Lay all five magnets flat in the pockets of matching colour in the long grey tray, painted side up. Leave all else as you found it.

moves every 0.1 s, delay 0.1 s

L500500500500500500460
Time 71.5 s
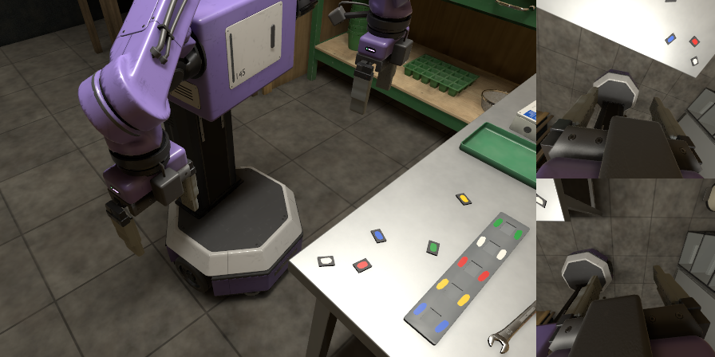C545 R461614338500600500438500421094e475531417 L548604408500600500438500421094e567552490

L499503495497503498460
L497507487493509496470
L492514476489513494500
L488521465487516493500
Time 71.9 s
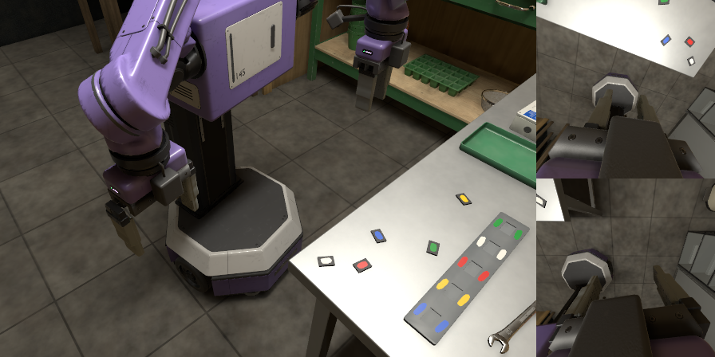C545 R461614338500600500438500421094e475531417 L548605406503600495434498425046e567552490

L484527454486516493500
L482532447485516492500
L480535443485516492500
L478537442485517492500
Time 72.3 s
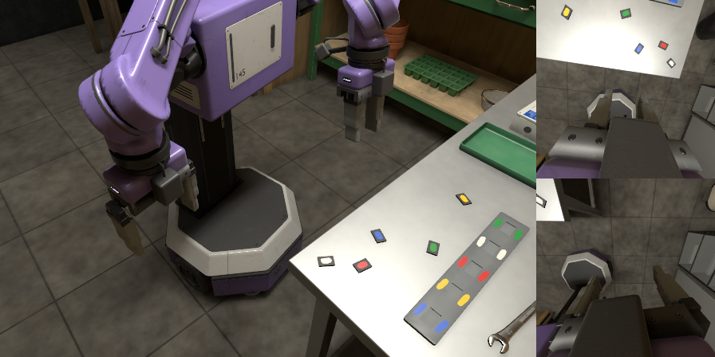C545 R461614338500600500438500421094e475531417 L543614390509597479421494439046e566557483

L478538441485517493500
L478539442485517493500
L479540443484517493500
L478540444484517492500
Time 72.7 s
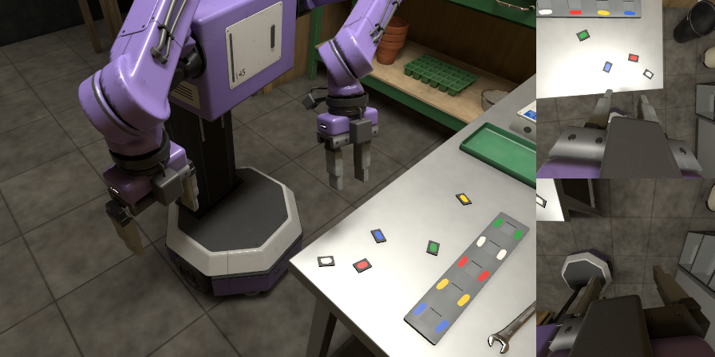C545 R461614338500600500438500421094e475531417 L535627370511592461410493457046e560566471

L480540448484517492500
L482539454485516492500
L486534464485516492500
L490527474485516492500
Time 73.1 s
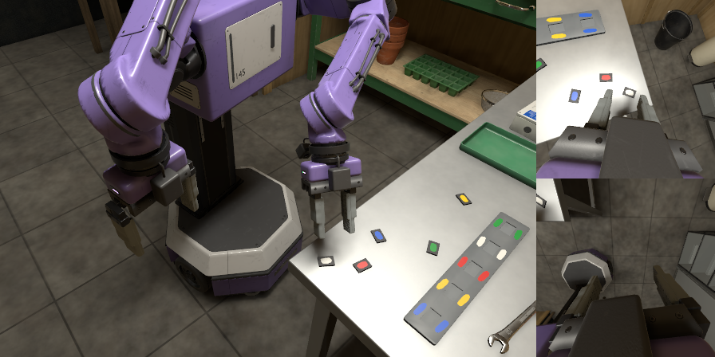C545 R461614338500600500438500421094e475531417 L528641353509583444403495477046e554578461

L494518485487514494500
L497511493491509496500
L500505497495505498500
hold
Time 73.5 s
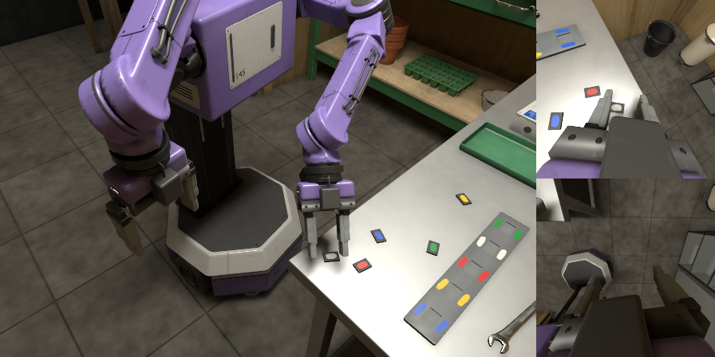C545 R461614338500600500438500421094e475531417 L526647348506574433400500491046e554585460

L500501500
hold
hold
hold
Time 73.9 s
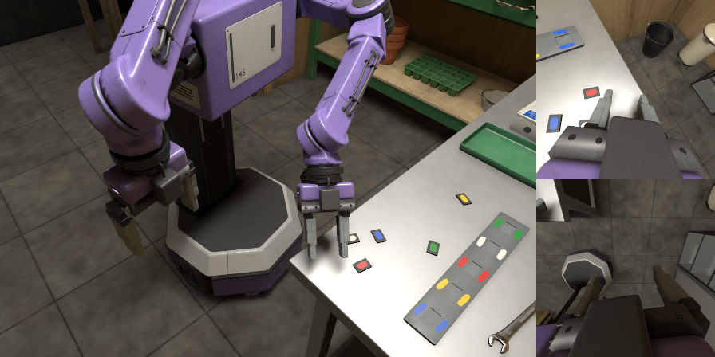C545 R461614338500600500438500421094e475531417 L526648348505573432400500493046e554585460

L501500501
L507500506500497500500
L514501512500495500500
L519501517500493500500
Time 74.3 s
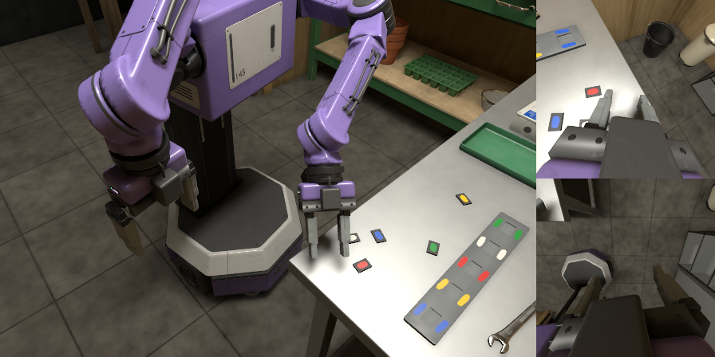C545 R461614338500600500438500421094e475531417 L527648349506573432400500491046e555585460

L521502520500493500500
L521504520500493500500
L520506519500493500500
L516506514500493500500
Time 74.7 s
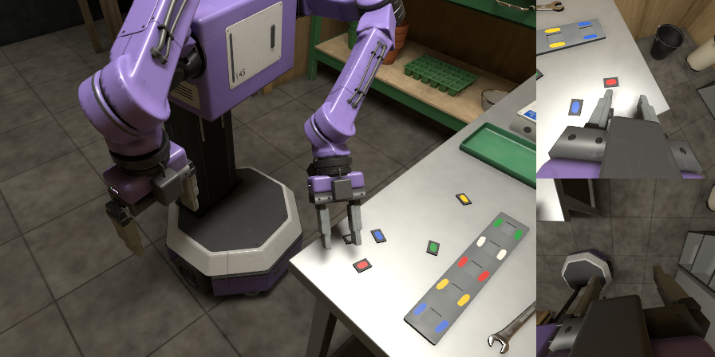C545 R461614338500600500438500421094e475531417 L534649355512573433401500483046e560582464

L510506509500494500500
L505507504
L502506502
hold
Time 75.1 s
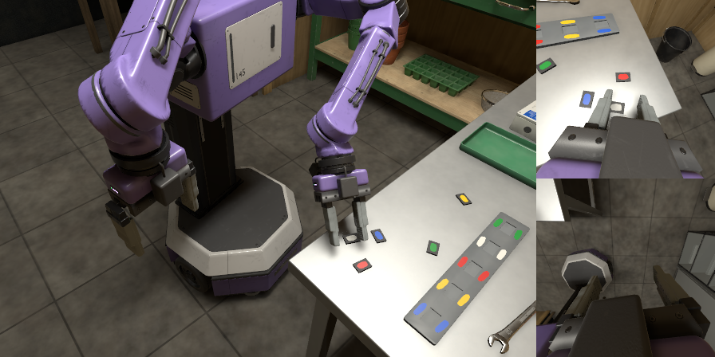C545 R461614338500600500438500421094e475531417 L538651358516573433403500477046e562581466

L500502500
hold
R500500500 L500502500501500500481
hold
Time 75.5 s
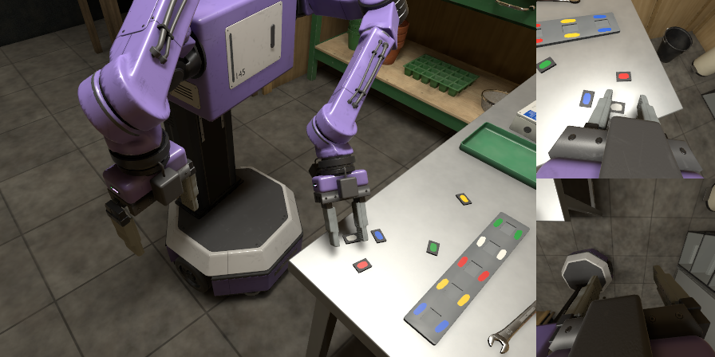C545 R461614339500600500438500421094e475531417 L538651358516573433403500477040e562581466

hold
L499502500500500501500
hold
hold
hold
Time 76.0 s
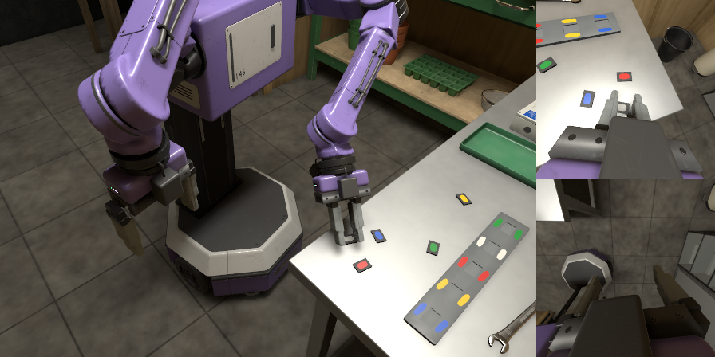C545 R461614339500600500438500421094e475531417 L538651358516573433403500477027e562581466

L499497500501500500519
L499492501501501500500
L500489503
L502489505
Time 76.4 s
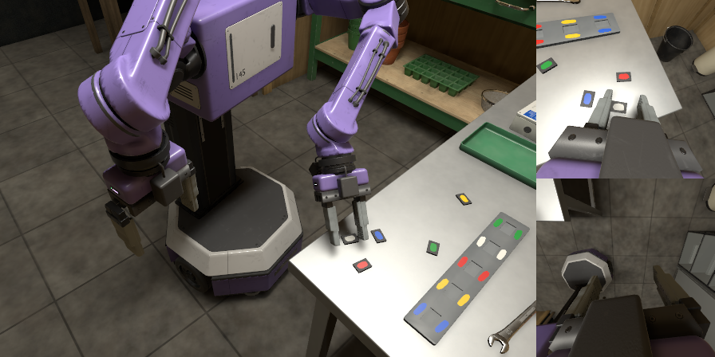C545 R461614338500600500438500421094e475531417 L538650359516573434403501477046e562580466

L503493506
L503497504
L502500502
L501501501
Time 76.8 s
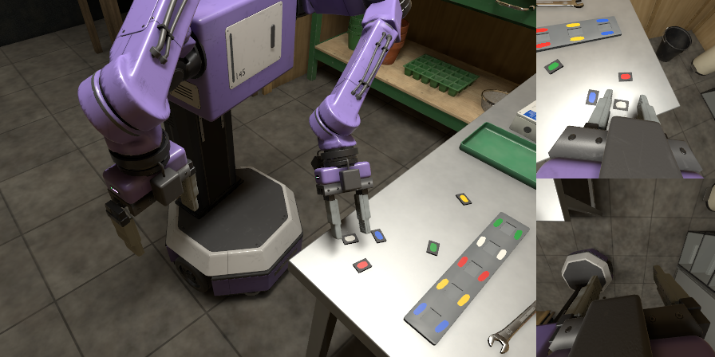C545 R461614338500600500438500421094e475531417 L539648360516573434403500477046e563578468

hold
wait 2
L501506501
L503512502
L503513502
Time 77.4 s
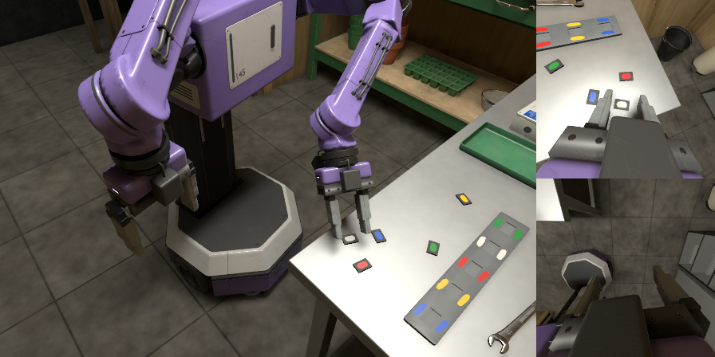C545 R461614338500600500438500421094e475531417 L539648360516573434403500477046e564579468

L502509501
hold
hold
hold
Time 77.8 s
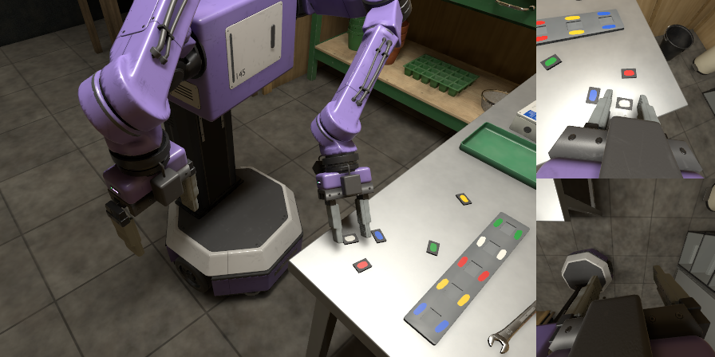C545 R461614338500600500438500421094e475531417 L540652361516573434403500477046e564580468

L500500500500500500481
hold
hold
hold
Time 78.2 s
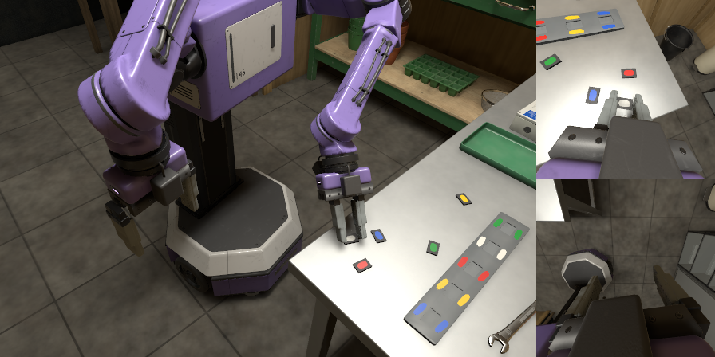C545 R461614338500600500438500421094e475531417 L540652361516573434403500477029e564580468

hold
L500500500500500500497
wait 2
L501491500500497500500
L504482500500495500500
L514471500499492500500
L526467499500491500500
L541471497500491500500
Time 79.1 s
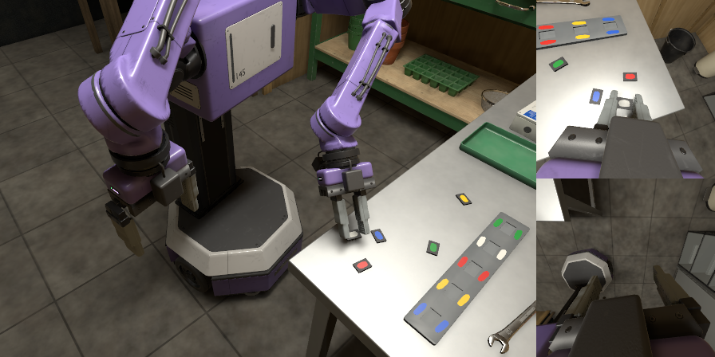C545 R461614338500600500438500421094e475531417 L541647361519573435404500473029e563577468

L552478495500491500500
L558487495500491500500
L561492495500491500500
L561496495500491500500
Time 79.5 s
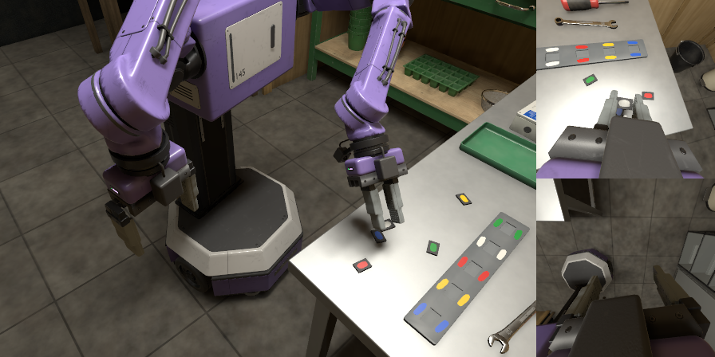C545 R461614338500600500438500421094e475531417 L557639359526573437407500462029e566575471

L561498495500491500500
L561500495500491500500
L561501496499491500500
L560504496499491500500
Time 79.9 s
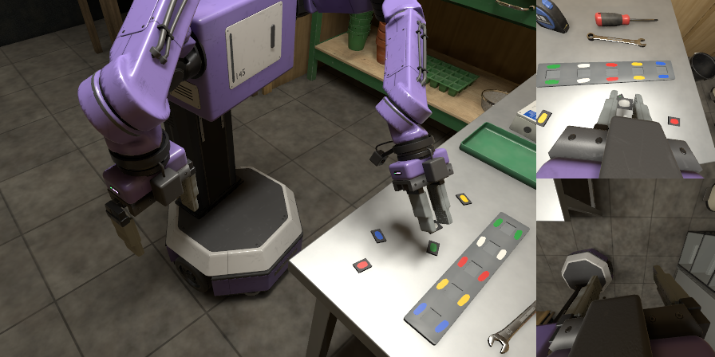C545 R461614338500600500438500421094e475531417 L578638357532573440412500453029e568578472

L559507496500491500500
L555514496500491499500
L547521496500491499500
L532524498499491499500
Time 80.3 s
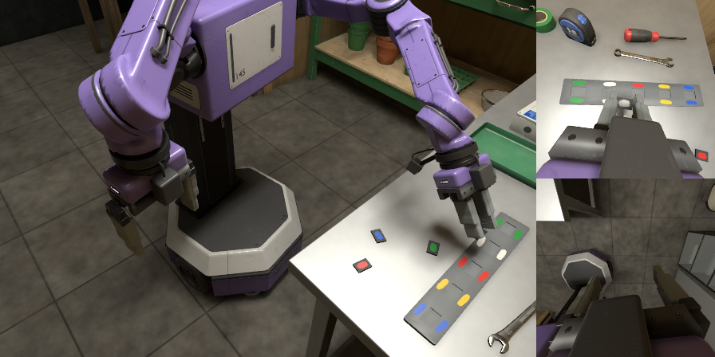C545 R461614339500600500438500421094e475531417 L598640356538574444417500444029e566586469

L517523499499491499500
L506516500500493499500
L502509500500495500500
L501504500
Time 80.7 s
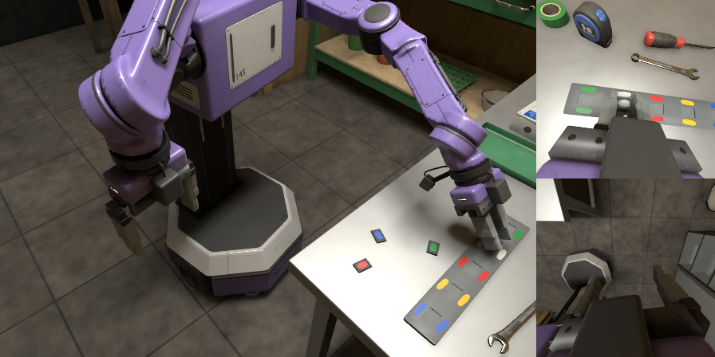C545 R461614338500600500438500421094e475531417 L607648355544573448423500436029e562594464

hold
hold
hold
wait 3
L500502501
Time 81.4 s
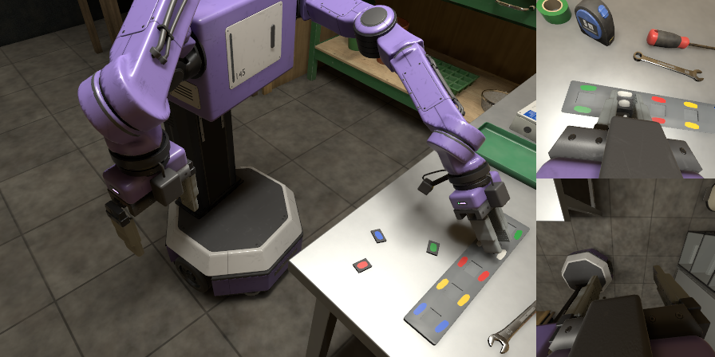C545 R461614338500600500438500421094e475531417 L607649355545573449425500434029e561595463

L500504502
L500505502
L500504501
L500503500
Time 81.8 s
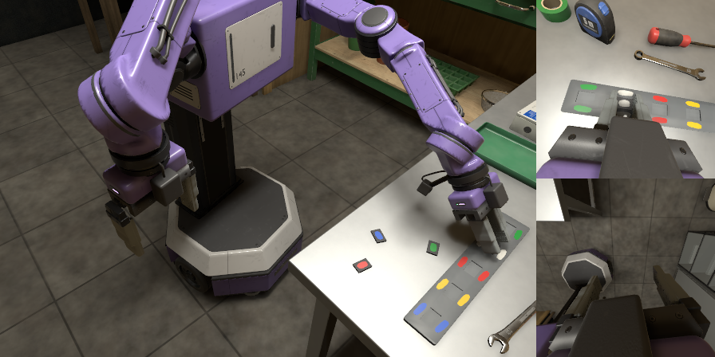C545 R461614338500600500438500421094e475531417 L607650356545573449425500434029e561595464

hold
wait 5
L499500500
L499500500500500500508
hold
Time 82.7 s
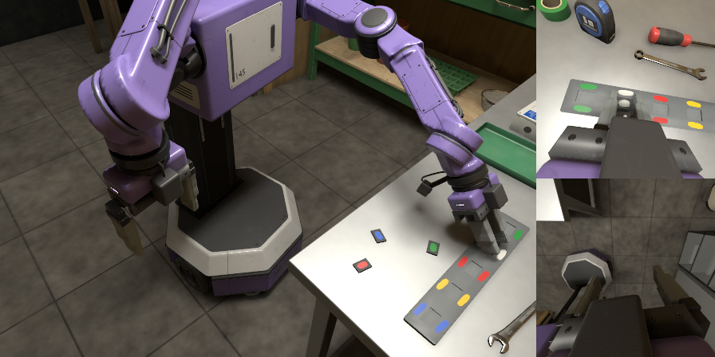C545 R461614339500600500438500421094e475531417 L607651356545573449425500434029e561595463

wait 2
L500499500
L500494500
L500490500
L500490500e504500503
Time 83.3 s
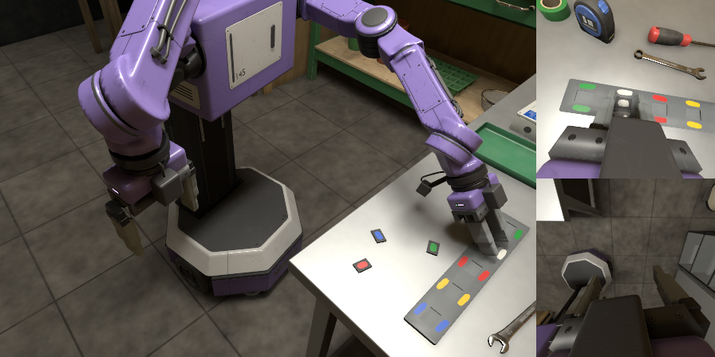C545 R461614338500600500438500421094e475531417 L607650355545573449425500434037e561595464

Re500500500 L500494500e504508503
Re500500500 Le504514503
Le503516504
hold
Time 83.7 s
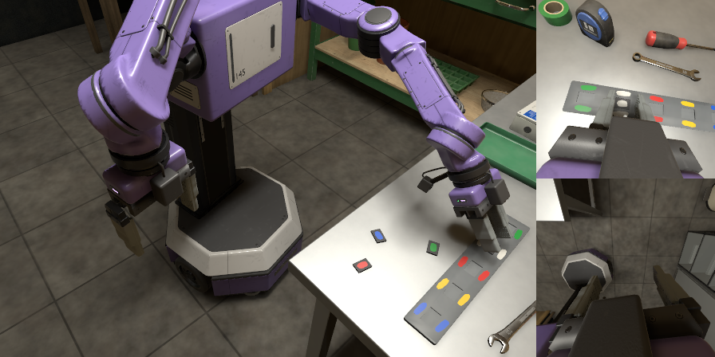C545 R461614338500600500438500421094e475531417 L607648355545573449425500434037e562596464

L500500500500500500509e500516502
L494495501500497500500e501509501
L485487501500492500500
L471484501500487499500
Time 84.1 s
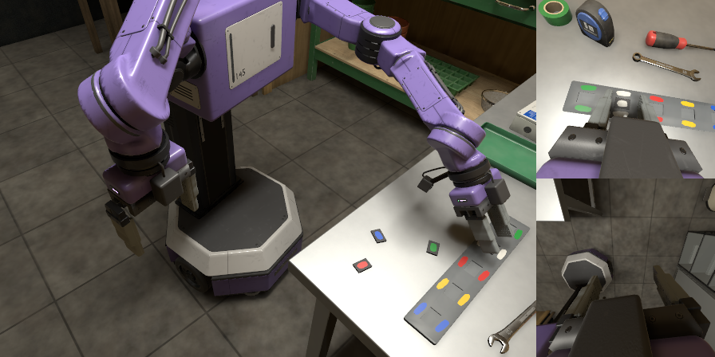C545 R461614338500600500438500421094e475531417 L606648356545574449425500434046e563601465

L456487500500485499500
L447495500500484500500
L445502501500484500500
L454507502500484500500
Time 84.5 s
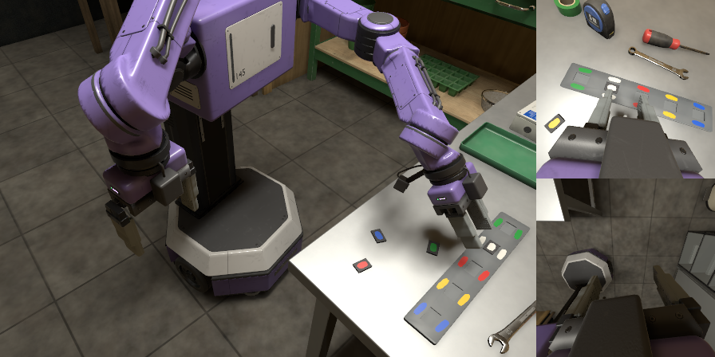C545 R461614338500600500438500421094e475531417 L594643356553573457437500423046e561598463

L467511502500484500500
L481511502500487500500
L491510501500491500500
hold
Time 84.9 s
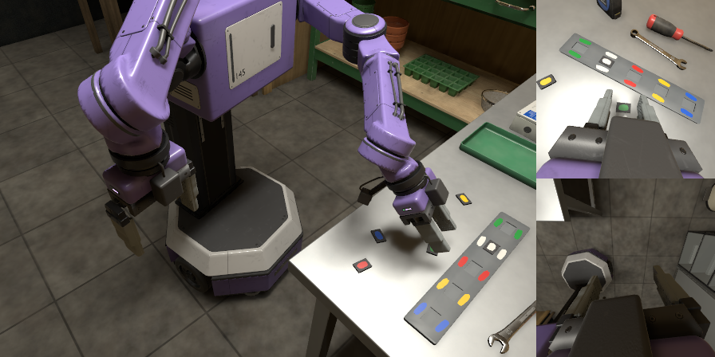C545 R461614338500600500438500421094e475531417 L581646356560573467452500412046e552597458

hold
L500501501
hold
hold
hold
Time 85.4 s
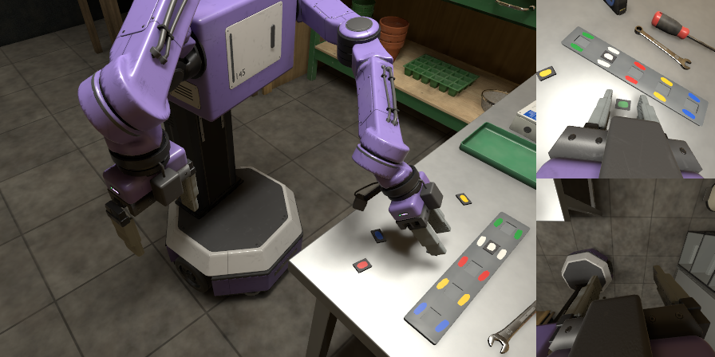C545 R461614338500600500438500421094e475531417 L580648357561573469455500411046e550598457

L500506500
L500512500
L500513500
L500509500
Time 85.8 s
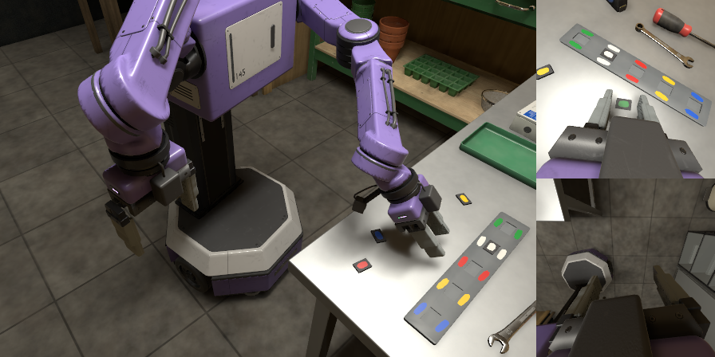C545 R461614338500600500438500421094e475531417 L580650357561573469455500411046e549599457

hold
hold
hold
L500500500500500500481
hold
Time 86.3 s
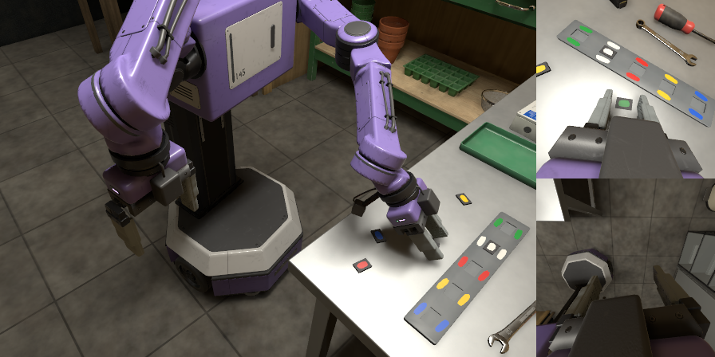C545 R461614338500600500438500421094e475531417 L580652357561573469455500411046e549600457

hold
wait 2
L500500501500500500497
hold
hold
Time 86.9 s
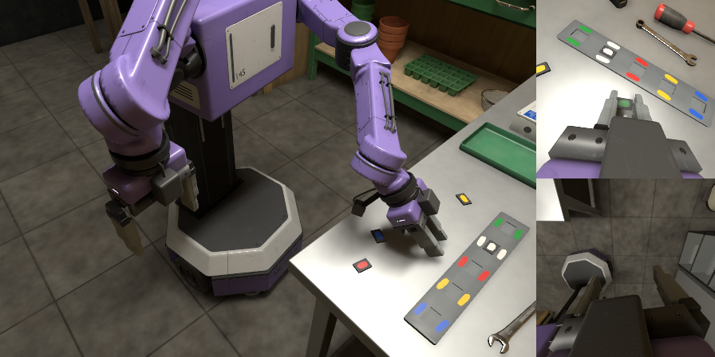C545 R461614338500600500438500421094e475531417 L580652357561573469455500411029e549600457

L500500500
hold
hold
L500491500500503500500
L503482500500506500500
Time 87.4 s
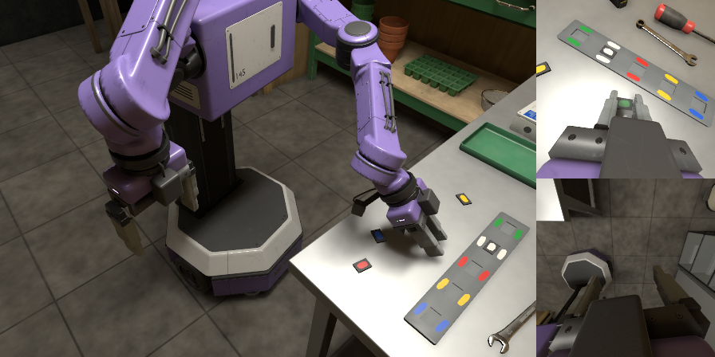C545 R461614338500600500438500421094e475531417 L580652357561573469455500411029e549600457

L515474503500508500500
L527473507500509500500e530488519
L539479511500509500500e534494520
L545486512500509500500
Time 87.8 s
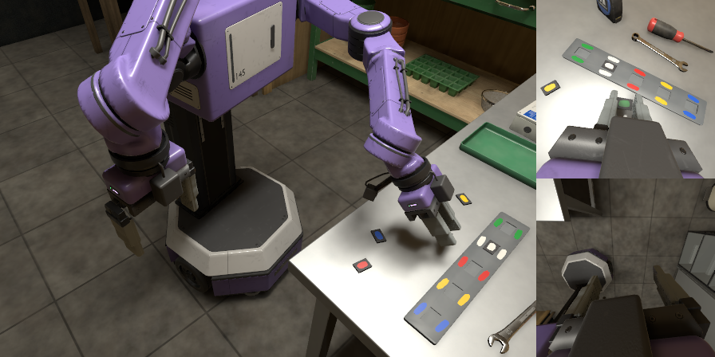C545 R461614338500600500438500421094e475531417 L586644358558573464447500415029e556596460

L548493513500509500500
L549496513500509500500
L549500514500509500500
L549502514500509500500
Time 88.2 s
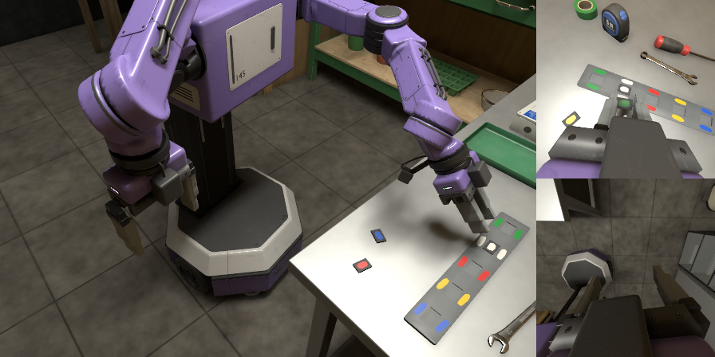C545 R461614338500600500438500421094e475532417 L602641362554573458438500421029e567596468

L548507513500509500500
L545512512500509500500
L533516509500510500500
L519518505500509500500
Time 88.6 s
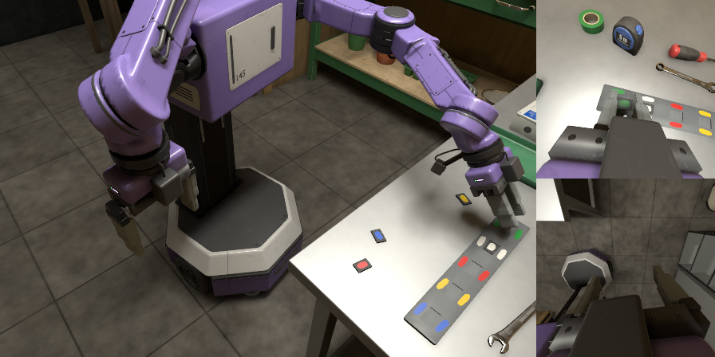C545 R461614338500600500438500421094e475532417 L618644366549573453430500429029e572599474

L508514502499507500500
L502509500
L500504500500502500500
L499502500500501500500
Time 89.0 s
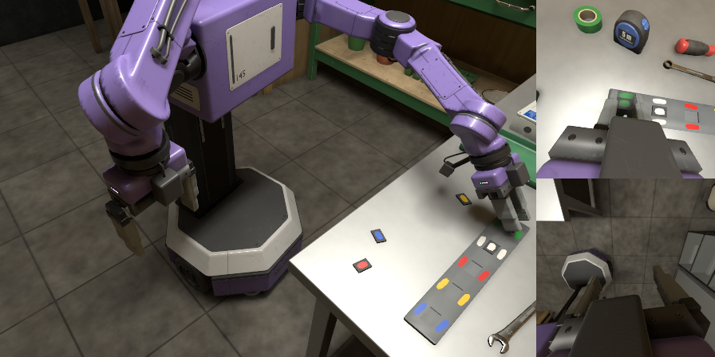C545 R461614338500600500438500421094e475532417 L621648367545573449425500434029e574602476

hold
L500500500
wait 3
L498501500
L497502501
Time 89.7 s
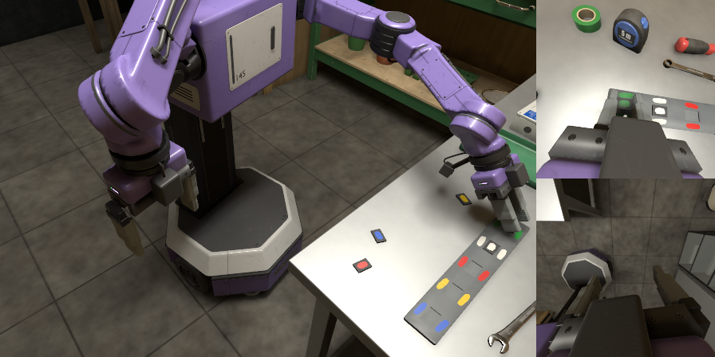C545 R461614338500600500438500421094e475532417 L621649367545573448424500435029e574602476

L497503501
L499503501
L500504500
L501504500
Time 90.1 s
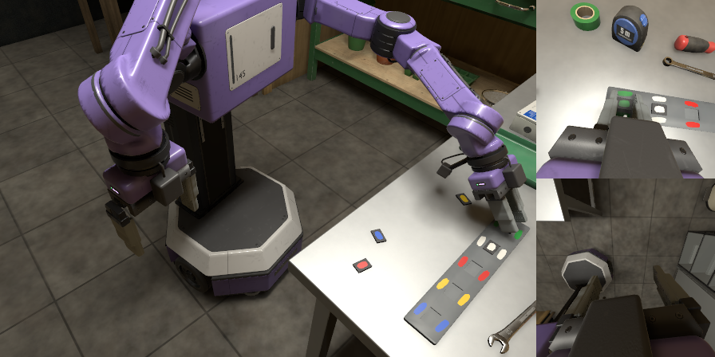C545 R461614338500600500438500421094e475532417 L620650367545573448424500435029e574603476

L500503500
hold
hold
hold
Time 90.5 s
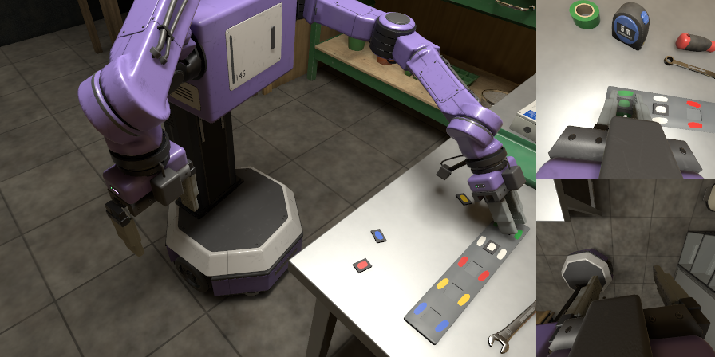C545 R461614338500600500438500421094e475532417 L620651367545573448424500435029e574603476

L500499500500500500508
hold
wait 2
R501500501500499500500 L500499500
R508502503500496499500 L500495500
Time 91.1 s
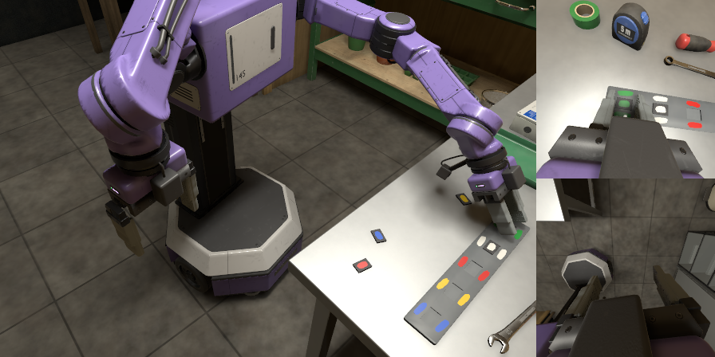C545 R461614338500600500438500421094e475532417 L620651367545573448424500435037e574603476

R518505505499491498500 L499489502
R532508509499488497500 L497480509503499503500
R543511512499487496500e507499511 L494474519505498506500
R552514515499487496500e508500511 L489469534507498508500e519480527
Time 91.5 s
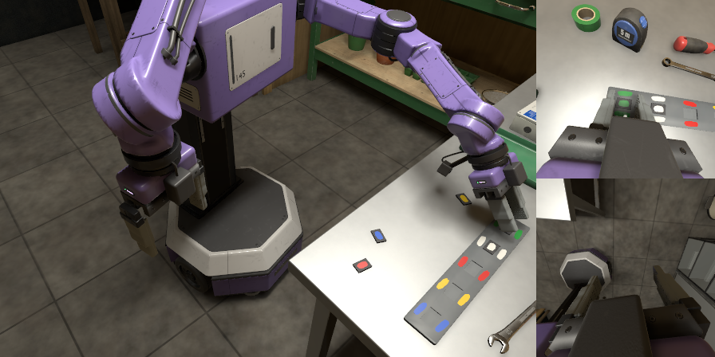C545 R466615340502600499445501417094e475532419 L620648368544574449425500434037e575601477

R556516516500486496500e502497508 L485469548508498508500
R559517517500486496500e499498506 L482471557508497508500
R560517518499486496500e494497502 L481473561509497509500
R560517518499487496500e492496497 L480477563509497509500
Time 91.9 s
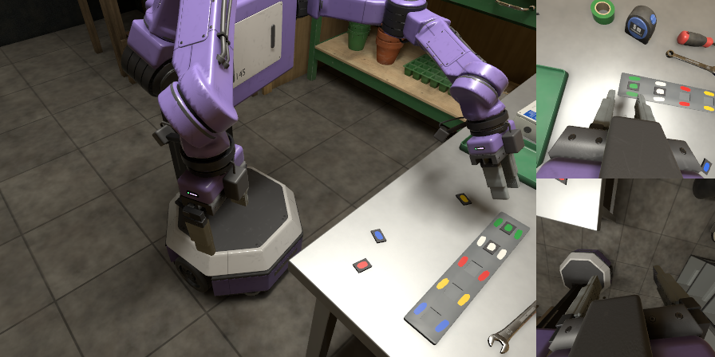C545 R484620345506600499459502409094e477532422 L616637382539581456426499432037e583594489

R560517517499487495500e494497493 L479478564509497509500
R560517517499487495500e496499488 L479480564509497509500
R561518517499486495500e501502486 L479480564509497509500
R560519518499486495500e506505485 L479481565509497510500
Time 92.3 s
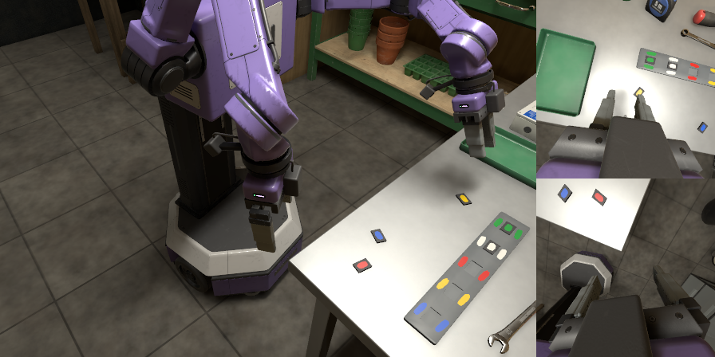C545 R505626350511599500474502403094e476531420 L609629403532588465429498430037e589587506

R560520517499486496500e508507482 L479481565509497510500
R560520517499487495500 L479482565509497509500
R560520517500487495500 L478483565509497509500
R559522517500486495500 L478483565509498509500
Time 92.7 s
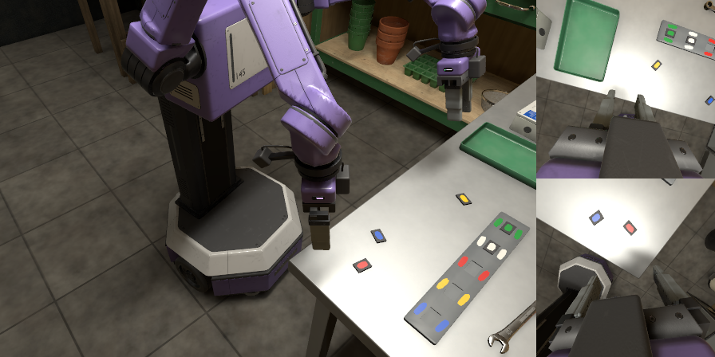C545 R525633356515599501490502401094e478533415 L602622425524594475432498427037e590582522

R558523517499486496500e520519481 L478483566509497510500
R554525516499486496500 L478483566509497510500
R549525514499487495500 L478483564509497509500
R537523510499487495500 L480485557509497509500
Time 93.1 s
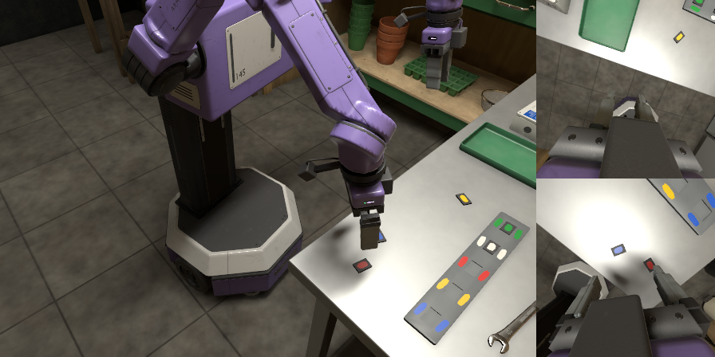C545 R545641362519598503507502400094e485540409 L595617447515598484434498425037e588579538

R526520507499488495500 L483488548509497509500
R514514503499490496500 L487491537510497509500
R506509501 L489493528509498509500
R502504500500497499500 L493495517
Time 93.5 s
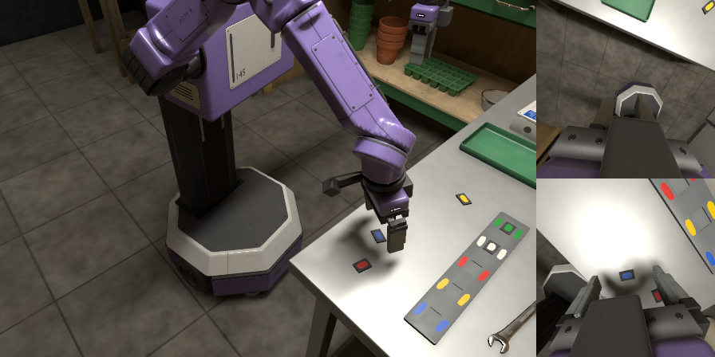C545 R555648365523597505521500402094e490545404 L589612465506600494437499422037e584578549

L497497509504499504500
L499499503
hold
L500500500500500500500
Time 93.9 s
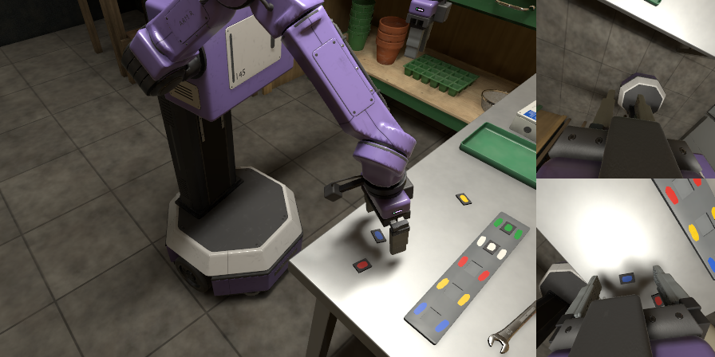C545 R556649365523597506524500403094e490546403 L588611469500600500438500421037e583577550

hold
hold
hold
hold
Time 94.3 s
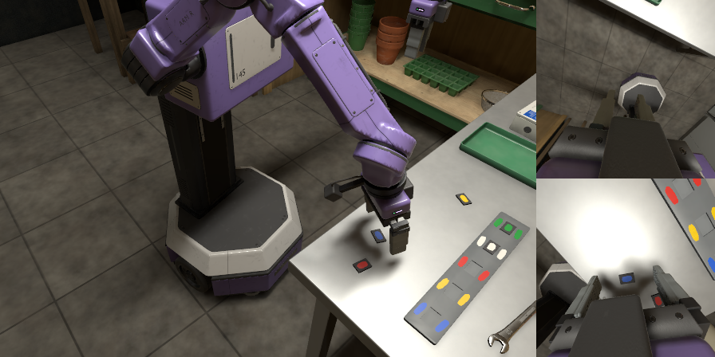C545 R556649365523597506524500403094e490546403 L588611469500600500438500421037e583577550

R500503500500500500460
R500506500500500500460
R500508500500500500470
R500508500
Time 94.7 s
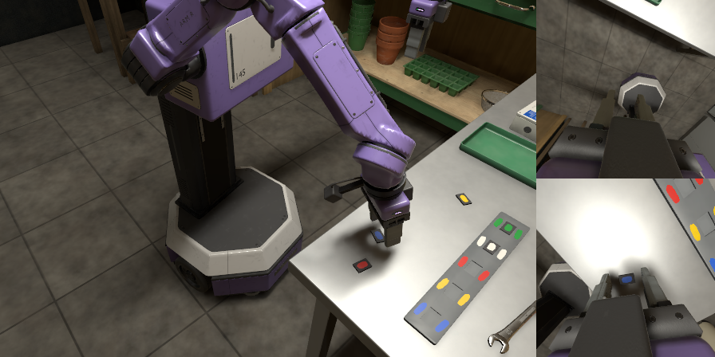C545 R556650365523597506524500403051e490546403 L588611469500600500438500421037e583577550

R500508500
R499507500 L499500500
hold
hold
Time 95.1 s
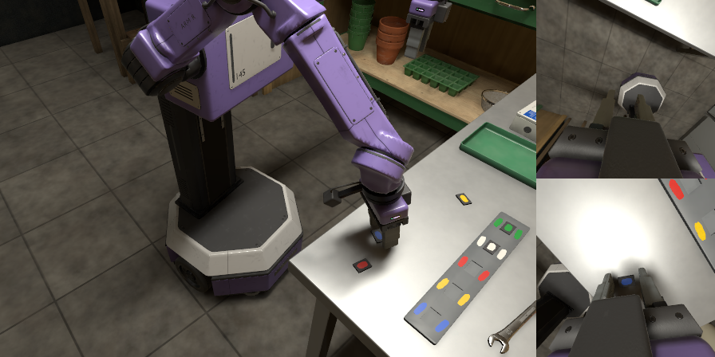C545 R556653365523597506524500403046e491547402 L588611469500600500438500421037e583577550

R500500500
R500500500500499500481
hold
hold
hold
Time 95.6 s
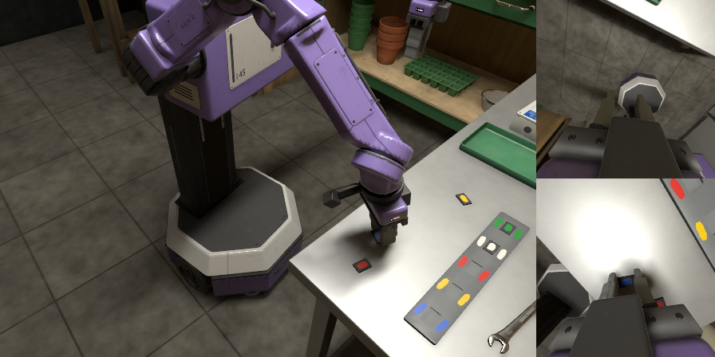C545 R556653365523597506524500403029e491547402 L588611469500600500438500421037e583577550

hold
R500499500500500500497
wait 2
R500500500
R500499500500501500500
R500492499500503500500
R501483496500506500500
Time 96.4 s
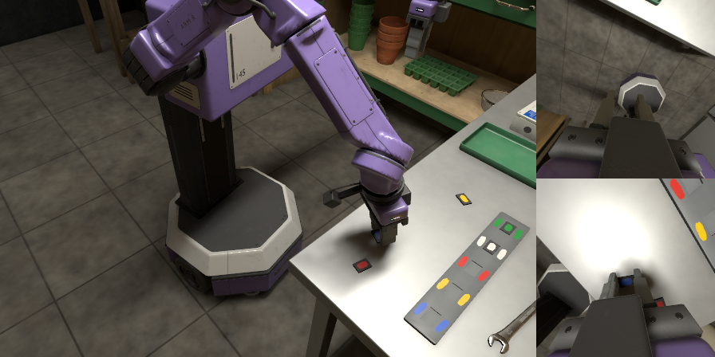C545 R556653365523597506524500403029e491547402 L588611469500600500438500421037e583577550

R504479488500512500500
R506479479500517500500
R509484471500520500500
R509489467500521500500
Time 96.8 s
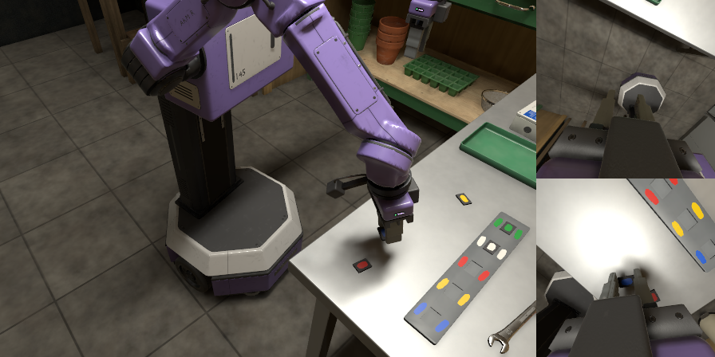C545 R557646360524597502510500400029e491546404 L588611469500600500438500421037e583577550

R510494465500521500500
R510496464500522500500
R510498464499522500500
R510499464499522500500
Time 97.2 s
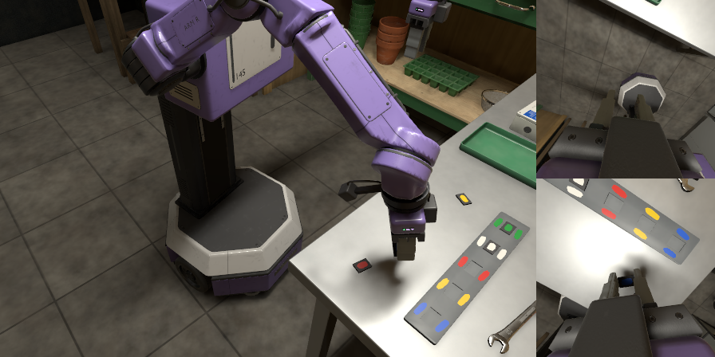C545 R561644348524597497484501401029e494550402 L588611469500600500438500421037e583577550

R510500464499522499500e514522492
R510500464500522499500
R510501464500521499500
R510503464500521500500
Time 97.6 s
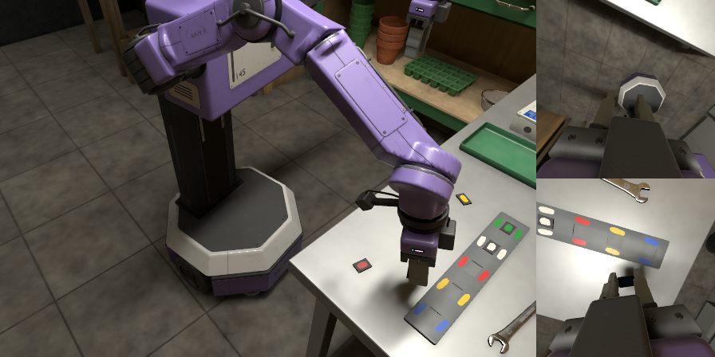C545 R564644336522597490459500409029e498558398 L588611469500600500438500421037e583577550

R510506465499522500500
R509509467499522500500
R507513474499522500500
R504515482499520499500
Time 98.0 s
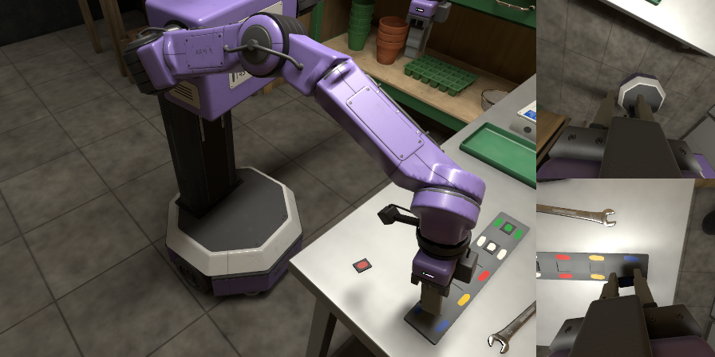C545 R567646324518597485437500422029e501569392 L588611469500600500438500421037e583577550

R502513491499515499500
R501508496
R500503499500504500500
R500501500500501500500
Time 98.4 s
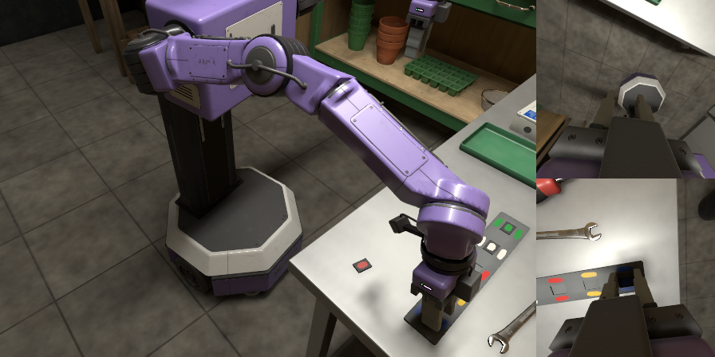C545 R568650321516597482425500434029e502576389 L588611469500600500438500421037e583577550

hold
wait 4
R500502499
R501504499
R501506499500499500500
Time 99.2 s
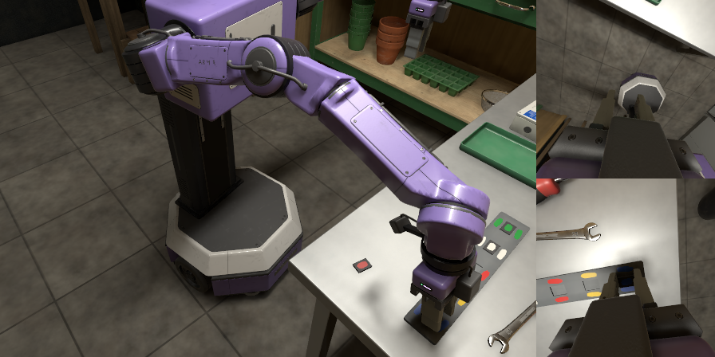C545 R568650321516597482425500434029e502577389 L588611469500600500438500421037e583577550

R501505500
R500503500
hold
hold
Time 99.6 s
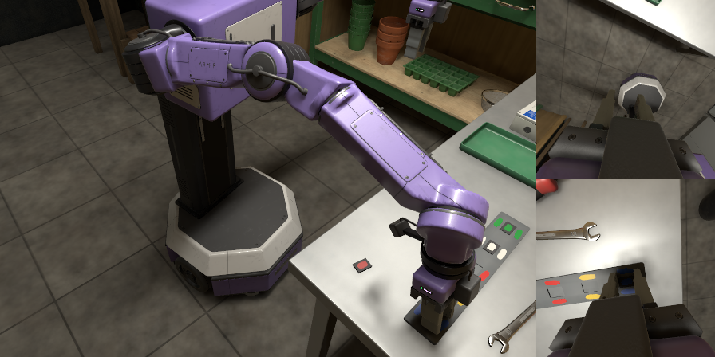C545 R568652321516597482425500433029e502578389 L588611469500600500438500421037e583577550

hold
R500499500500500500508
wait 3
R500499500
R500495500
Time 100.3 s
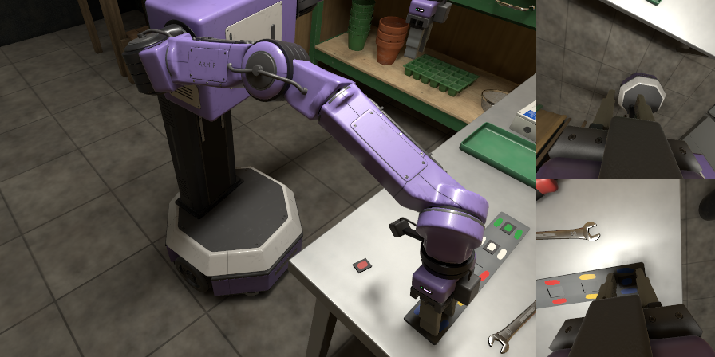C545 R568652321516597482425500433037e502578389 L588611469500600500438500421037e583577550

R501489502500499500509
R506484511500493499500
R513483523499486498500
R522485538499480498500
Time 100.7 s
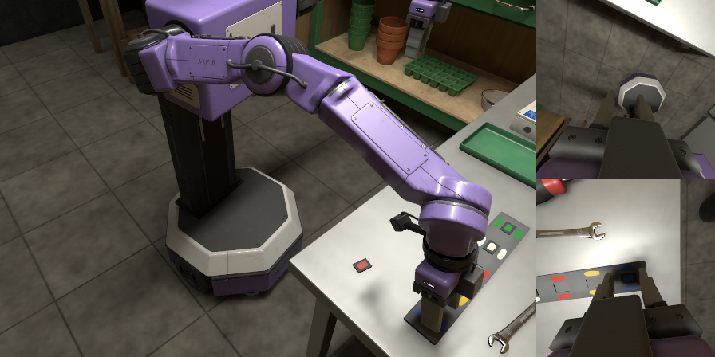C545 R569648322517597482428500430046e502576389 L588611469500600500438500421037e583577550

R528489550499478498500
R532494557500477498500
R533497560500477498500e501486517
R533498560500477498500e499489511
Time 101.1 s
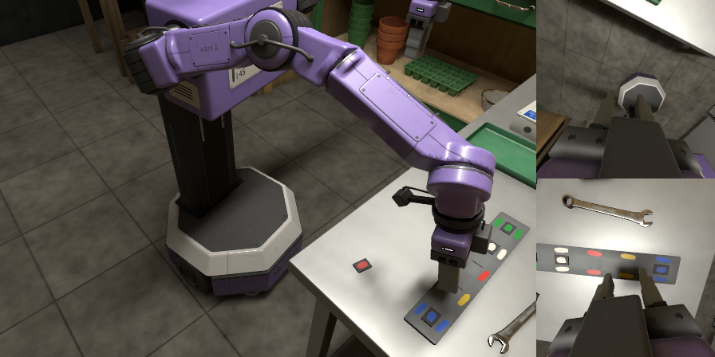C545 R579645339524596487449501414046e504569397 L588611469500600500438500421037e583577550

R534498561499477497500e499491507
R534499561499477497500e501497507
R534499561500478497500e503502506
R533501561500478497500e506507504
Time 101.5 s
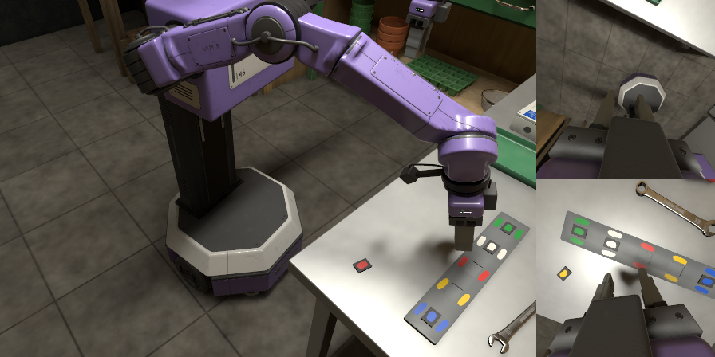C545 R591645360530595493474501404046e504566400 L588611469500600500438500421037e583577550

R533502559500478497500e508512505
R531504556500477497500e509517504
R528506551500477497500e510521504
R521508540500477497500e508520502
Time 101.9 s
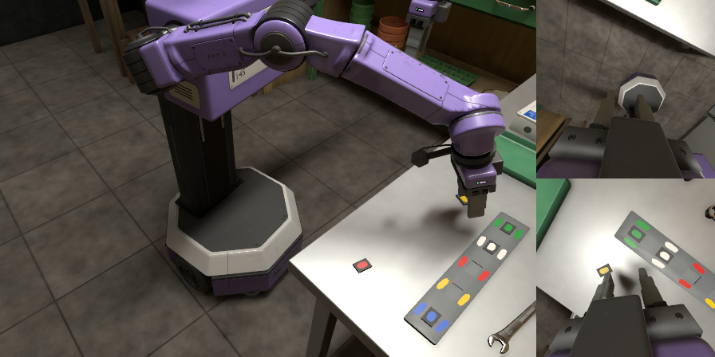C545 R602645380533594501500501400046e506569402 L588611469500600500438500421037e583577550

R515509528499479497500e506518500
R508508516499484498500
R504506508500491499500
R501503503
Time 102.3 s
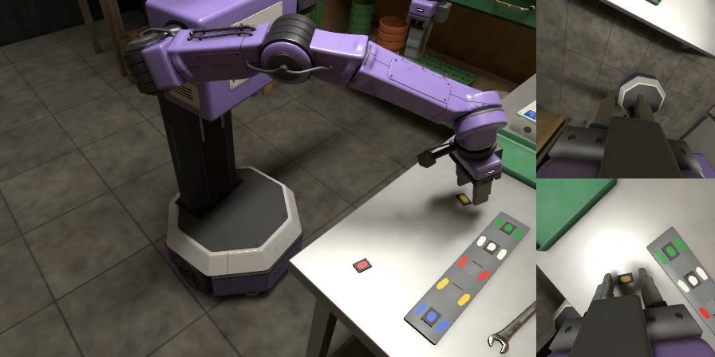C545 R607648389535594508523500403046e508576403 L588611469500600500438500421037e583577550

hold
hold
R500500500
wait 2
R500506500
R500511500500499500500
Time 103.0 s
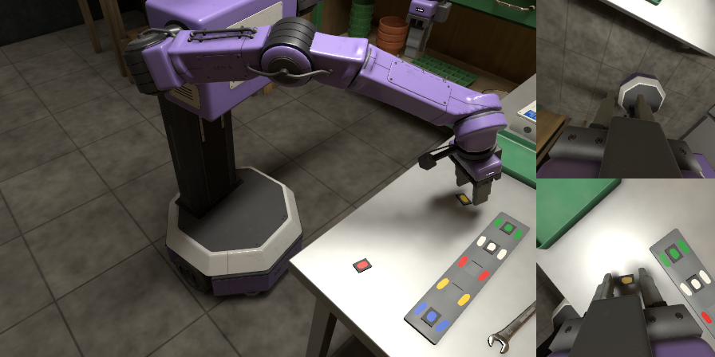C545 R607649390535593509525500403046e509577403 L588611469500600500438500421037e583577550

R500513501
R500509500
R500505500
hold
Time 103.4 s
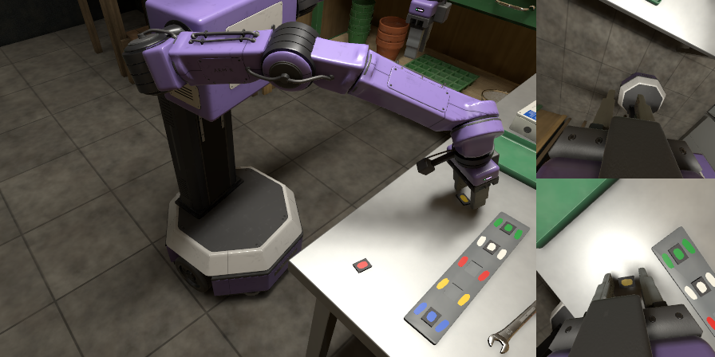C545 R607653390534593509525500403046e509579402 L588611469500600500438500421037e583577550

hold
R500500500500500500481
hold
hold
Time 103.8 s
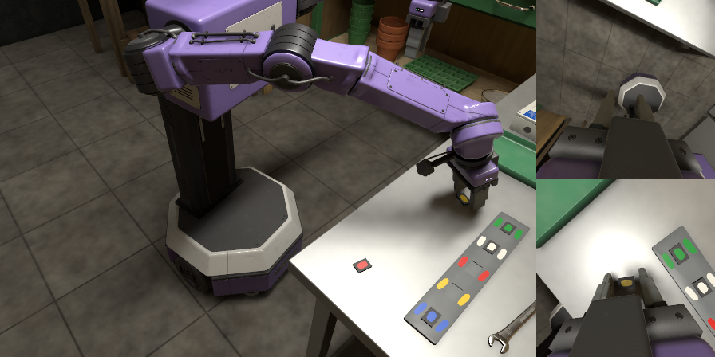C545 R607653390534593509525500403034e509580402 L588611469500600500438500421037e583577550

hold
hold
R499499500500500500497
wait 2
R500500500
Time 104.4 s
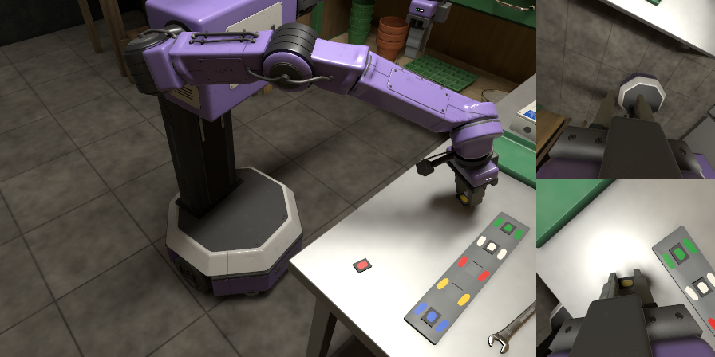C545 R607653390534593509525500403029e509579402 L588611469500600500438500421037e583577550

hold
hold
R499492498500503500500
R498483494500507500500
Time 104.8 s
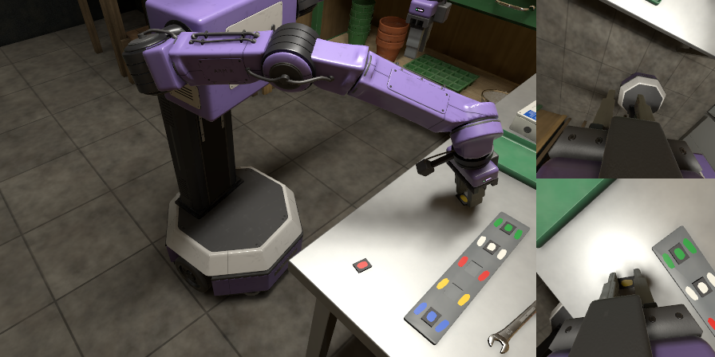C545 R607653390534593509525500403029e509579402 L588611469500600500438500421037e583577550

R493477483500512500500
R488478471500517500500
R483484461500520500500
R481489456500521500500
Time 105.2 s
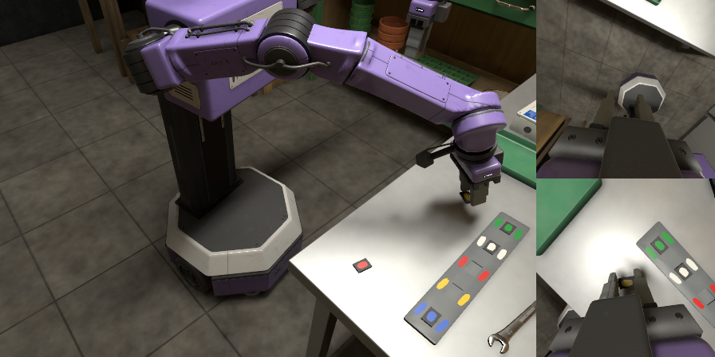C545 R605646383536593504510500401029e507573402 L588611469500600500438500421037e583577550

R480493454500522500500
R479496453500522500500
R479497453500522500500
R479499453500521500500
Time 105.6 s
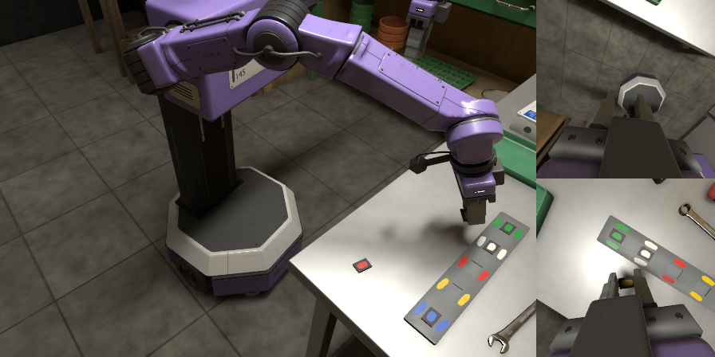C545 R598644368536593495485500401029e504567399 L588611469500600500438500421037e583577550

R480499453499522500500
R479500454499522500500
R479501454500522500500
R479503454500521500500
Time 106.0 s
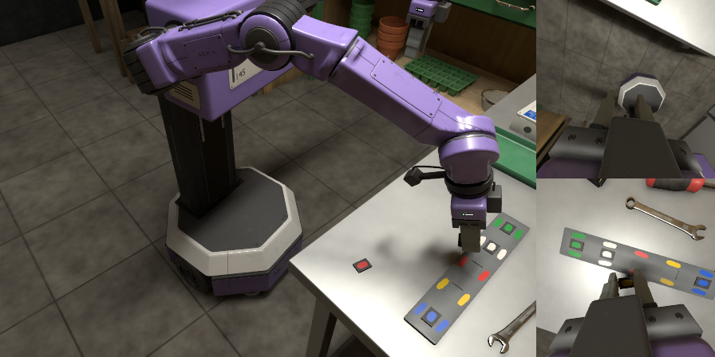C545 R591644352533593485460500408029e502566396 L588611469500600500438500421037e583577550

R479506454500521501500
R480509456500521501500
R484513466500522500500
R489515478499521500500
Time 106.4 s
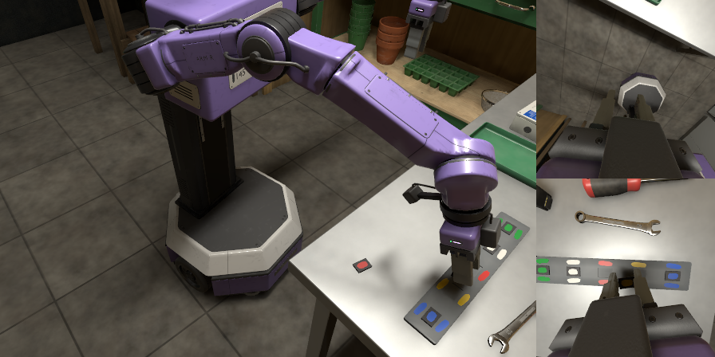C545 R583646336528594478438500422029e501569392 L588611469500600500438500421037e583577550

R495512489499515500500
R498507496499509500500
hold
hold
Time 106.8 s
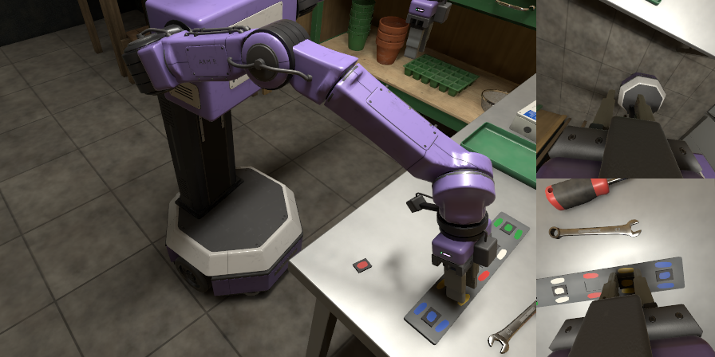C545 R582650332524593473425500433029e502572392 L588611469500600500438500421037e583577550

R500501500
R500500500
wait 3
R500503500
R501505499
R500507499
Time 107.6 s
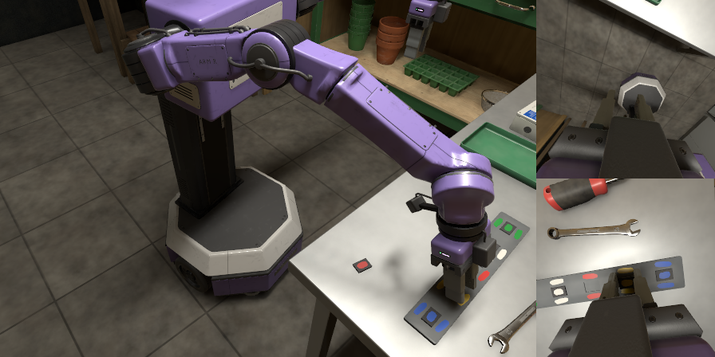C545 R581650332524593473425500434029e503573392 L588611469500600500438500421037e583577550

R500505499
R500504500
hold
hold
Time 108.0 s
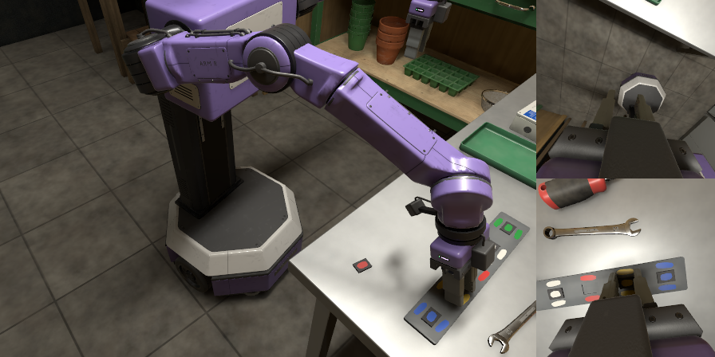C545 R582652332524593473425500434029e503574392 L588611469500600500438500421037e583577550

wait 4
R500500500
R500500500500500500508
hold
R500500501
hold
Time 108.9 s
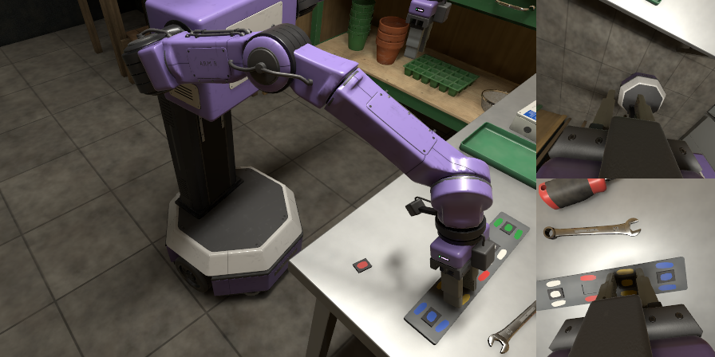C545 R582652332524593473425500434037e503574392 L588611469500600500438500421037e583577550

R500499500
R500494500
R498489500500500500509
R489483504500503500500
R478480508499506499500
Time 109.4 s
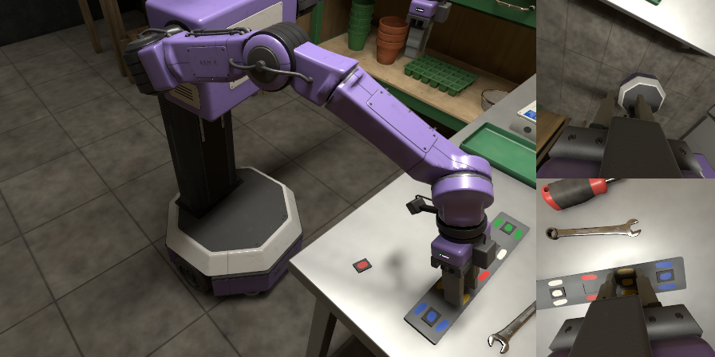C545 R582650332524593473425500434046e503573392 L588611469500600500438500421037e583577550

R462482513498508499500
R449488517498508499500
R441495520498508499500
R439499521499508499500
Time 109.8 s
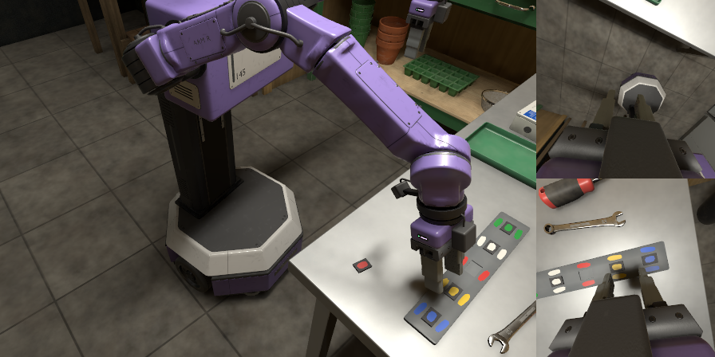C545 R571645336523592469420500440046e498558399 L588611469500600500438500421037e583577550

R441503520499509499500
R447506519499509500500
R459509514498509500500
R471511510498508500500
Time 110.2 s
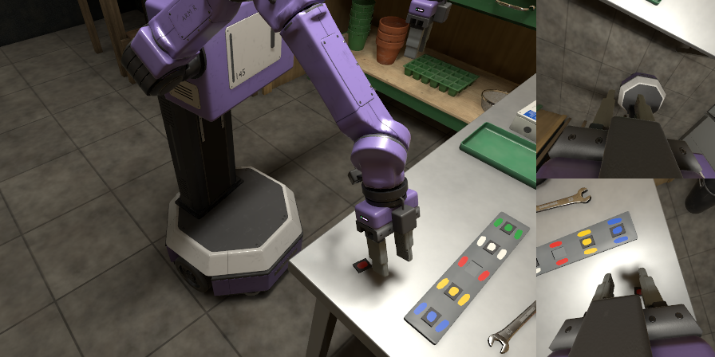C545 R551645343522591465415500448046e491544408 L588611469500600500438500421037e583577550

R484510505499506500500
R493508502500504500500e502501502
R498504500e501501498
R499502500500501500500e500500498
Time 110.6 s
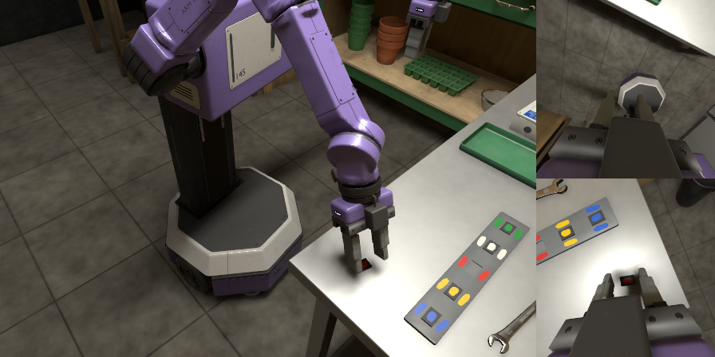C545 R544648345519591462411500455046e491543413 L588611469500600500438500421037e583577550

hold
hold
hold
R500507500
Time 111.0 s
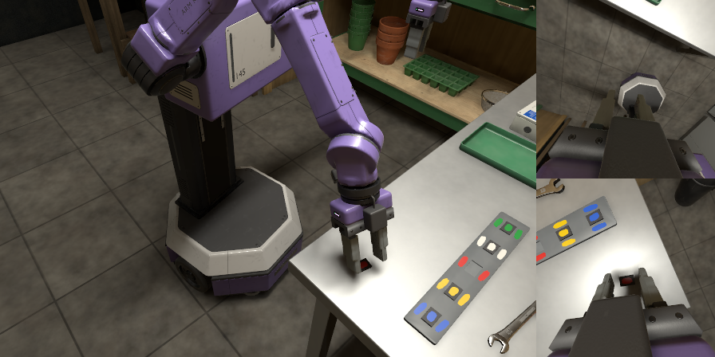C545 R544649345519591462411500455046e491543412 L588611469500600500438500421037e583577550

R500512500
R500513500
R501509500
hold
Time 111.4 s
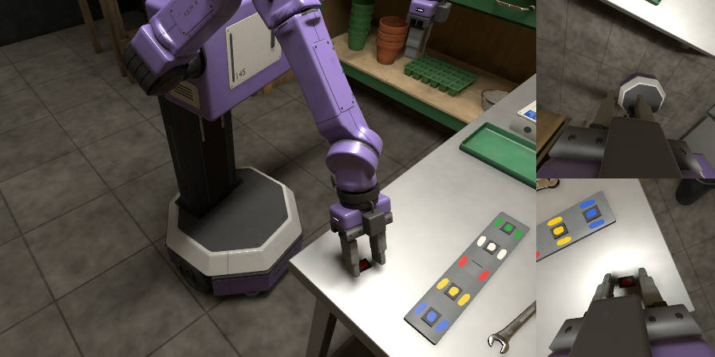C545 R544652345519591462411500455046e492544412 L588611469500600500438500421037e583577550

hold
hold
R500500500500500500481
hold
hold
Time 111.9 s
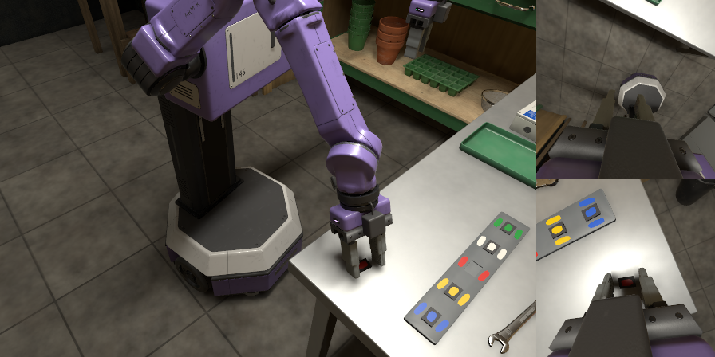C545 R544653345519591462411500455037e493545411 L588611469500600500438500421037e583577550

hold
hold
R499500500500500500497
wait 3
R502491500500498500500
R506483500500496500500
R520477499500494500500
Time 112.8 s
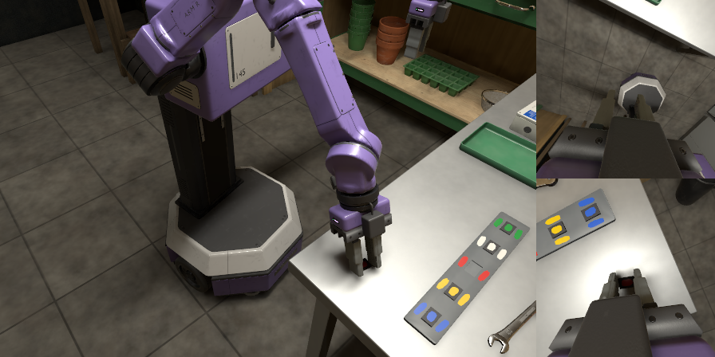C545 R544652345519591462411500455029e492545411 L588611469500600500438500421037e583577550

R534477499500494500500
R548482498500494500500e508511490
R555489498500495500500e514519487
R558495498500495500500e516525482
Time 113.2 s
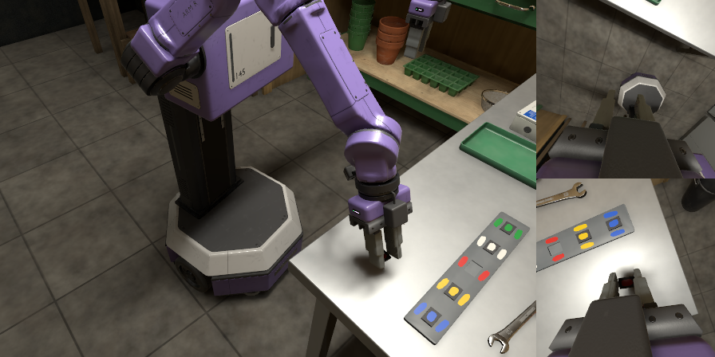C545 R554645345521591464414500449029e492545410 L588611469500600500438500421037e583577550

R559497499500494499500e518530481
R559499498500494499500e520536481
R559501498500494499500e522543483
R558506498500494499500e524551484
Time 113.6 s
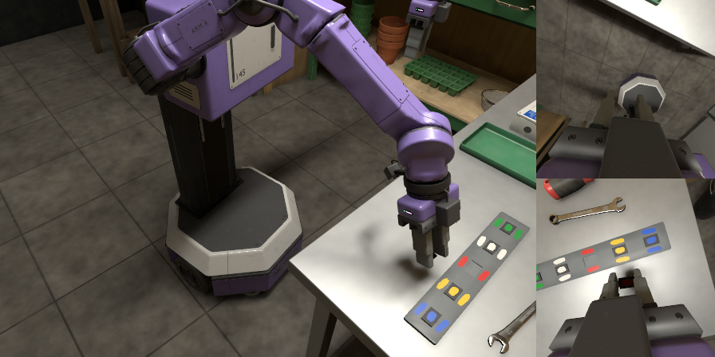C545 R574643344523591465418500443029e498555404 L588611469500600500438500421037e583577550

R553510499499494499500e523556485
R539514500499494499500
R524516500499494499500
R512513500500495499500
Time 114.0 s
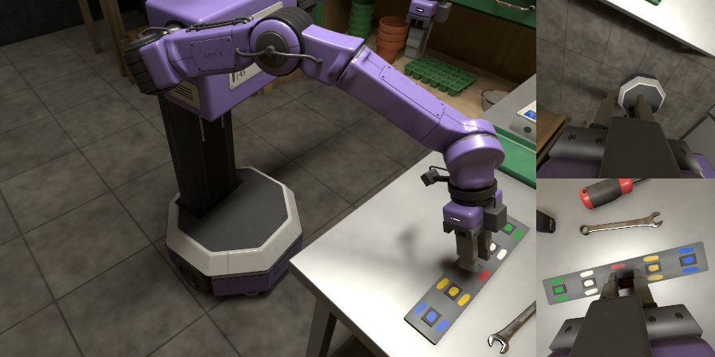C545 R591646344526591467422499438029e506572399 L588611469500600500438500421037e583577550

R505509500
R502504500
hold
L500500500
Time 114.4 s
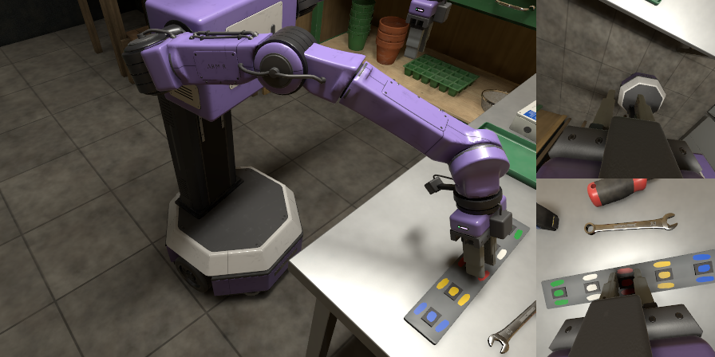C545 R595650344528591468424500435029e507578397 L588611469500600500438500421037e583577550

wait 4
R500502500
R500504500
R500506500
R500505500
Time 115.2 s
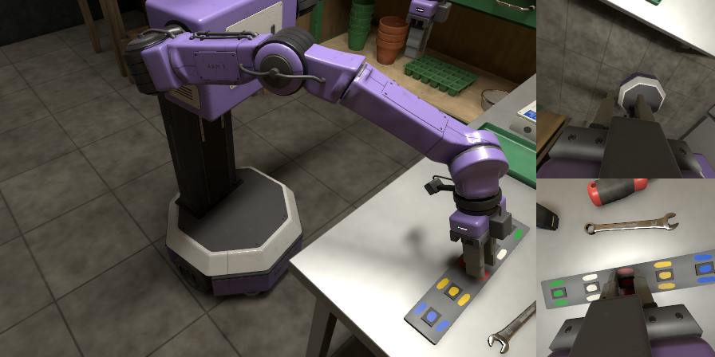C545 R595650344528591468424500435029e507578397 L588611469500600500438500421037e583577550

R500504500
hold
hold
hold
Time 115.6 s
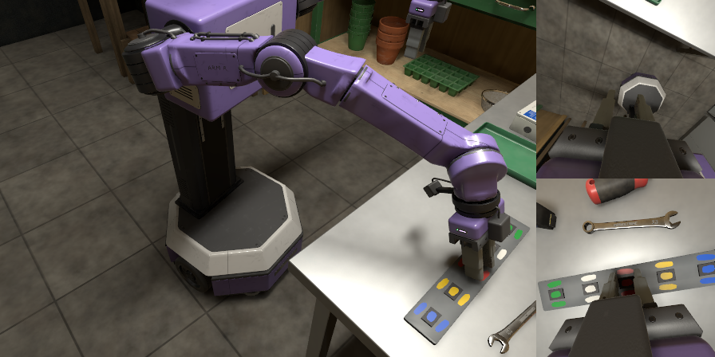C545 R595652344528591468424500435029e507579397 L588611469500600500438500421037e583577550

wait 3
R500500500
R500500500500499500508
hold
R500499500500500500500
hold
hold
R500495500
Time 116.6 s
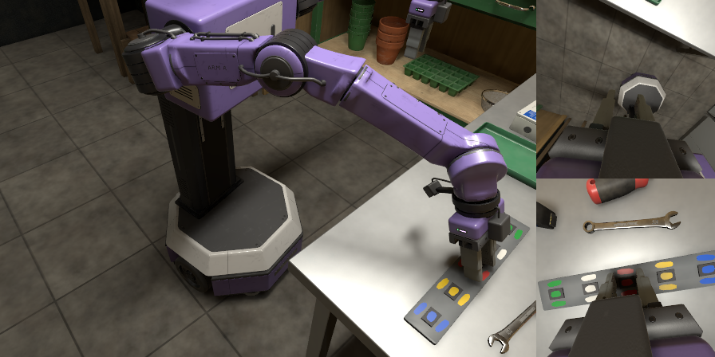C545 R595651344528591468425500434037e507579397 L588611469500600500438500421037e583577550

R499488500500500500540
R496477502500500500540
R492469504500500500536
R485465508
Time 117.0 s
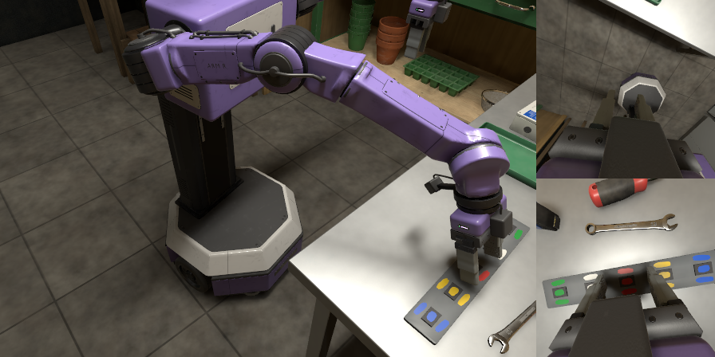C545 R594648344528591468425500434077e506576397 L588611469500600500438500421037e583577550

R479467511
R474471514
R472475515
R474481514
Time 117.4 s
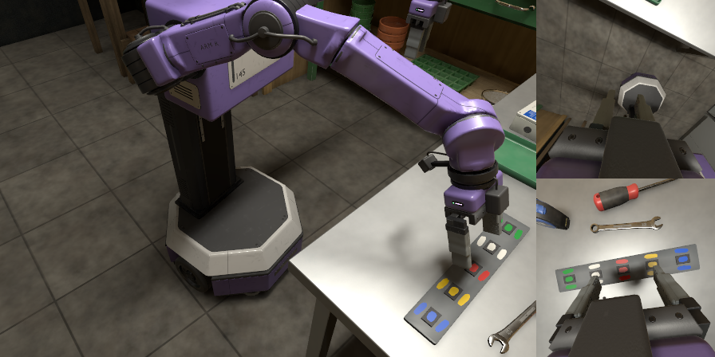C545 R588637347528590468425500434094e502561401 L588611469500600500438500421037e583577550

R478486511
R486493507
hold
hold
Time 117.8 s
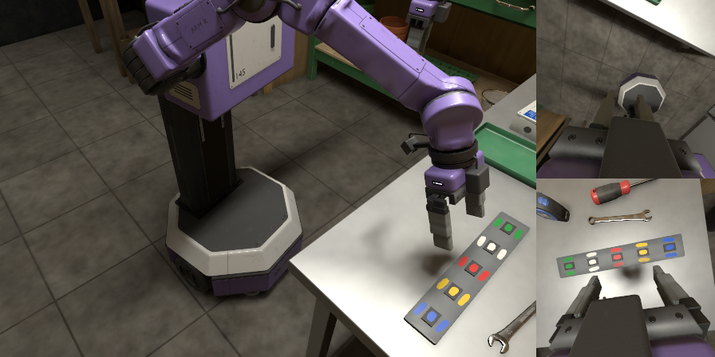C545 R581631351528590468425500434094e496551406 L588611469500600500438500421037e583577550

hold
hold
hold
hold
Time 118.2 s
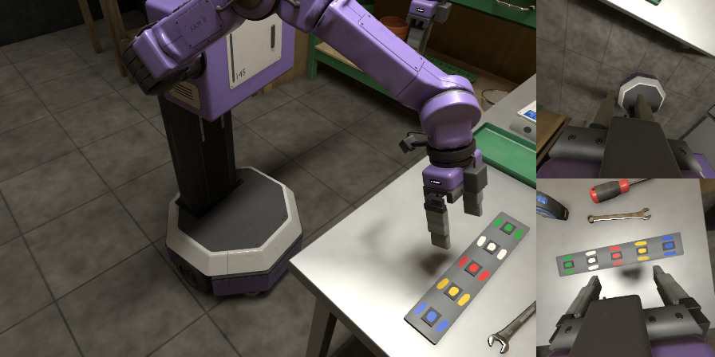C545 R580631351528591468425500434094e496551406 L588611469500600500438500421037e583577550

hold
hold
hold
hold
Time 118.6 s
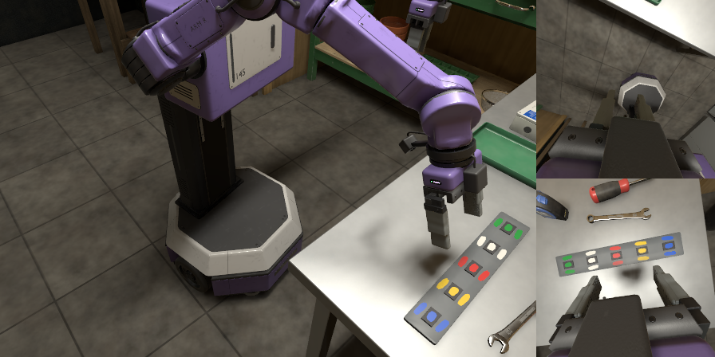C545 R580631351528591468425500434094e496551406 L588611469500600500438500421037e583577550

done
